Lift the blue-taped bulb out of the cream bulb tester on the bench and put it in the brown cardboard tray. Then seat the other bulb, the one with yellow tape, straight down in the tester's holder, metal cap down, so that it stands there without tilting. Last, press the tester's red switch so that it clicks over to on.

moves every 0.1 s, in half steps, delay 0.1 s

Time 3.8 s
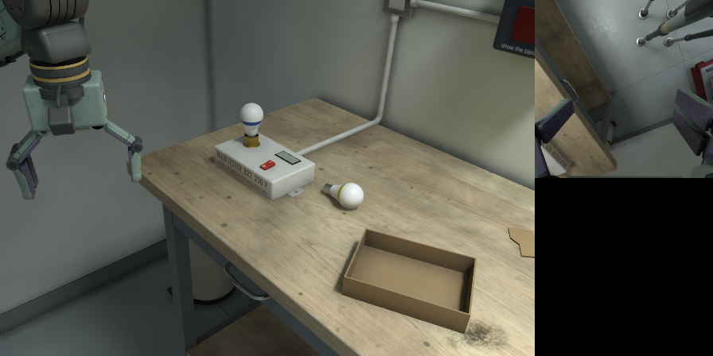C531 R439590387500600500403500474120e373572430

hold
R503500505
R505502513503502501500
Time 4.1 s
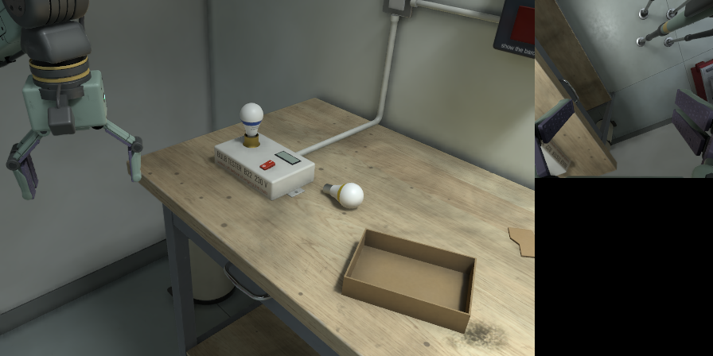C531 R439590387500600500403500474120e373572430

R514506533507504501500e494494497
R526510559513508499500e489488492
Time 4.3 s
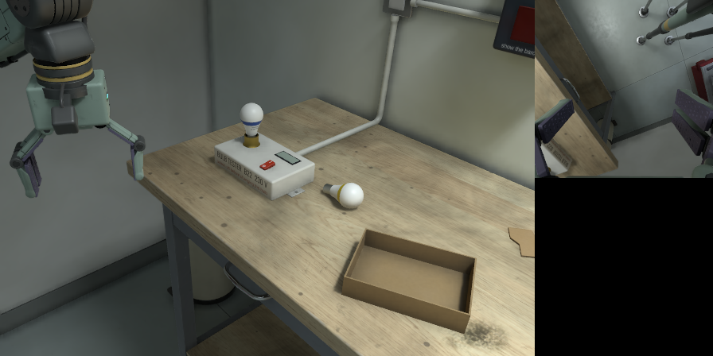C531 R441590390500600502403500476120e373572430

R537512583518510499500e493492495
R542514596521512500460e503498498
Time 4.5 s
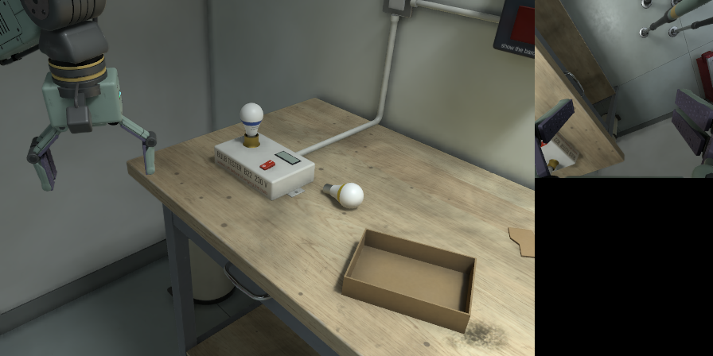C531 R443591396500600507402501478120e372571429

R545516601522514499460e508504502
R546516603522514499460
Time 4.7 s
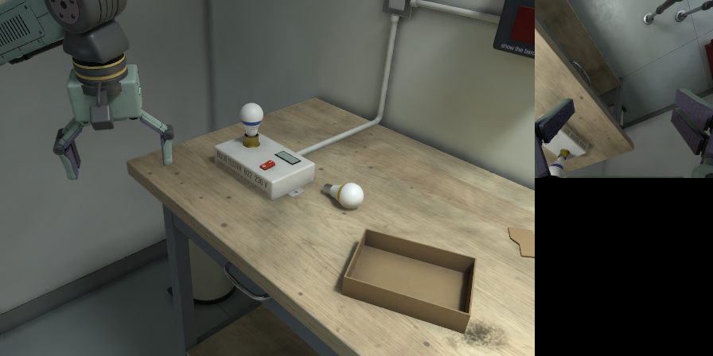C531 R449593409501599516401503484114e373571429

R545516601522514499462
R545516601523514501500
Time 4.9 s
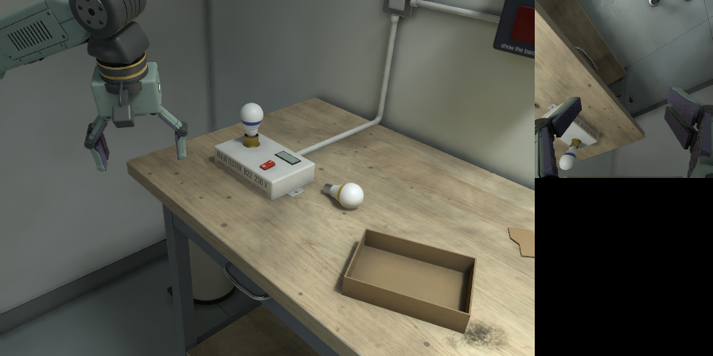C531 R453594417501598521401504488102e374572430

R546516603525514500500
R548516603524514498500
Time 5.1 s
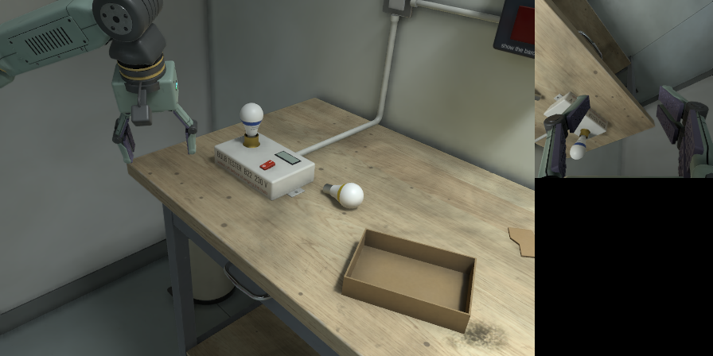C531 R459596430502595531400504495079e377574431

R547516602524514498500
R547516602524514498500
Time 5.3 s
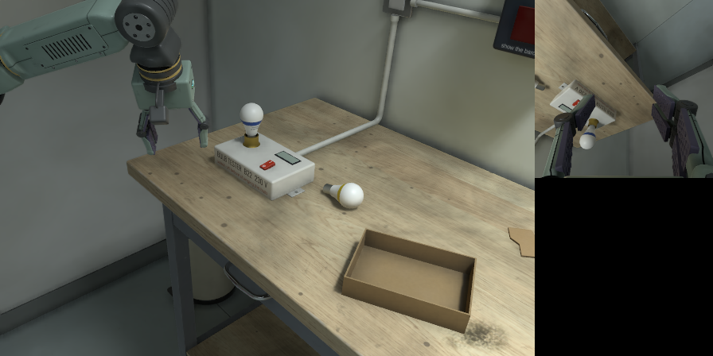C531 R464598441504593538400505500076e378575431

R548516603524514498500
R546516603524514498500
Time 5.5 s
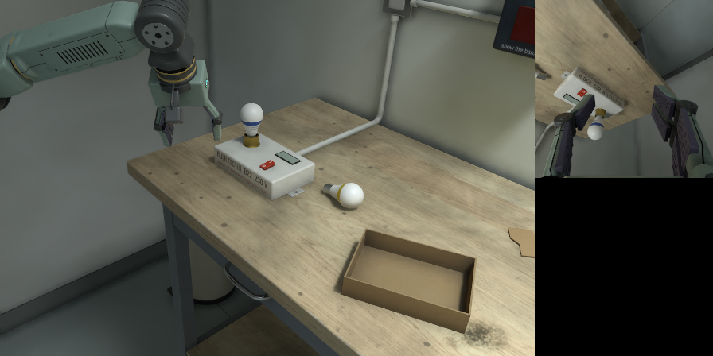C531 R469600452507589545400505505076e381576432

R546514603524514498500e521524509
R547514602524514498500e530542517
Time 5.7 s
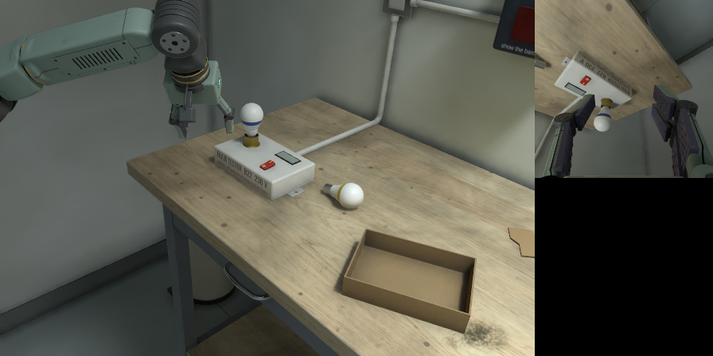C531 R473601460508586550401504509076e381577432

R547516600522514499500e532542516
R550516603522514499500e531536510
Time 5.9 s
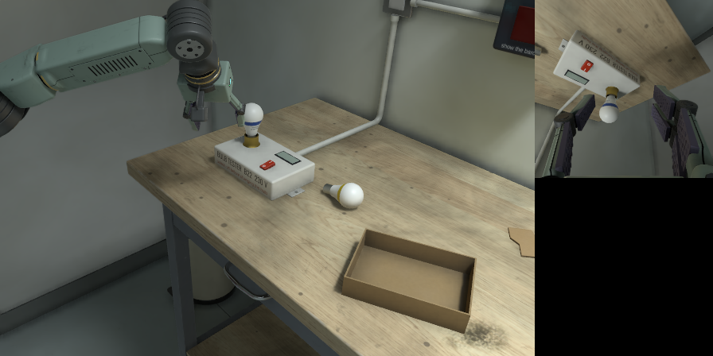C531 R479603473512581557401503516076e386583434

R547516602524514498500e532544512
R546520598522514499500e529544511
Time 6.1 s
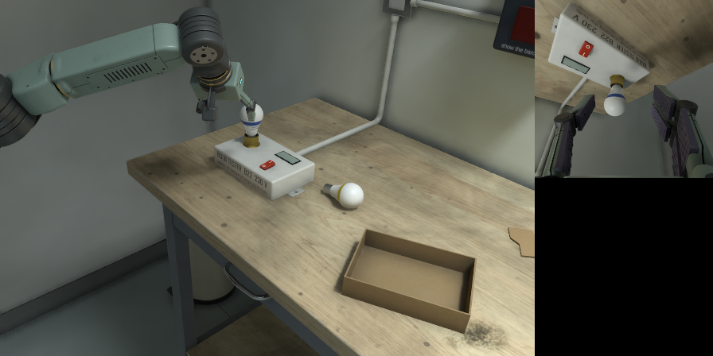C531 R483604481514578561402502519076e388585434

R537530587518510499500e525538509
R529538573511506499500
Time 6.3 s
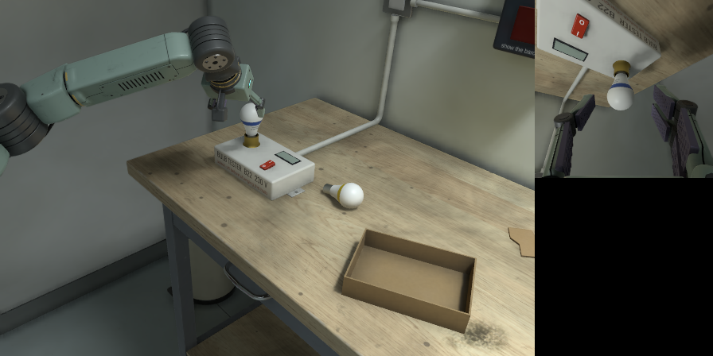C531 R488607493517573567403500524076e393591435

R520546557506504499500
R516546549
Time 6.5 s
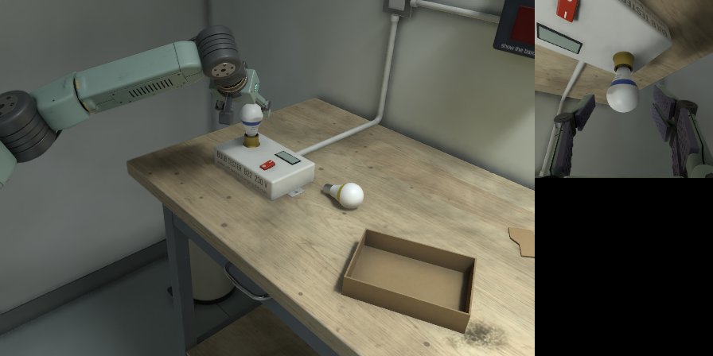C531 R490612500517571568403499525076e395594436

R512536534
R506520519
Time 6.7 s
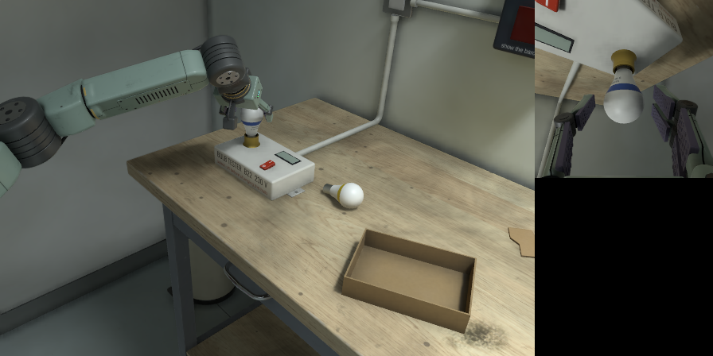C531 R491616503518571568403499526076e396596436

R503510510
hold
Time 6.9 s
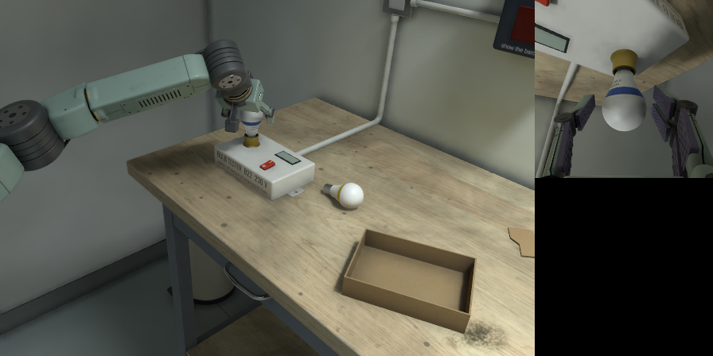C531 R492617505518571568403500526076e397597436

hold
hold
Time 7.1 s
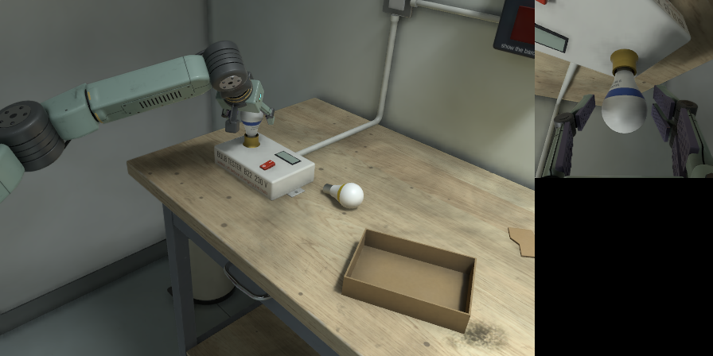C531 R492618505518571568403500526076e398598436

R499498498500500500490
R499494498
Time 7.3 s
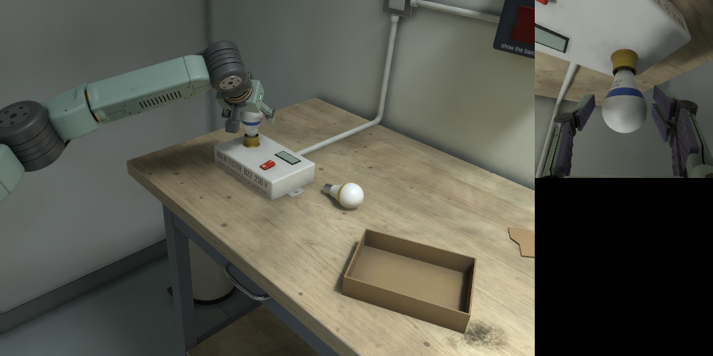C531 R492618505518571568403500526076e397598436

R499490498
R499492498
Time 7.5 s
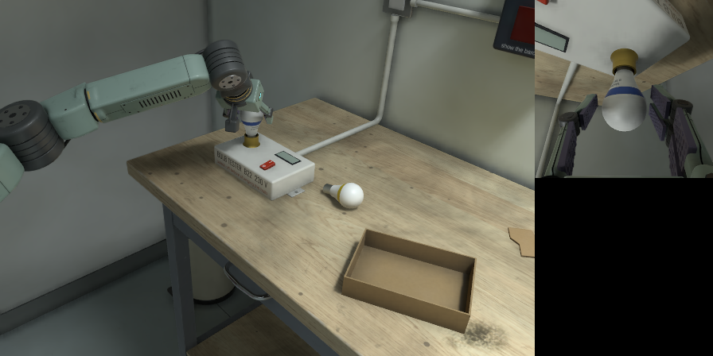C531 R492617505518571568403500526066e397597436

hold
hold
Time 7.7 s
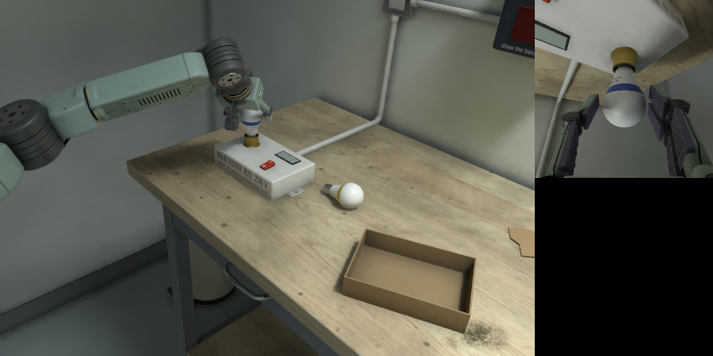C531 R491616505518571568403500526066e397597436

R500500500500500500480
hold
hold
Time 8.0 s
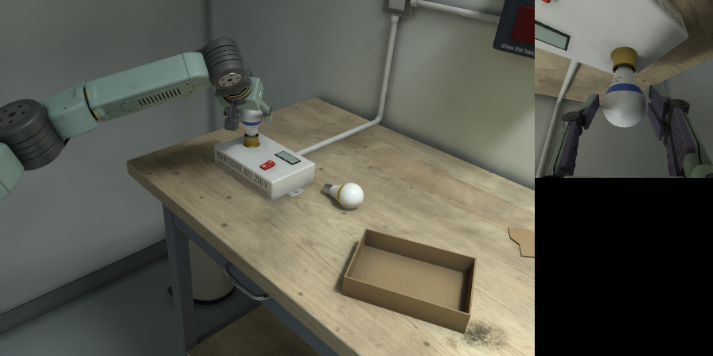C531 R491616505518571568403500526063e397597436

hold
hold
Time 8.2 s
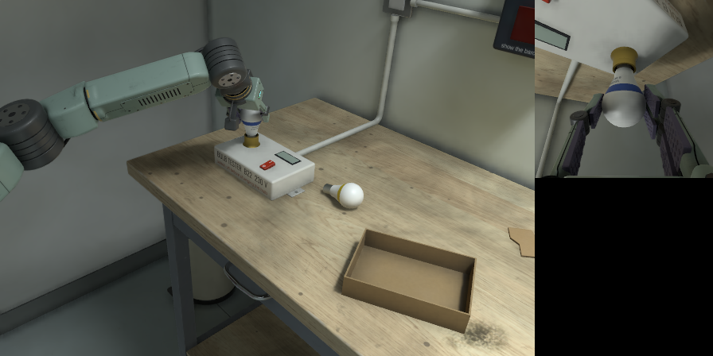C531 R491616505518571568403500526051e397597436

hold
hold
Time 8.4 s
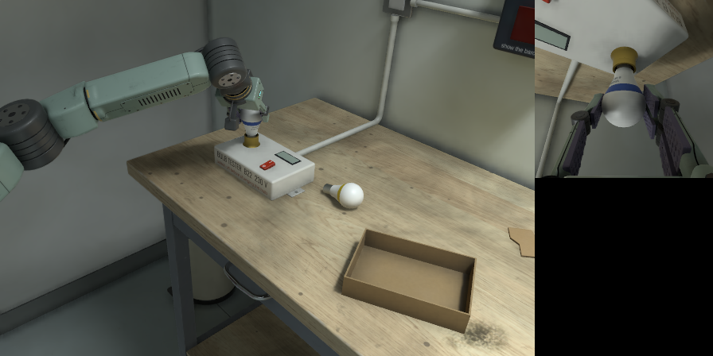C531 R491616505518571568403500526051e397597436

R500492500
R500482500
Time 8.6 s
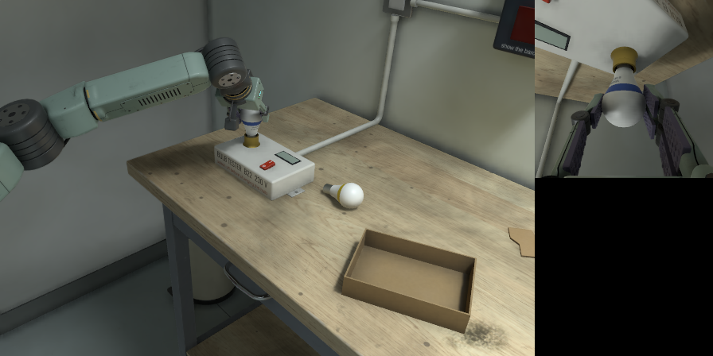C531 R491616505518571568403500526051e397597436

R500458500
R501442497
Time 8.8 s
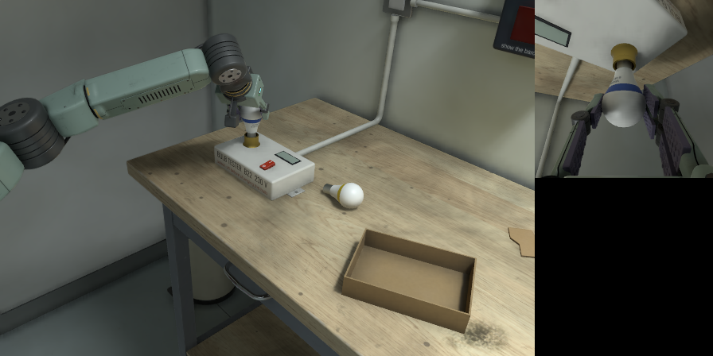C531 R491614505518571568403500526051e398596435

R503440489498496497500
R506456478493492495500
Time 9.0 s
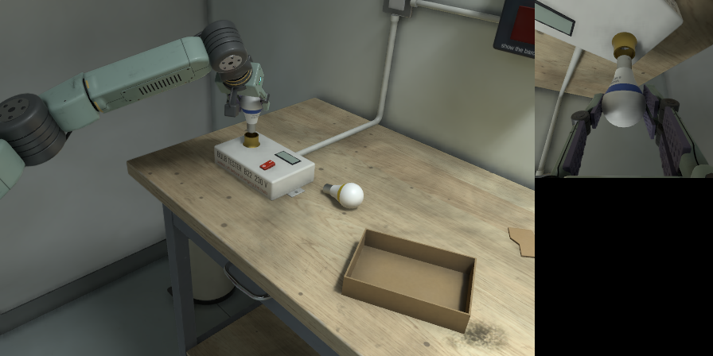C531 R492606504518571568403501525051e401592432

R514482460487486493500
R521498443481482490500
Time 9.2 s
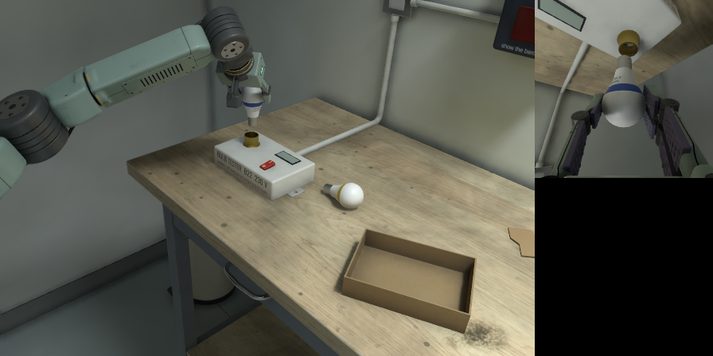C531 R493603500517574565402504521051e404590430

R525506429477478488500
R523508426475476489500
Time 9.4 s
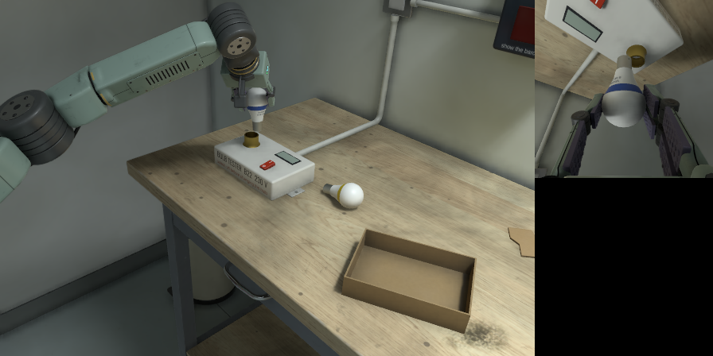C531 R495603494516577561401509515051e405590429

R523510426475476489500
R524508425474474487500
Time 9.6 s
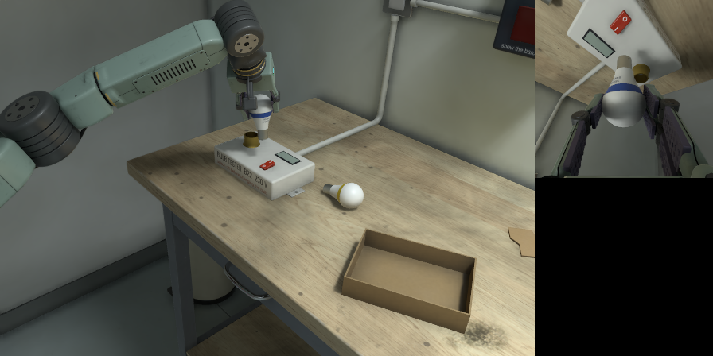C531 R498605484514583554401515502051e410589425

R524506425474476487500
R525506422474476487500
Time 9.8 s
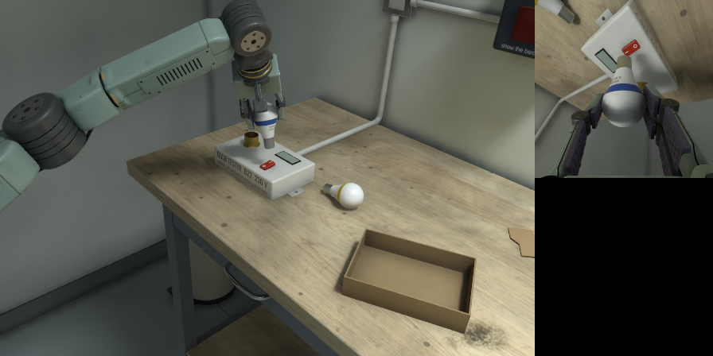C531 R500605478513586549402519494051e412589424

R524508425476476486500
R524508425474476487500
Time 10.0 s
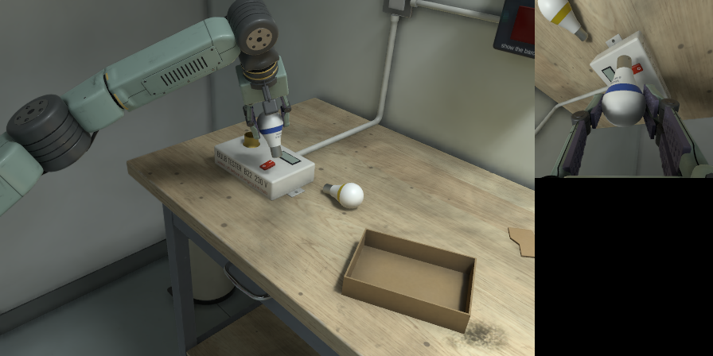C531 R502606470514590542404522484051e414589422

R524508425474476487500e523510487
R526508424474476487500
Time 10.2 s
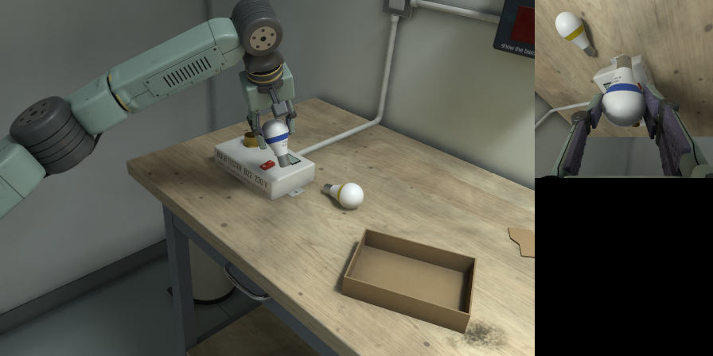C531 R505607462515593535407525473051e416589421

R530510426474476487500
R535508430474476487500
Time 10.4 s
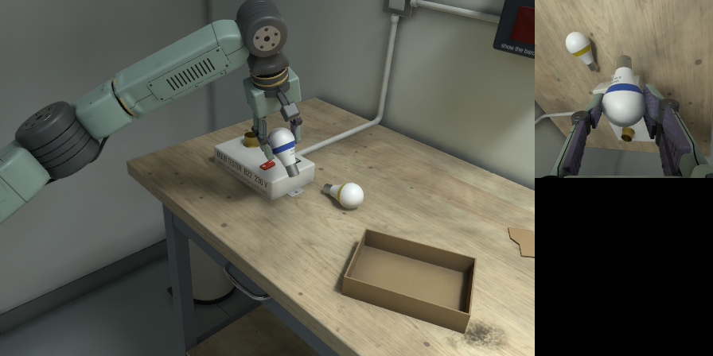C531 R507608454516595528411526462051e418590420

R541508434474476487500
R545508436474474487500
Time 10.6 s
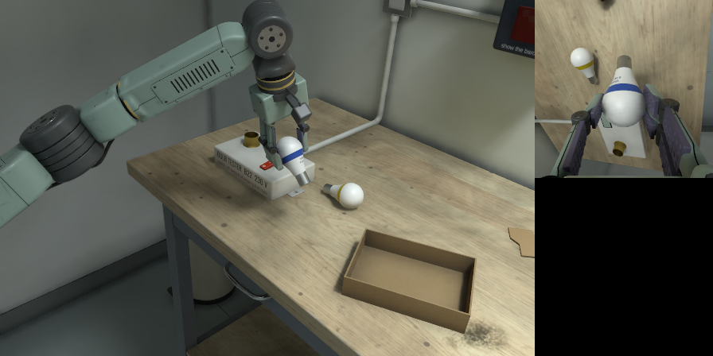C531 R512609445519596518418526449051e422591416

R548510439474476487500
R549510441476476486500
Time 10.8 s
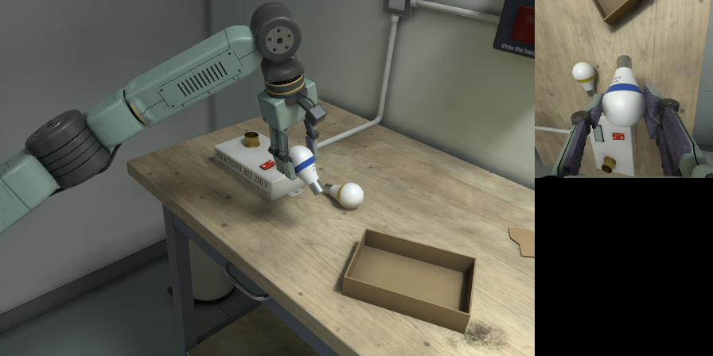C531 R516609440521597513423525442051e424592415

R549510441476476486500
R549508441476476486500
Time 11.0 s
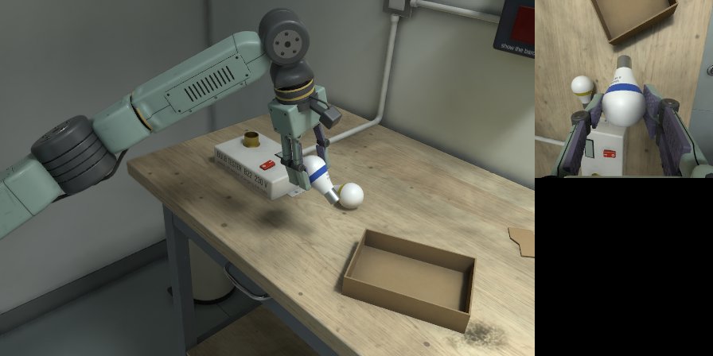C531 R521611434525597507430523433051e427592412

R549508441473476485500
R551512440473476485500
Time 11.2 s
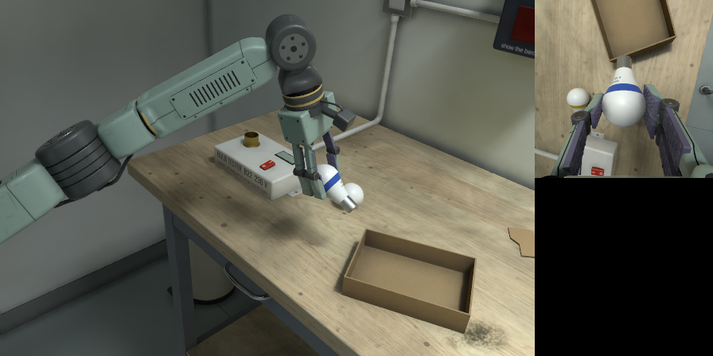C531 R526611427530596500437520425051e429594410

R555516442474476487500
R559524442476476486500
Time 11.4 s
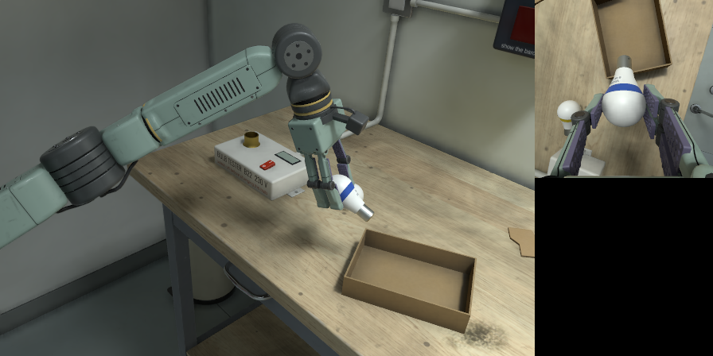C531 R532613421535594494445515418051e431595409

R566536445476476486500
R569546448476476486500
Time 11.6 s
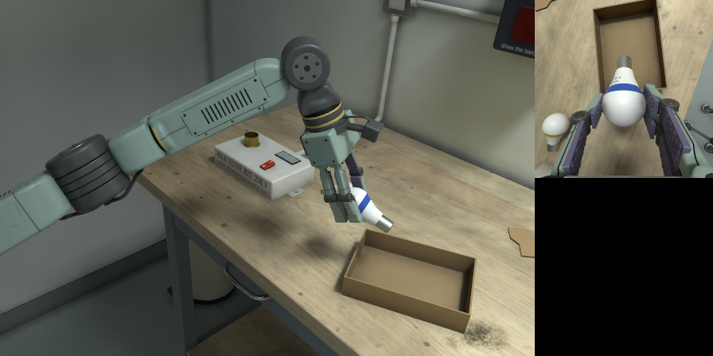C531 R538616414540591489453510412051e433598407

R560548460480482488500
R550542470485486490500
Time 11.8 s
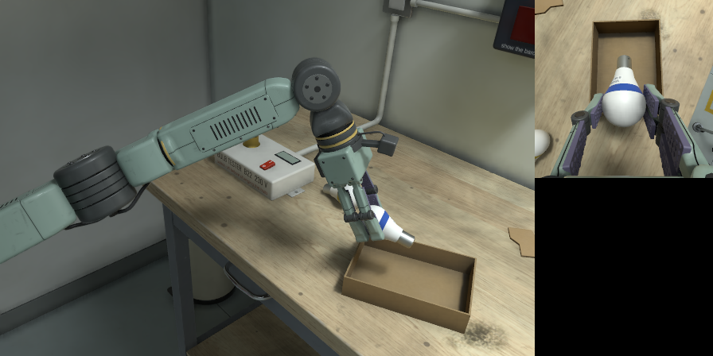C531 R545621409544588485461504408051e435601405

R531528485492492493500
R515516494
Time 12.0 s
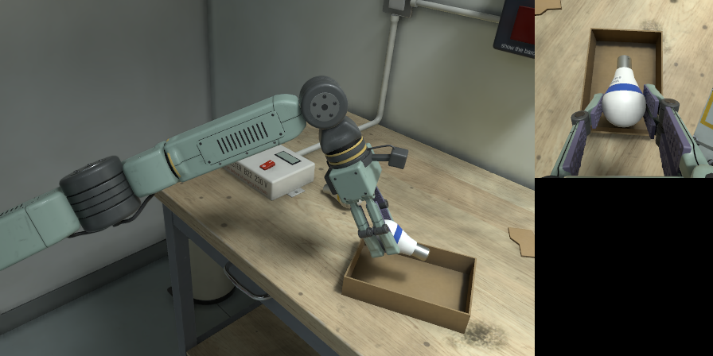C531 R550625406548586482465500406051e437605404

hold
R501500502500500500500
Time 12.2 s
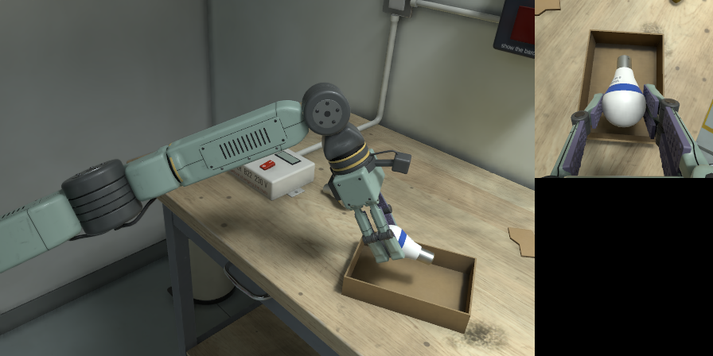C531 R551626406549586482466500406051e438606404

hold
hold
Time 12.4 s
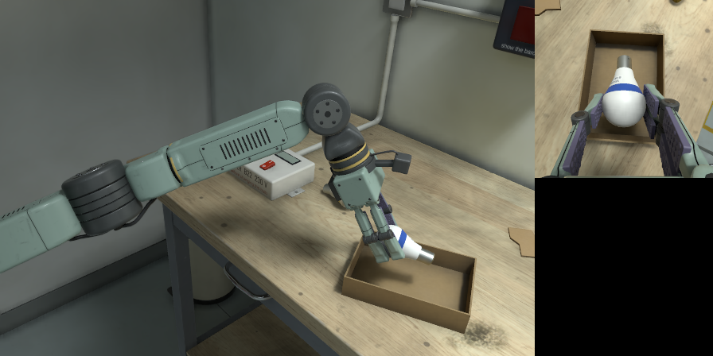C531 R551626406549586482466500406051e438606404

R498510501
R499524503
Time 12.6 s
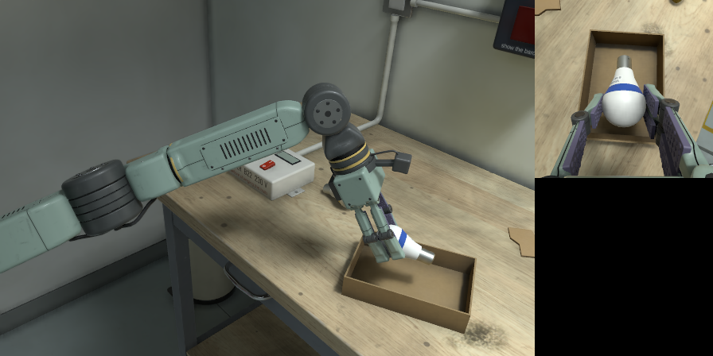C531 R551626406549586482466500406051e438606403

R502542503500498500500e494540517
R502552503e497540520
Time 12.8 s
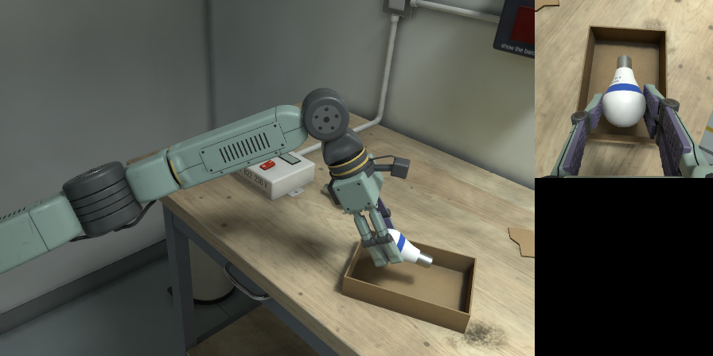C531 R551630406549586482466500406051e437608405

R502548503
R500534504
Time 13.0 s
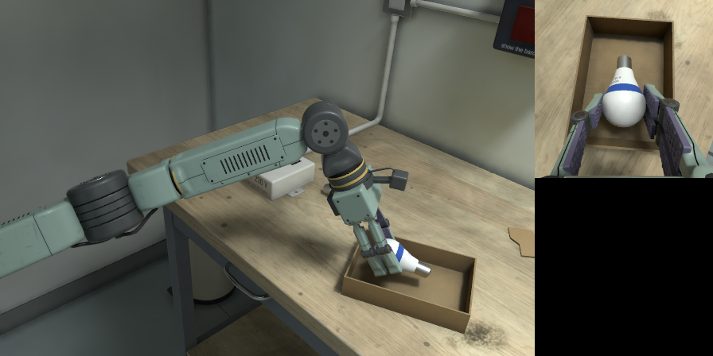C531 R551635407549586483467500406051e437612407

R500520500
R500510500500500500519
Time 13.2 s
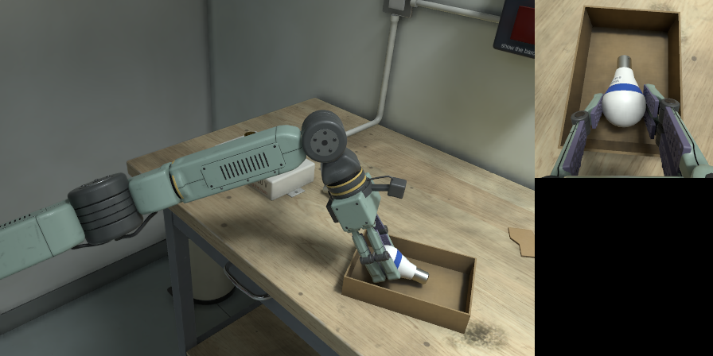C531 R551638407549586483467500406051e436615408

hold
hold
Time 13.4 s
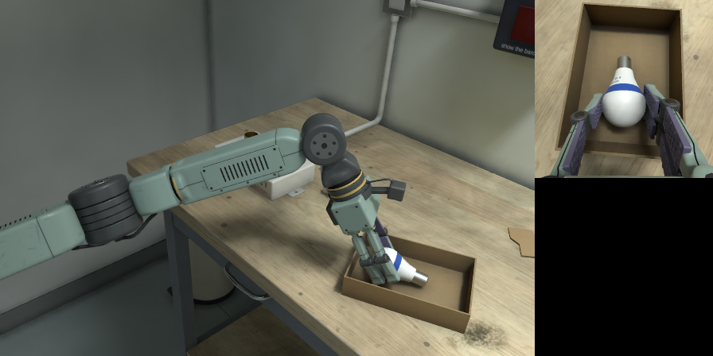C531 R551639407549586483466500406054e436615409

hold
hold
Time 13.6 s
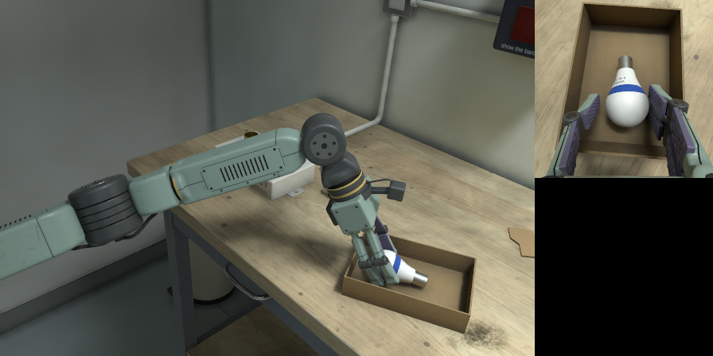C531 R551639407549586483467500406068e436615409

hold
hold
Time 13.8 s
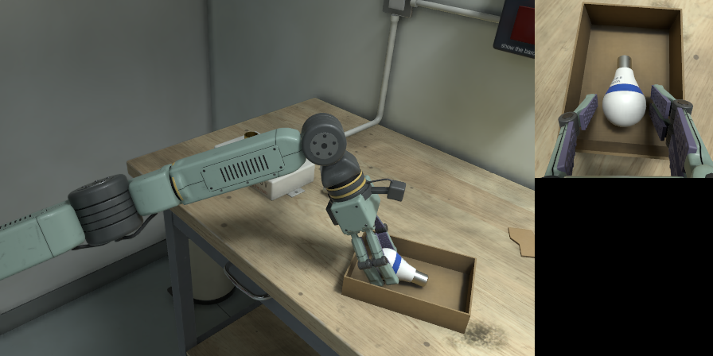C531 R551639407549586483467500406070e436615409

hold
R498486501
R497470502
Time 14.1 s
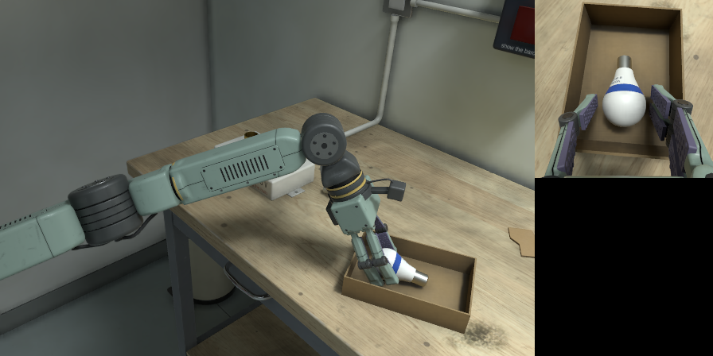C531 R551639407549586483467500406070e436615409

R492438502
R489414504
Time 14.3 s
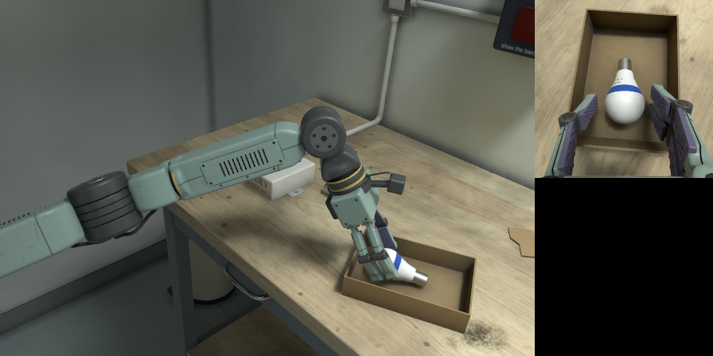C531 R551633407549586483467500406070e436611408

R486418512504502500500
R486442524512506500500
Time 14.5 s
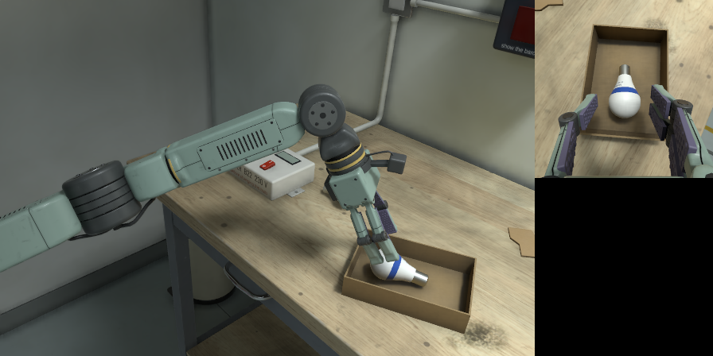C531 R549625408549586483466500406070e437608406

R485474543520510503500
R483496555528514505506
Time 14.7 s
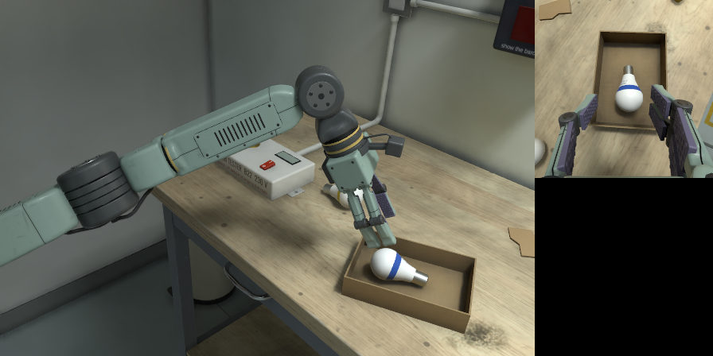C531 R548620411548586486464505407070e437603404

R481506561532514505500
R478508567534516504500
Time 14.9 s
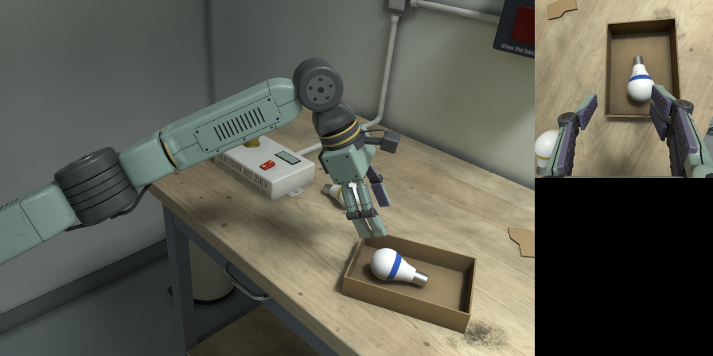C531 R546620419546589495457517411076e436601404

R478508567534516504500
R479508569534516504500
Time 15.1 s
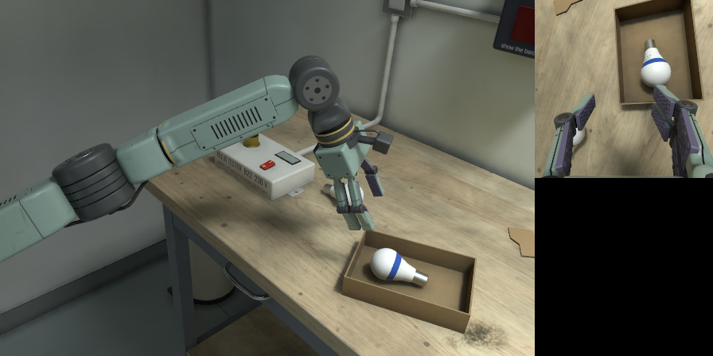C531 R543621426545589503452527417076e434601407

R480506566534516504500
R480506566532516505500
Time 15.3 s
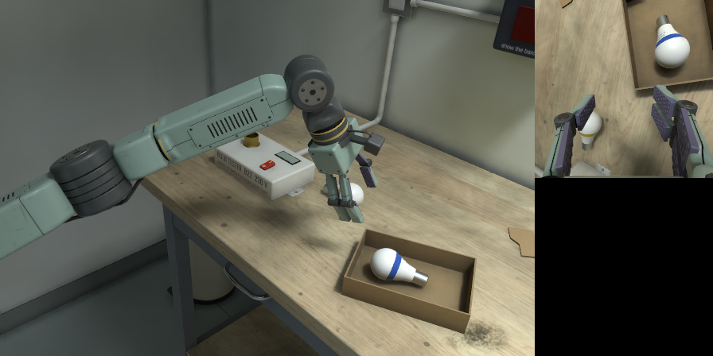C531 R541622433544589512447537424076e432601410

R477506570534516504500
R478506567534516504500
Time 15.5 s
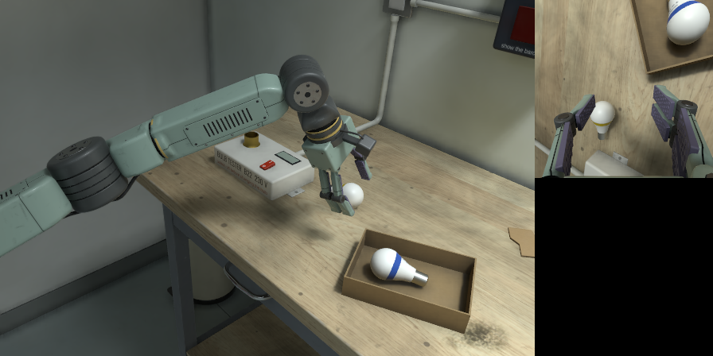C531 R540622439543588518443543430076e431601412

R481506561532516505500e475512530
R484506553527514503500
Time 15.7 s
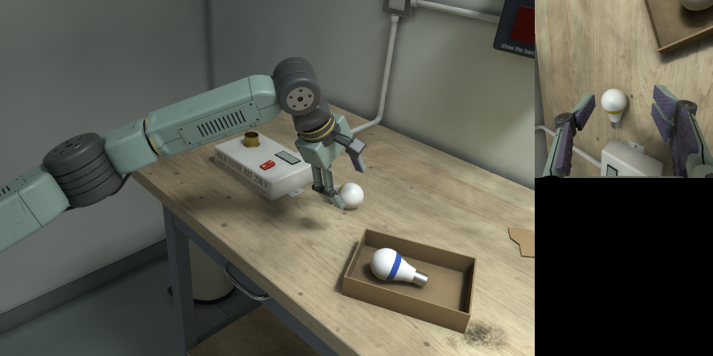C531 R537623446544586527438550439076e427602416

R490504535517508502500
R494502522510504501500
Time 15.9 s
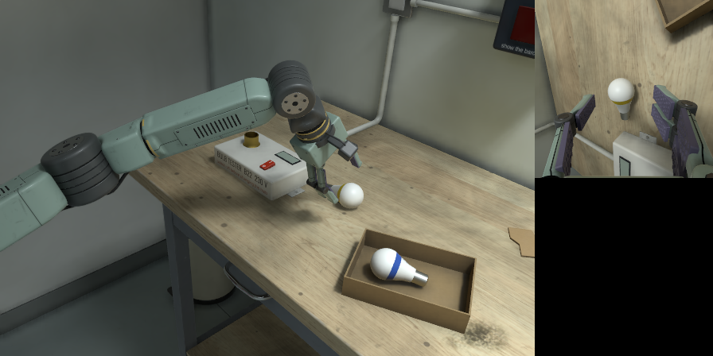C531 R536624452544583533435555448076e424603420

hold
hold
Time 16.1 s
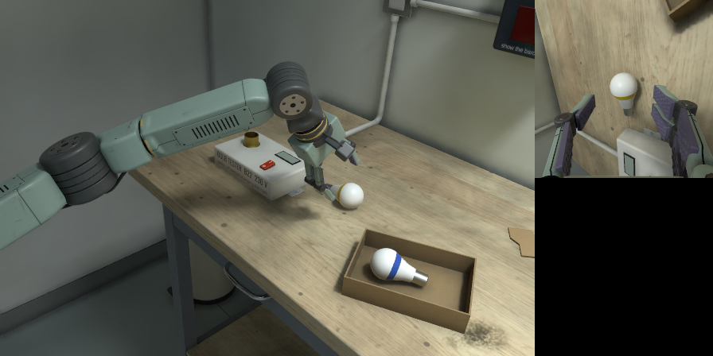C531 R536624453544583534434556450076e424603420

hold
R501504502500500500487
R505508504
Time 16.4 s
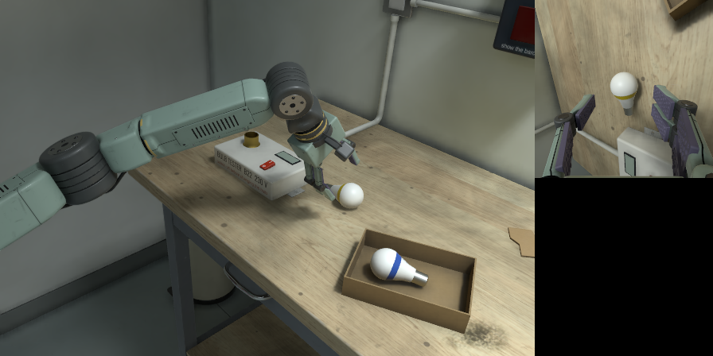C531 R536624453544583534434556450076e424603420

R510522510
R517534514
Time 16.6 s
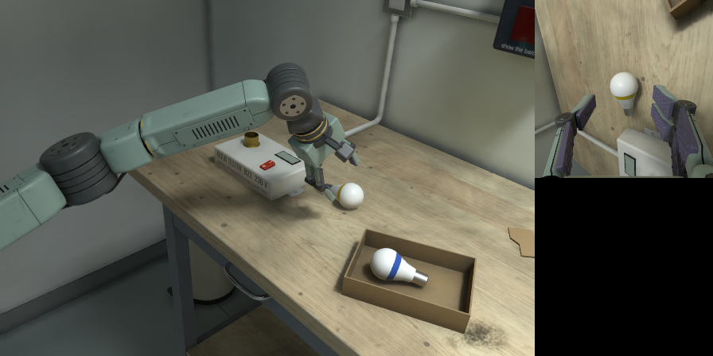C531 R536625453544583534434556450072e424604420

R521542518
R524544519500502500500
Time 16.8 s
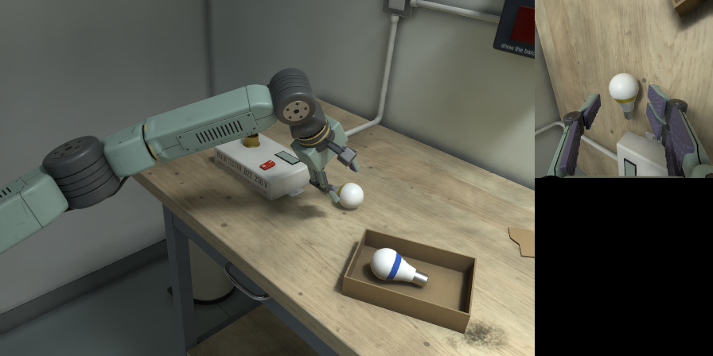C531 R537628455544583534434556450063e426605419

R522544520
R520540516
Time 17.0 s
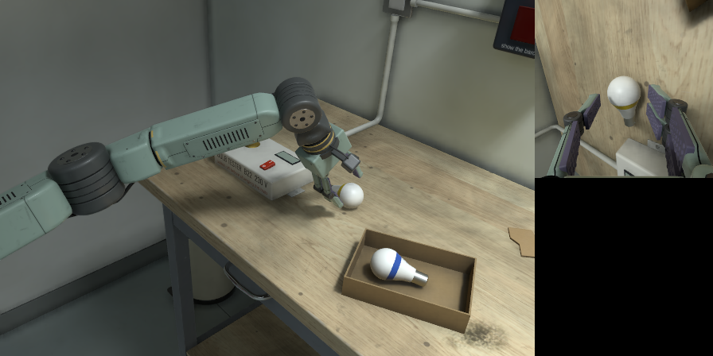C531 R541634457544583533434556450063e430608416

R513524511
R507514505
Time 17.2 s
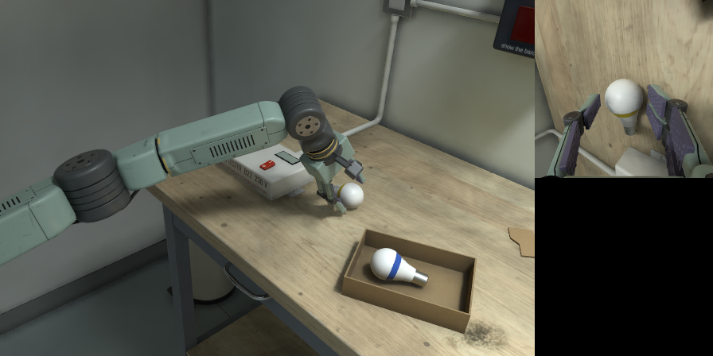C531 R543638459544583533433556450063e431609414

R502504503
R501502502
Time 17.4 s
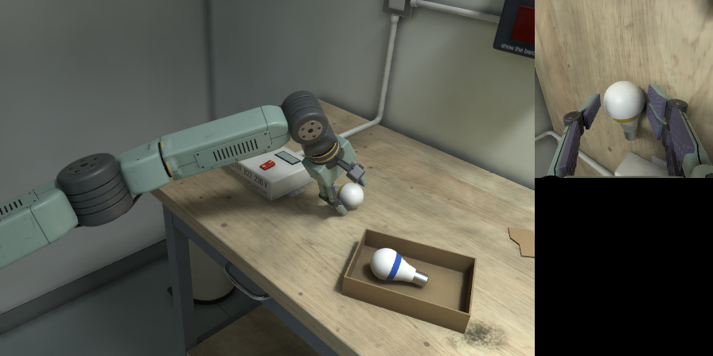C531 R543639459544583533434556450063e432609413

hold
hold
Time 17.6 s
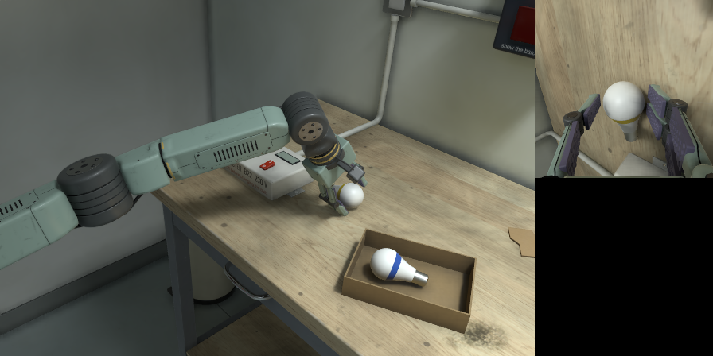C531 R543639459545583534434556450063e432609413

R502500499500500500495
R503504501
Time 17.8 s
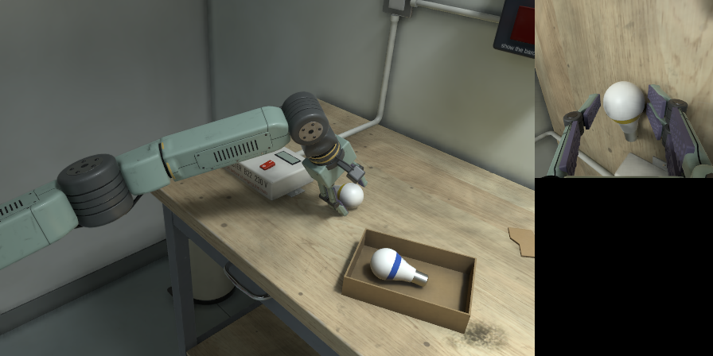C531 R543639459545583534434556450063e432609413

R504506503
hold
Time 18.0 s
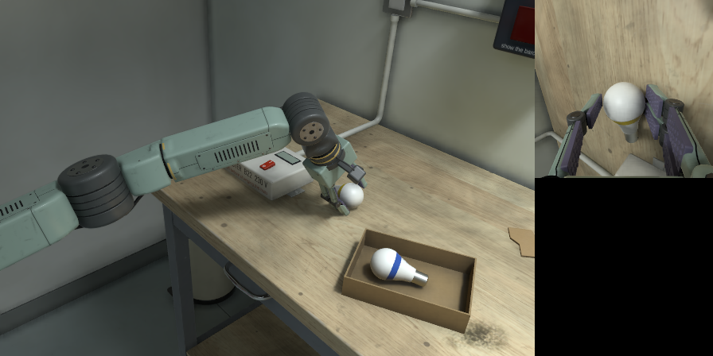C531 R544639459545583534434556450058e432609413

R500500500
hold
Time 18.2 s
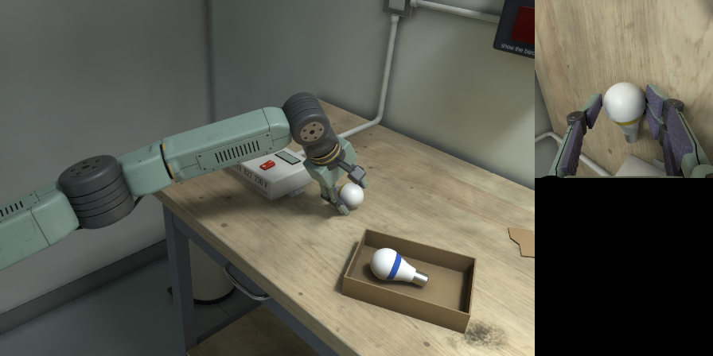C531 R544639459545583533434556450058e433609412

hold
hold
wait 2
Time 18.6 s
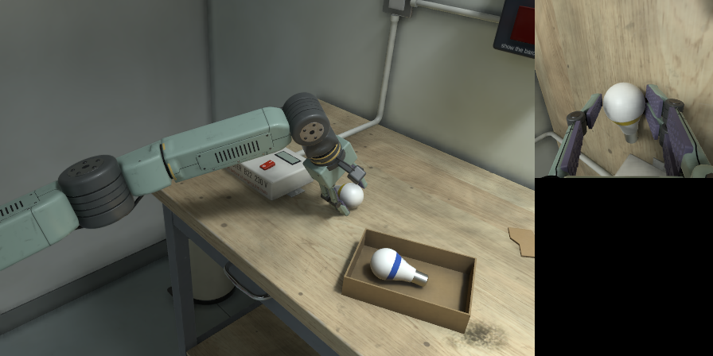C531 R544639459545583534434556450058e432610413

R500500500500500500489
hold
hold
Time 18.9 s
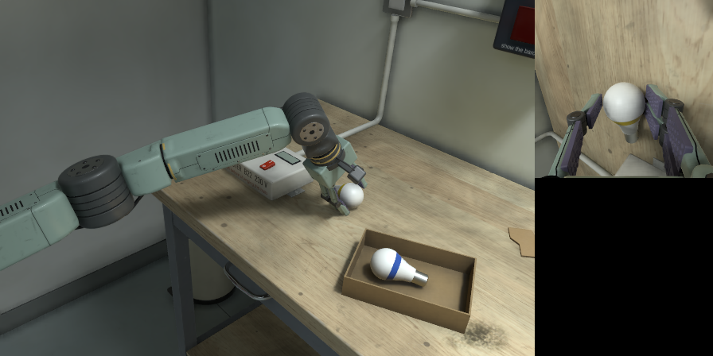C531 R544639459545583534434556450056e432610413

hold
hold
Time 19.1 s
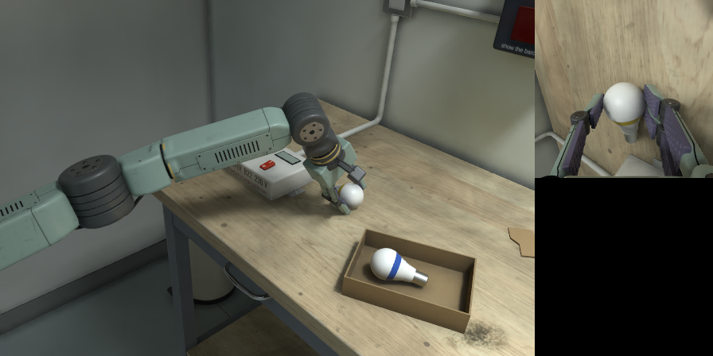C531 R544639459545583534434556450052e432610413

R500500500500500500494
R498496501
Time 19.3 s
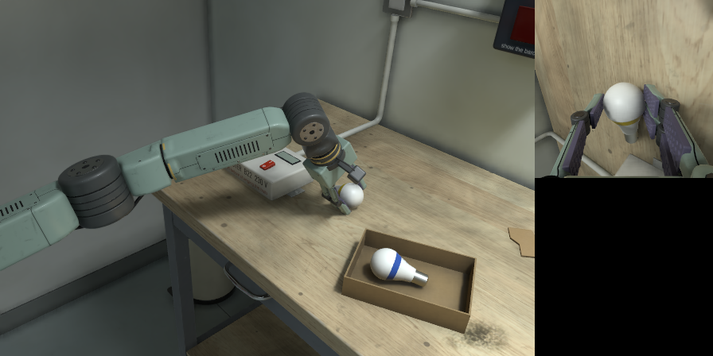C531 R544639459545583534434556450051e432610413

R496488497
R493470495
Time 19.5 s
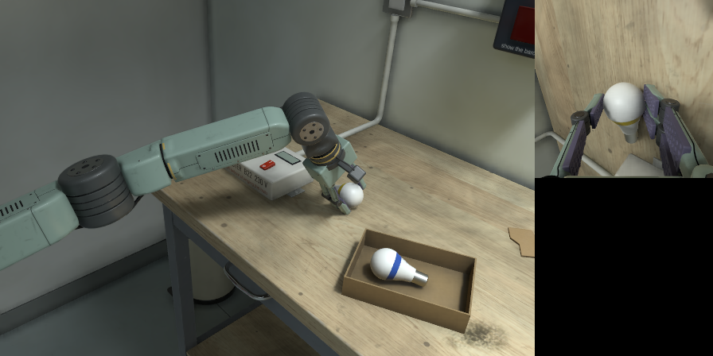C531 R543639459544583534434556450051e432609413

R488442491
R481420490499498498500
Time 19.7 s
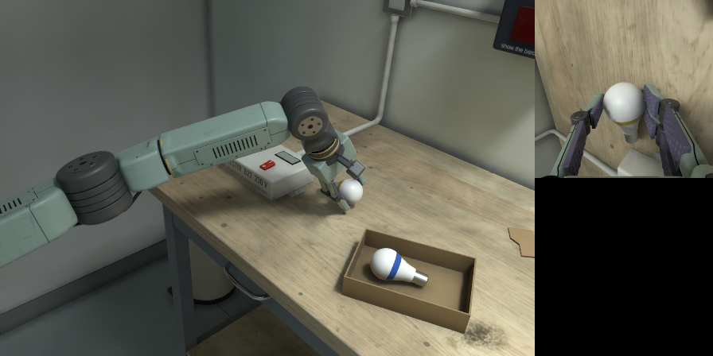C531 R542635459545583534434556450051e432608413

R469408494496494493500
R462414505494492485500
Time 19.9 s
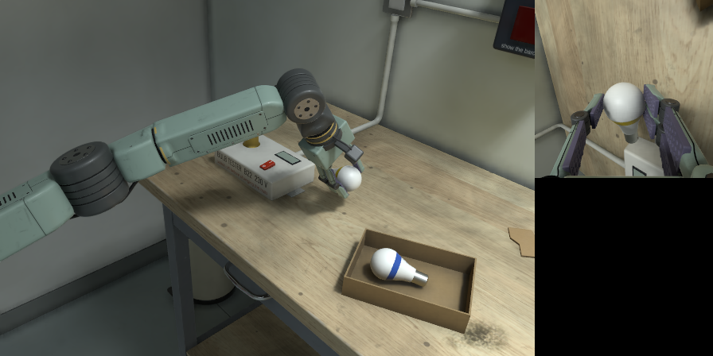C531 R539623458546582534436557448051e428602415

R456432520489488476500
R453452531486484471500
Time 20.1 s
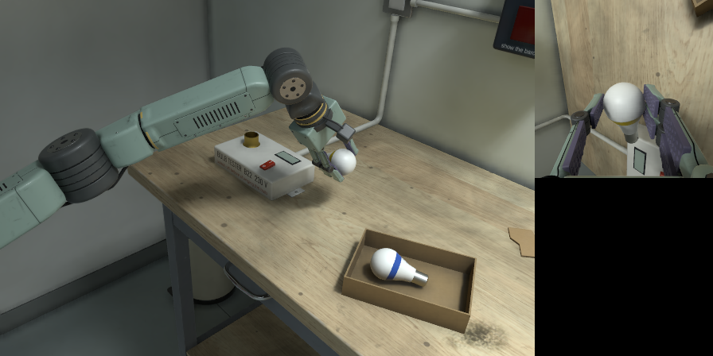C531 R536617459549580534440559446051e425601418

R455474539487482468500
R459486541487480468500
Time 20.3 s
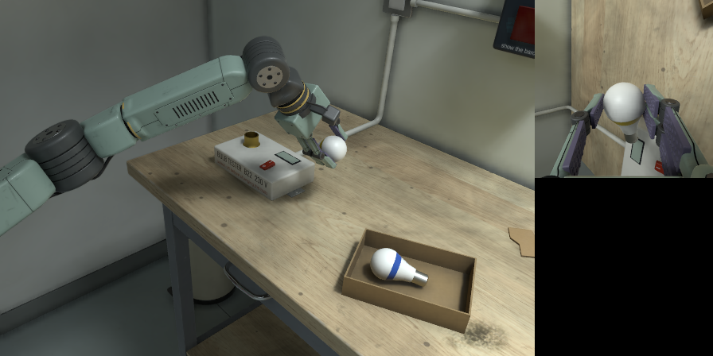C531 R531612462556576533451562439051e417601425

R459492541487480468500
R458492539485482469500e431540545
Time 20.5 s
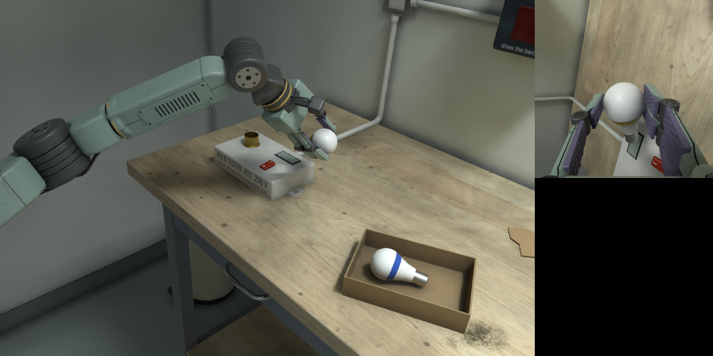C531 R527611467562571534463564433051e409603432

R457492542487482468500e431544541
R459490541487482468500e436542533
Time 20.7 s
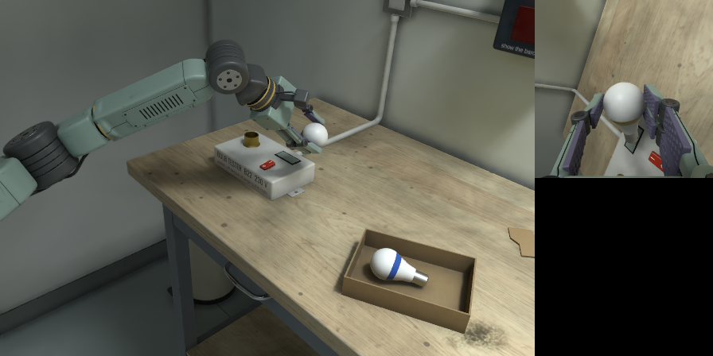C531 R522610471567565534475564427051e401607437

R459490541487482468500
R459490541487482468500
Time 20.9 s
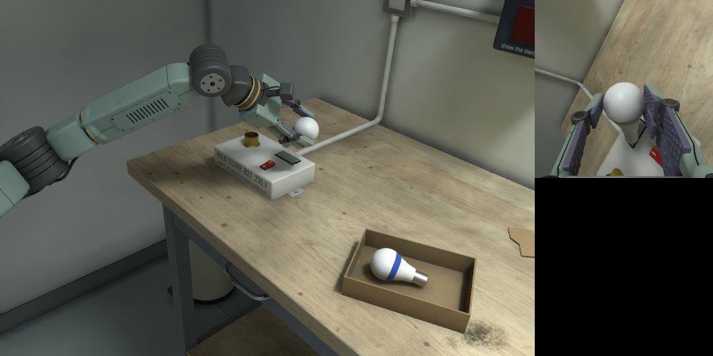C531 R518609475572559536488562423051e394612441

R458492544487482468500
R457492542487482468500
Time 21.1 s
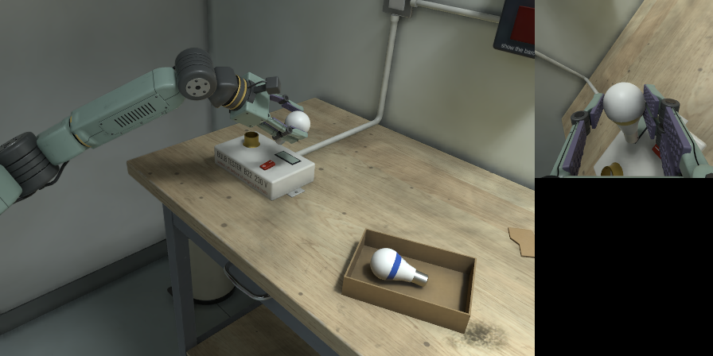C531 R513608480576552539501559419051e388616444

R459490541488482470500
R457490542487480468500
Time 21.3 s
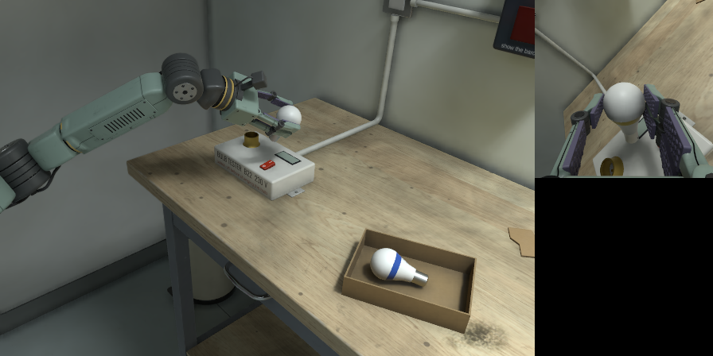C531 R508607485580543542515553417051e380623446

R457490542487480468500
R459492541487482468500
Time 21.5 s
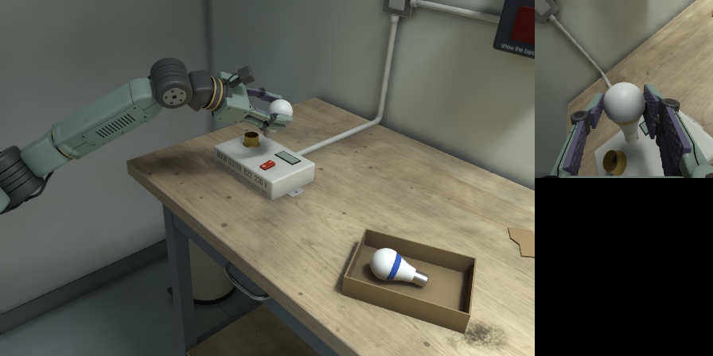C531 R504606489581538545525548416051e378625446

R459492541487482468500
R457492542487480468500
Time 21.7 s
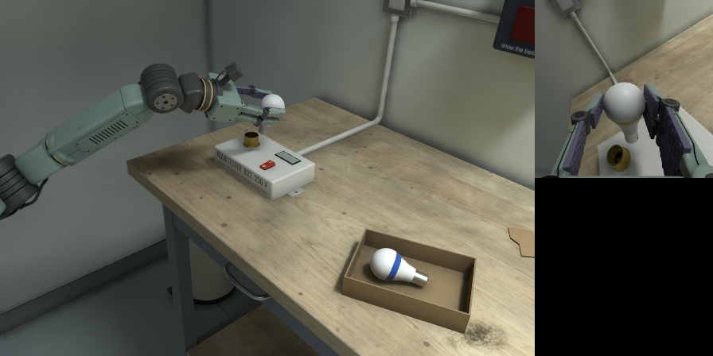C531 R499605495582529550538538416051e372633447

R458496539488482470500
R461504538489482472500
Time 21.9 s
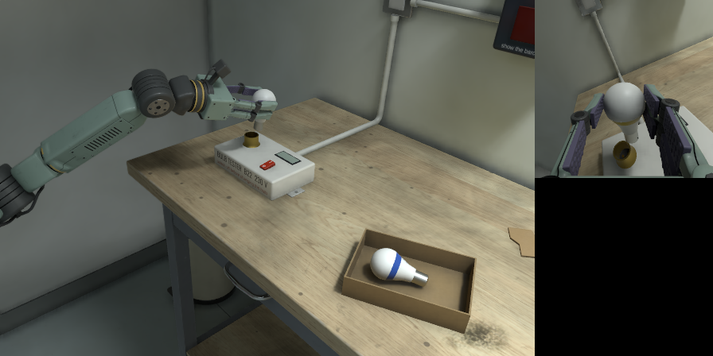C531 R495604498581524553545531417051e371635447

R469518531490486478500
R479526521494490485500
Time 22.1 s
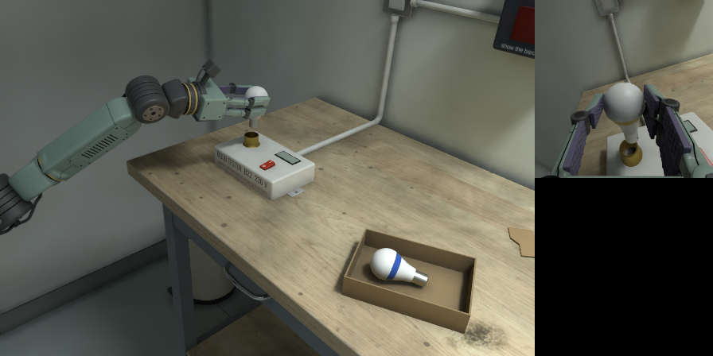C531 R491605502580519557553523418051e369640446

R488522511498494492500
R497512504
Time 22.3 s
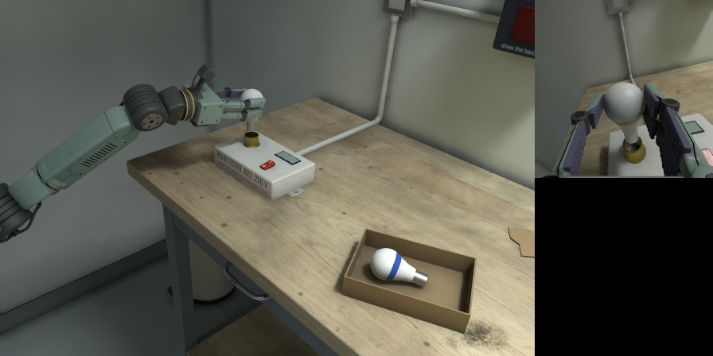C531 R489608504579516559557519420051e368647445

hold
R502502499
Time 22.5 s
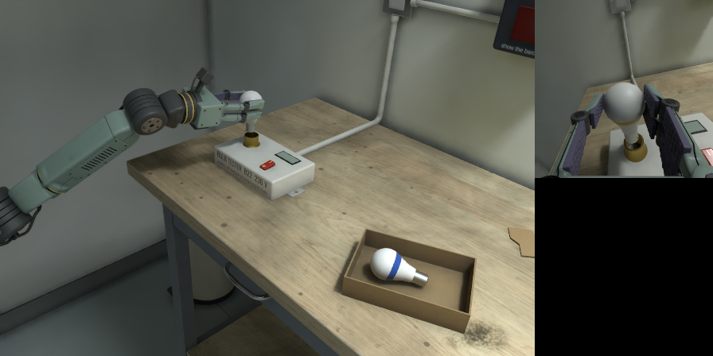C531 R489609504579516560557519420051e368647445

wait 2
R500502500
R500506500
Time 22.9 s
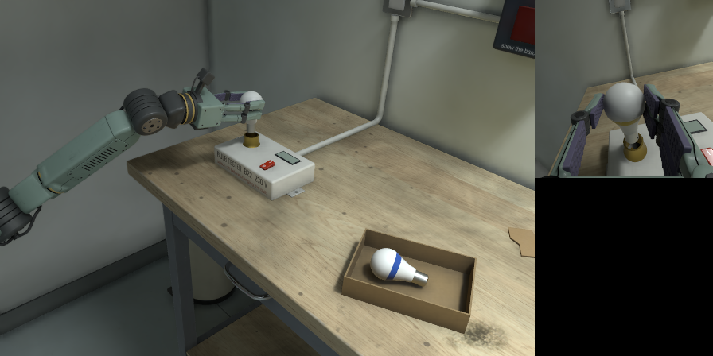C531 R489609504579516560557519420051e368647445

R500510500
R501510502497500499500
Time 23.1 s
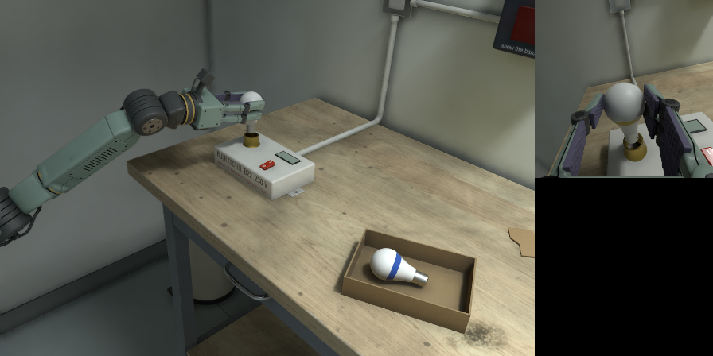C531 R489609504579516560557519420051e368648445

R501510502
R500510500
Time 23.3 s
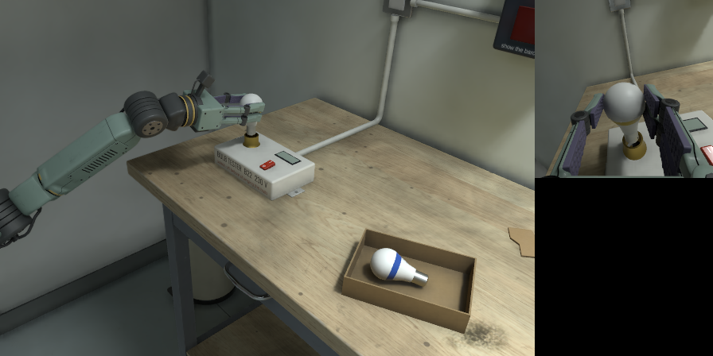C531 R489611504579516560557518420051e368648444

R500512500
R500512500
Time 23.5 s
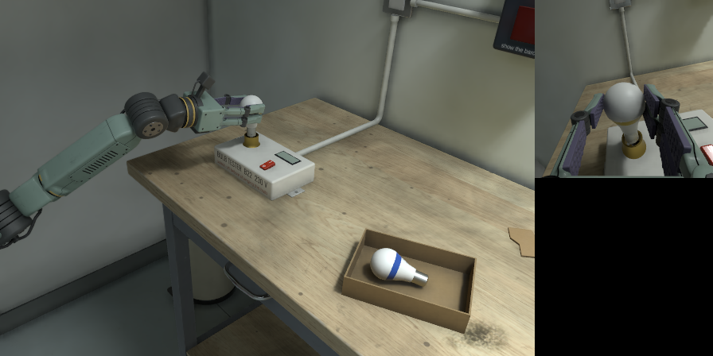C531 R489612504579516559557518420051e368649444

R500512500
R500512500
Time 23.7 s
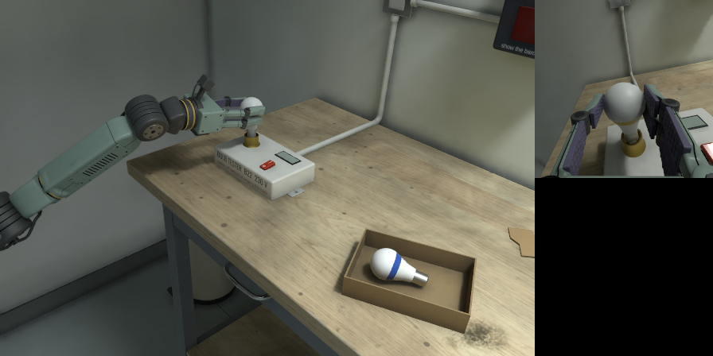C531 R490613504579516559557518420051e368650444

R498512501
R498512501
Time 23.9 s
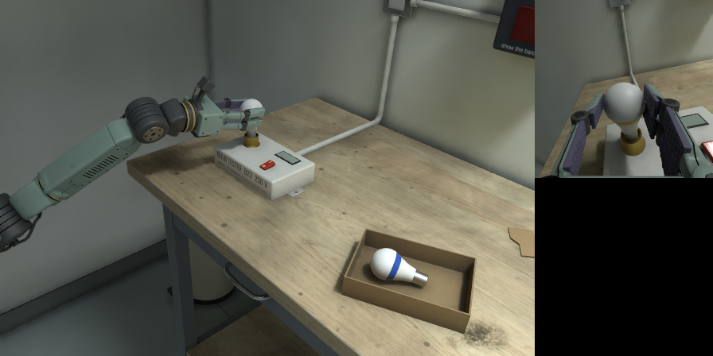C531 R490614504579516559557518420051e367651444

R501512502
R501512502
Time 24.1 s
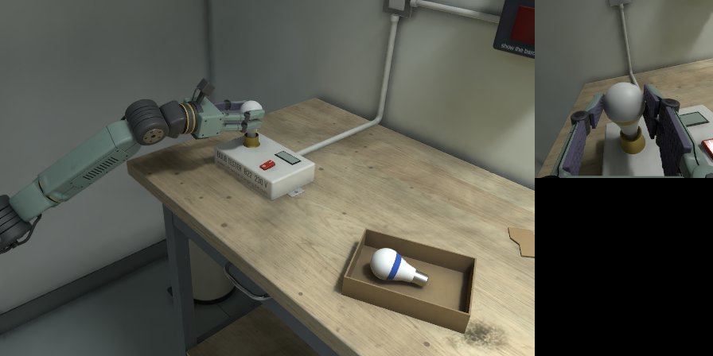C531 R489615504579516559557518420051e367652444

R500512500
hold
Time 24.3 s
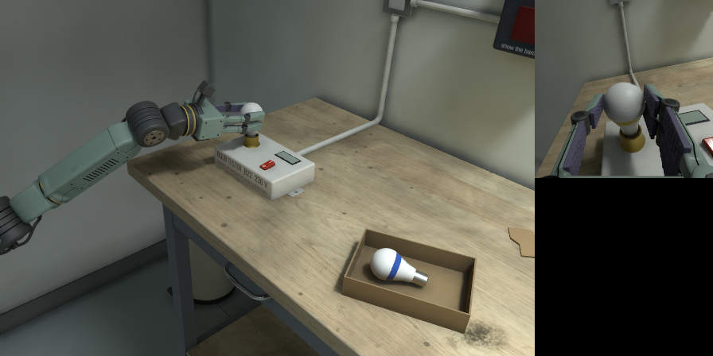C531 R490616504579516559557518420051e367653443

hold
hold
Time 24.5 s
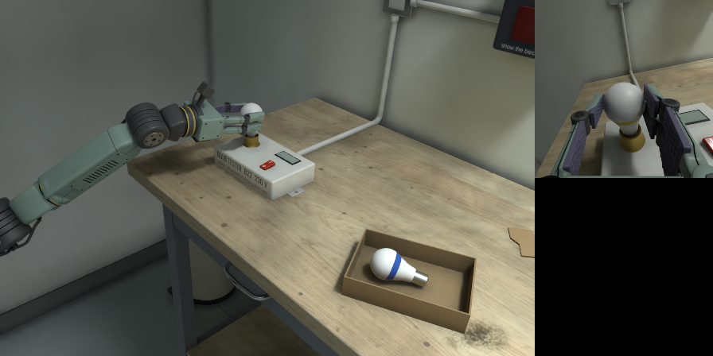C531 R489616504579515559557518420051e367653443

R501510502
R501514502
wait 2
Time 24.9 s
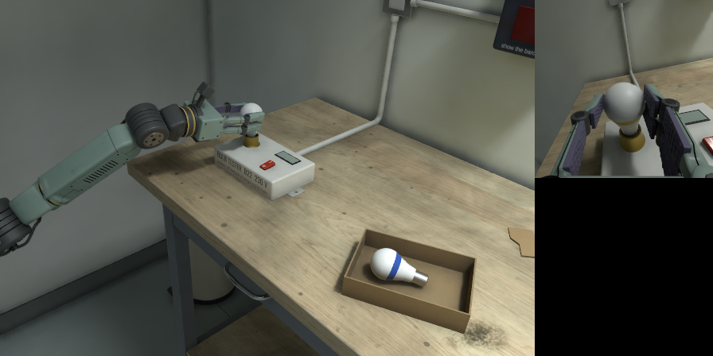C531 R489616504579515560557518420051e367653443

R501502502500500500500
hold
hold
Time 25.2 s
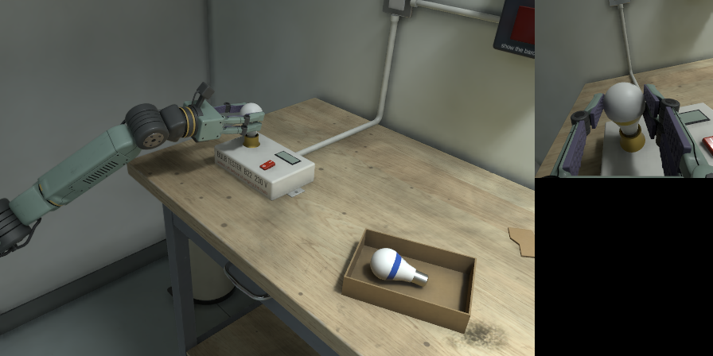C531 R489616504579515559557518420051e367653443

hold
hold
R500500500
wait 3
R500500500500500500525
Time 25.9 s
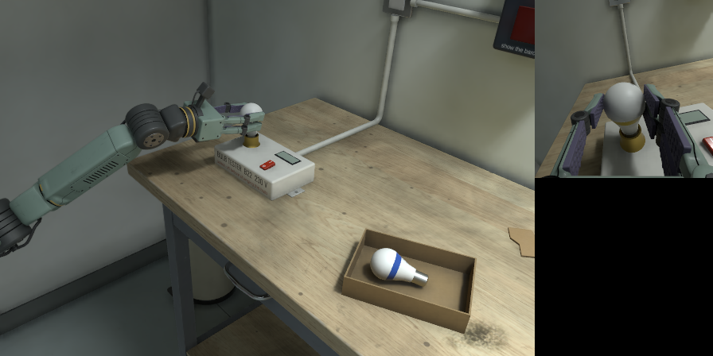C531 R489616504579515560557518420051e367653443

hold
hold
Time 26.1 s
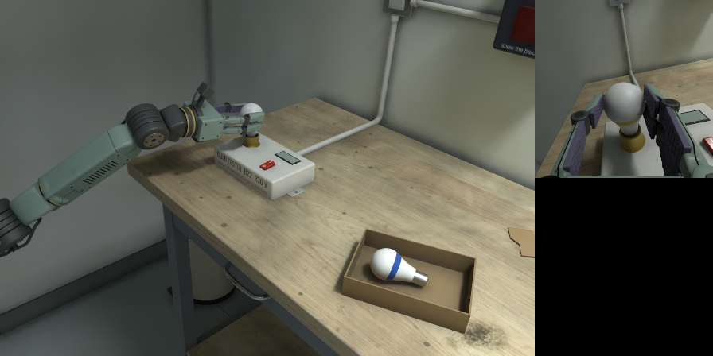C531 R489616504579515560557518420055e367653443

R500500500
hold
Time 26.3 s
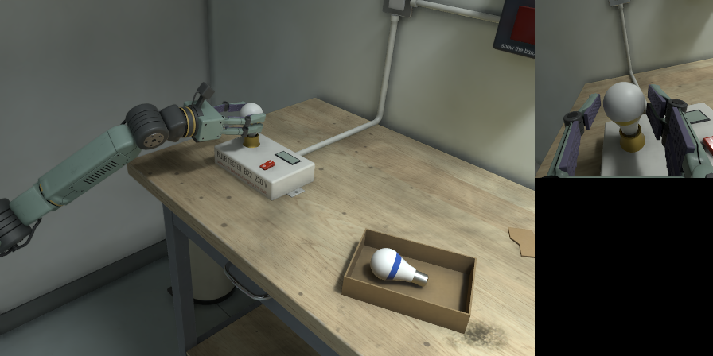C531 R489616504579515560557518420071e367653443

hold
R497502499
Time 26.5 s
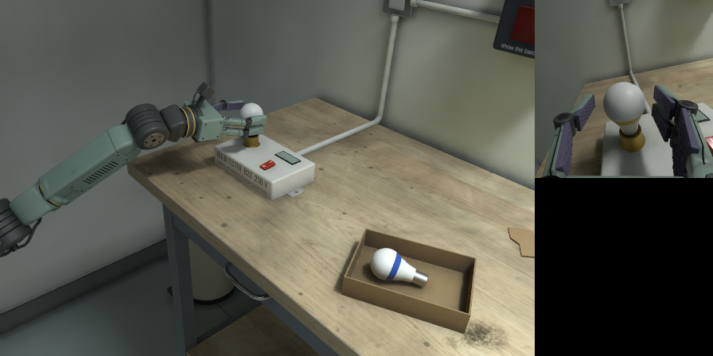C531 R489616504579515560557518420076e367653443

R490506494498500501500
R474506482
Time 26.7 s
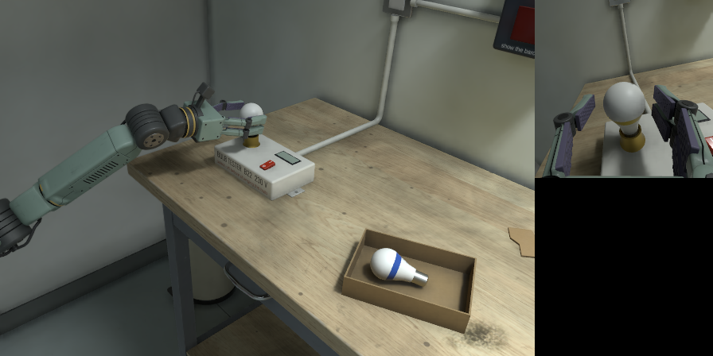C531 R489616504579515559557518420076e367653443

R455498465499500503500
R443490456499500503500
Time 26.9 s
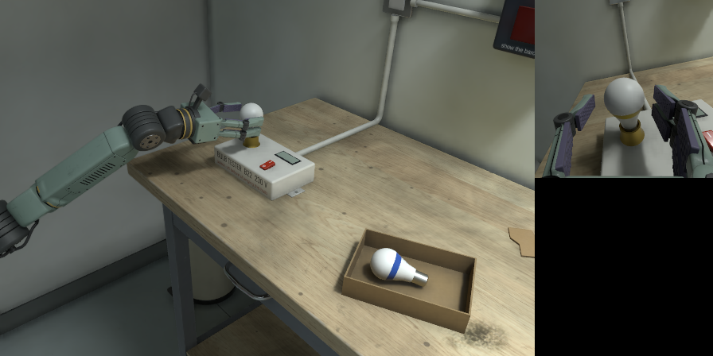C531 R487617502579515559557518420076e365655443

R445488455497500504500
R464490460492498507460
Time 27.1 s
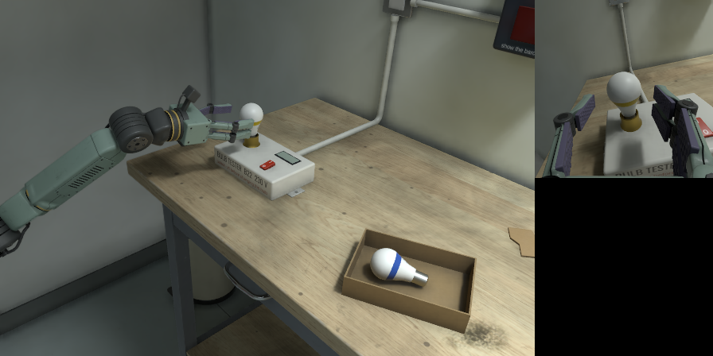C531 R481616498579516560557518420076e360656442

R495492471484496513460
R518494479477496520460
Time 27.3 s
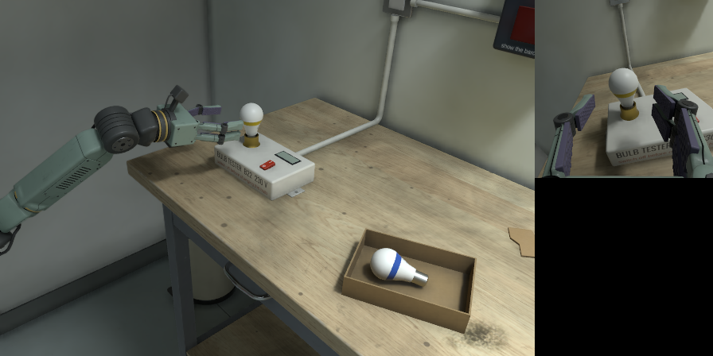C531 R476615493578519560557518420076e357657442

R529496482473494522460
R530496481472494525460
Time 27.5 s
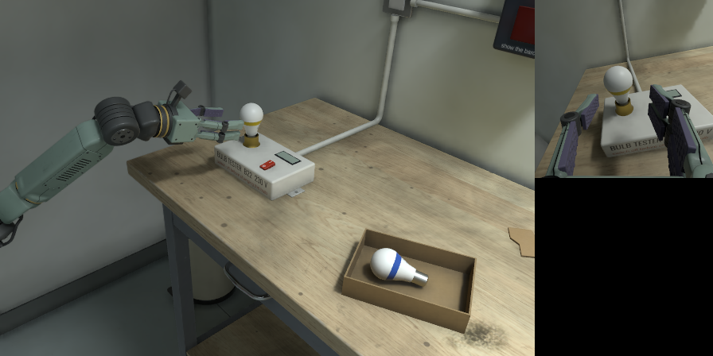C531 R478614491575529559557515419063e360651444

R534494479472492525460
R532492480472492525460
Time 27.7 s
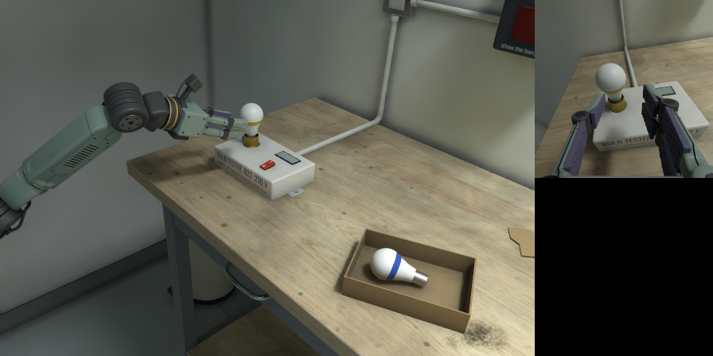C531 R481614489571541557558512419045e365643446

R530494479472494525464
R530494479472494525500
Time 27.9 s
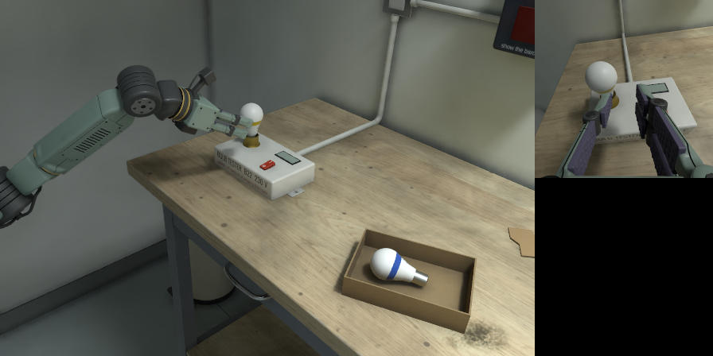C531 R485613487565553554559509420027e372635447

R532494480471492523500
R532494480472492525500
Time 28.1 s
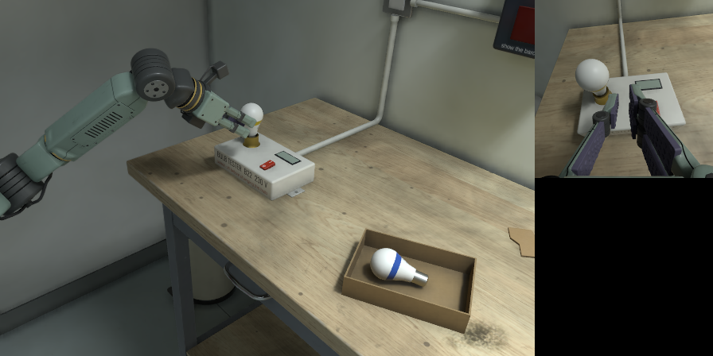C531 R488613485559564550560507420010e379627446

R530496481472494525500
R530498481474494524500
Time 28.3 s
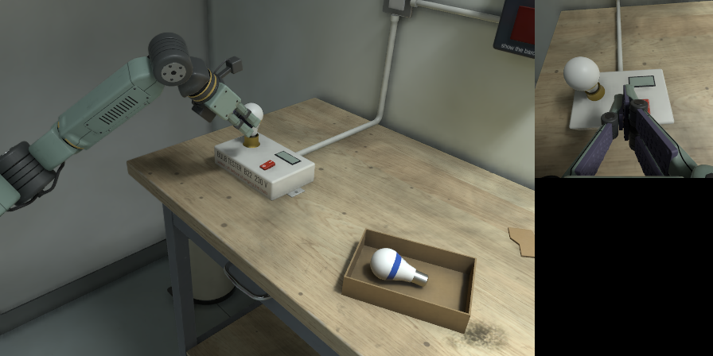C531 R491612483551573544562504422000e387620444

R533506486477494520500
R532520496482494517500
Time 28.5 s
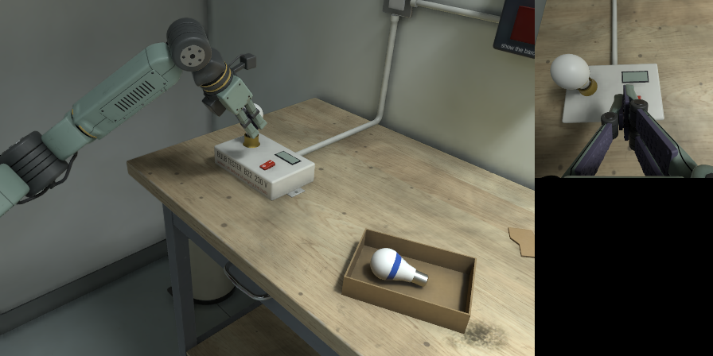C531 R495612480542583536564501423000e399611439

R530536509490496510500
R529546518
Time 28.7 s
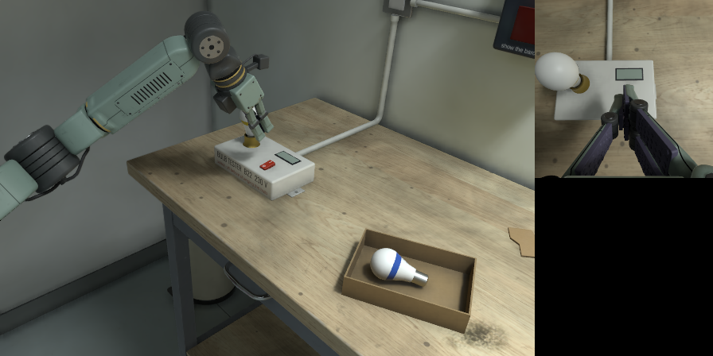C531 R498614480537587532565500424000e402609437

R526548522500500500500
R522540520
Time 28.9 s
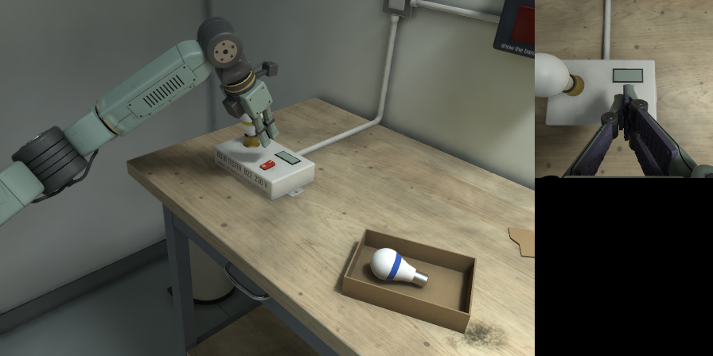C531 R501619481535588531565500424000e406609435

R514526513
R506514506
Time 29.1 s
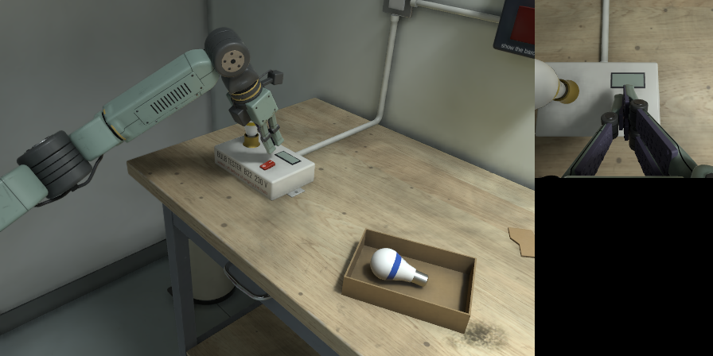C531 R504623483535588531565500424000e408611434

hold
R501500502
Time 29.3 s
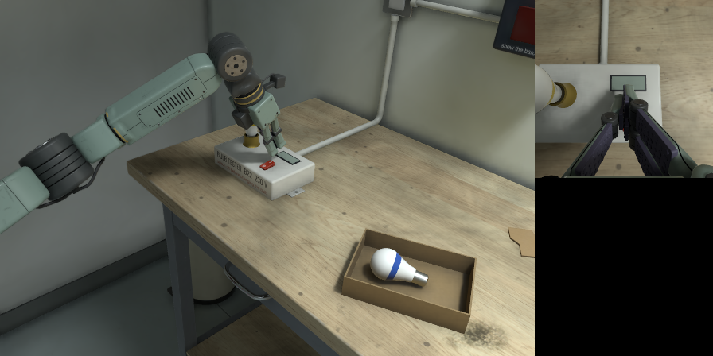C531 R504625484535588531565500424000e408611434

hold
hold
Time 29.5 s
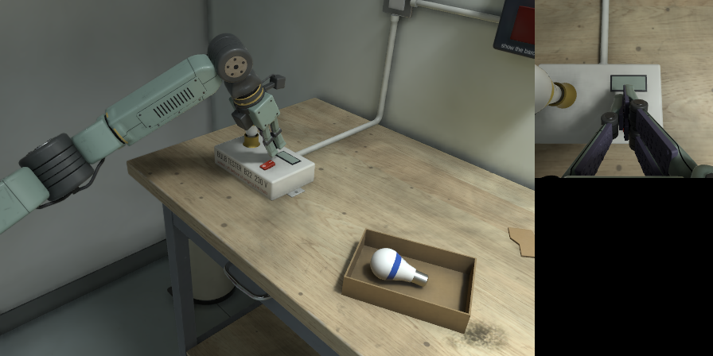C531 R504625484535588531565500424000e408611434

R499502498
R501506497
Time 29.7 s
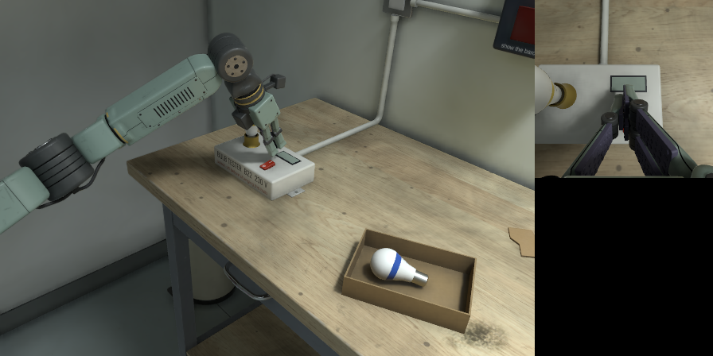C531 R505625484536588531565500424000e408611434

R501510497497500499500
R501512497
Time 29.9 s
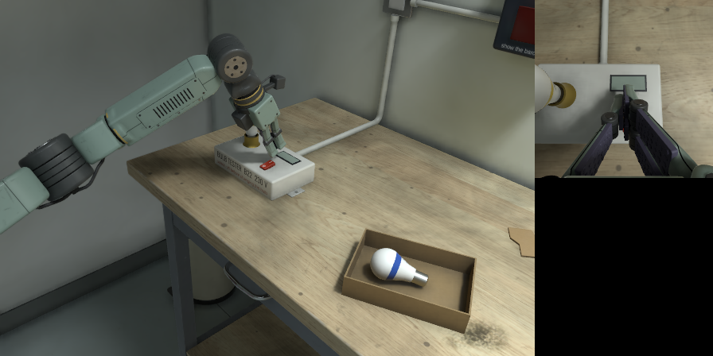C531 R505626484536588531565500424000e408612434

R500510500500500500500
R501510502
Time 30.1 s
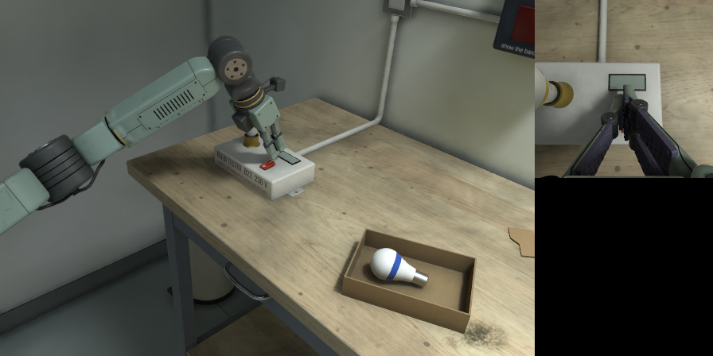C531 R505627484536588530565499424000e408613435

R503510501
R504512503
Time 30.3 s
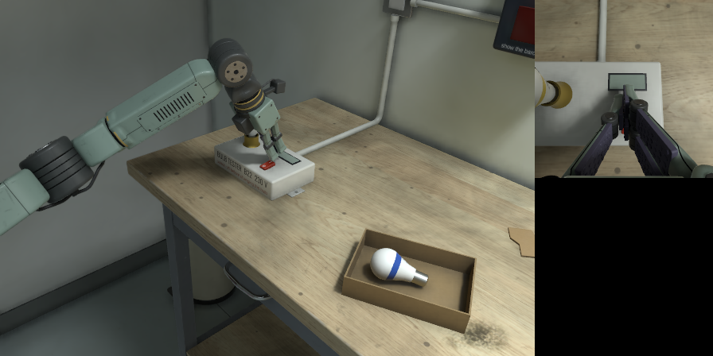C531 R505627484536588531565500424000e407613435

R504516503
R504516503
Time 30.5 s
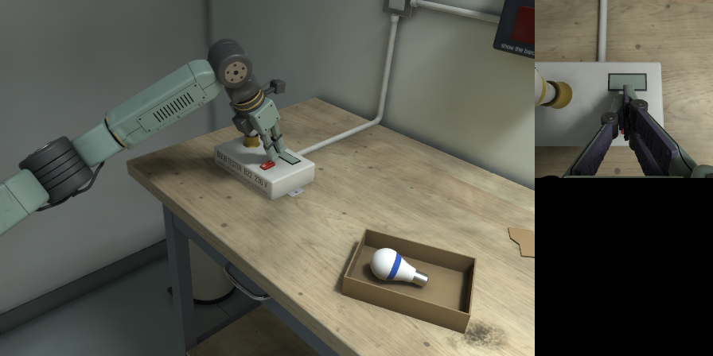C531 R505628484536588531565500424000e408614435

R501514502
hold
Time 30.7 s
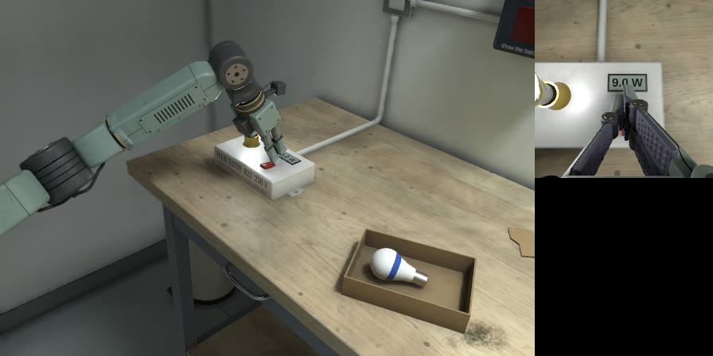C531 R505628484536588531565500424000e408614435

hold
R501482502498500501540
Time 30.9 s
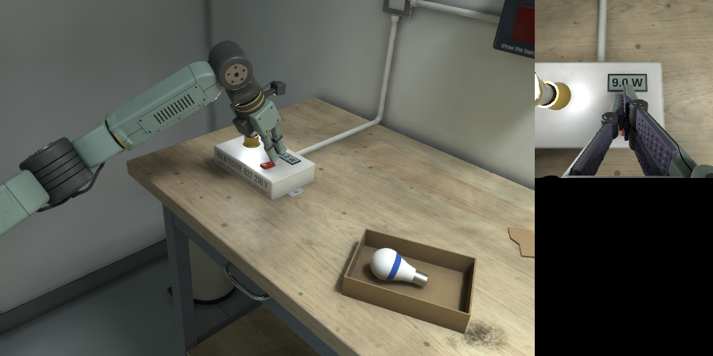C531 R505628484536588531565500424000e408614435

R497450499498500501540
R490424490500500500540
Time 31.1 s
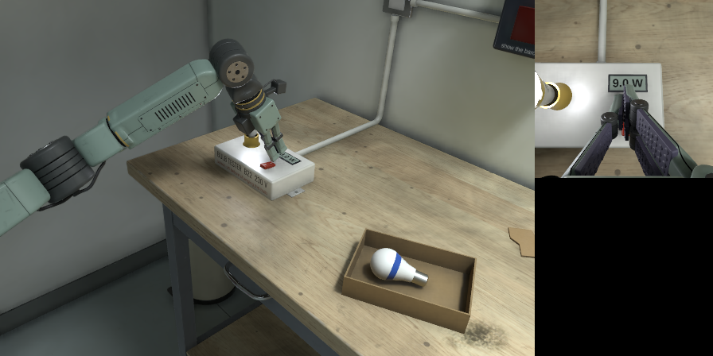C531 R505626484536589530565499424002e408613434

R479422479502500499540e497466495
R473426476500500500540
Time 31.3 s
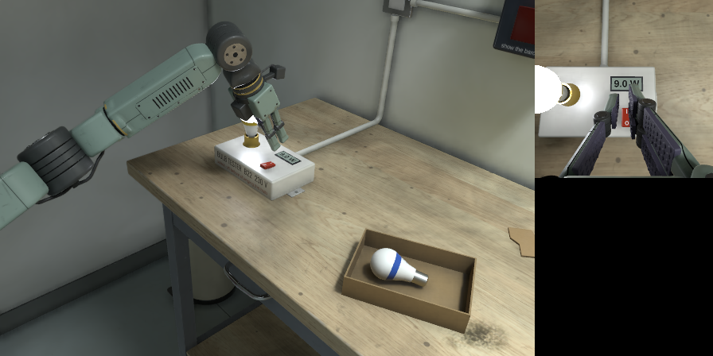C531 R504618483536588530565500424017e409608433

R470434475500500500540
R470438475500500500540
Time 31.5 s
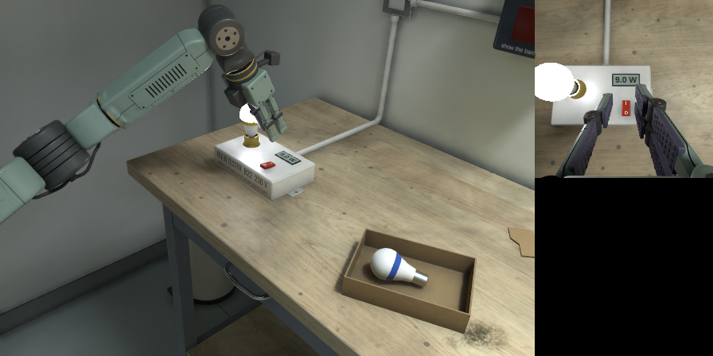C531 R501610480536588530565500424035e408605433

R473444476500500500540
R482462485500500500532
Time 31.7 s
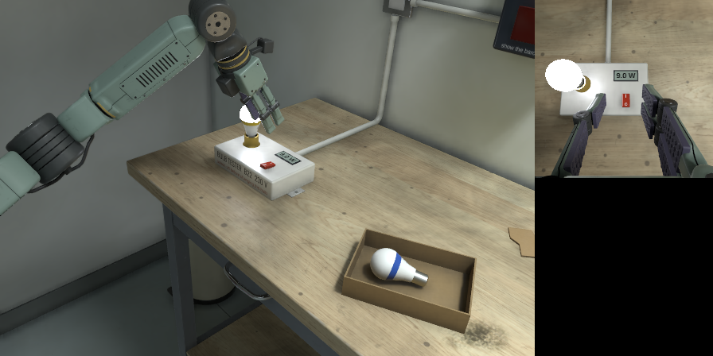C531 R497602477536588530565500424057e405600433

R489478492
hold
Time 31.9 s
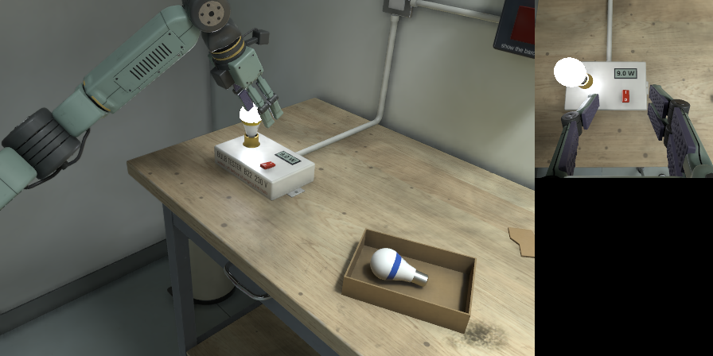C531 R496600476536588531565500424070e405599433

hold
hold
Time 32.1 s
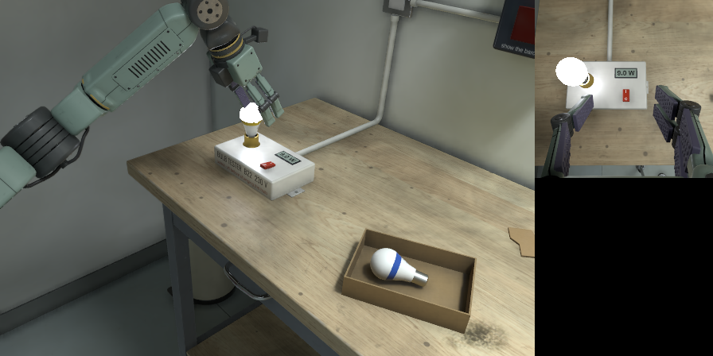C531 R495599476536588530565499424080e404599433

hold
hold
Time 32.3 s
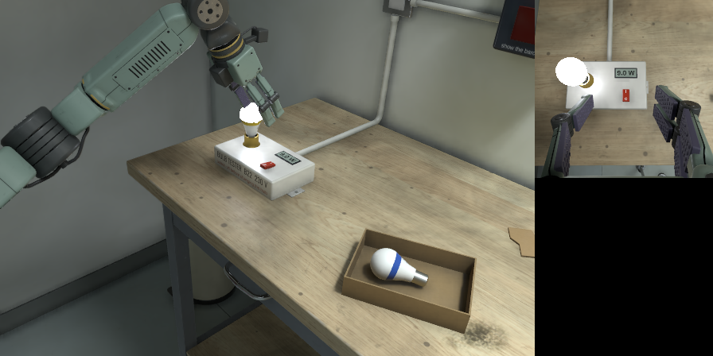C531 R496600476536588530565500424080e405599433

hold
hold
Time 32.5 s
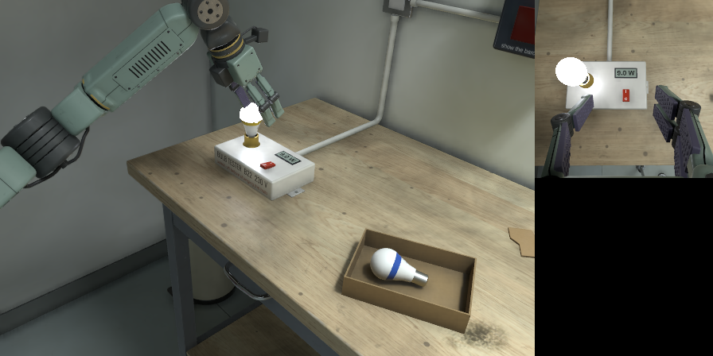C531 R496600476536588530565500424080e405599433

hold
hold
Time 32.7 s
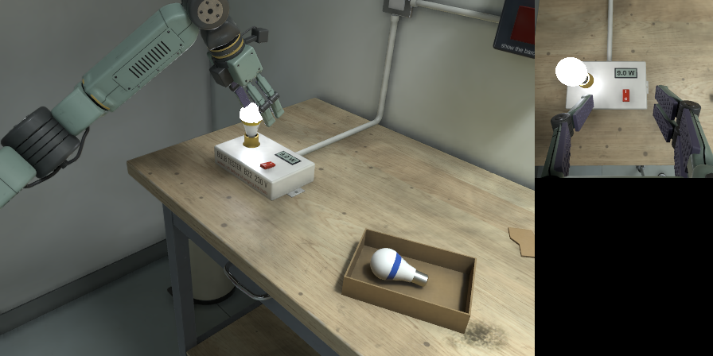C531 R496600476536588530565500424080e405599433

done
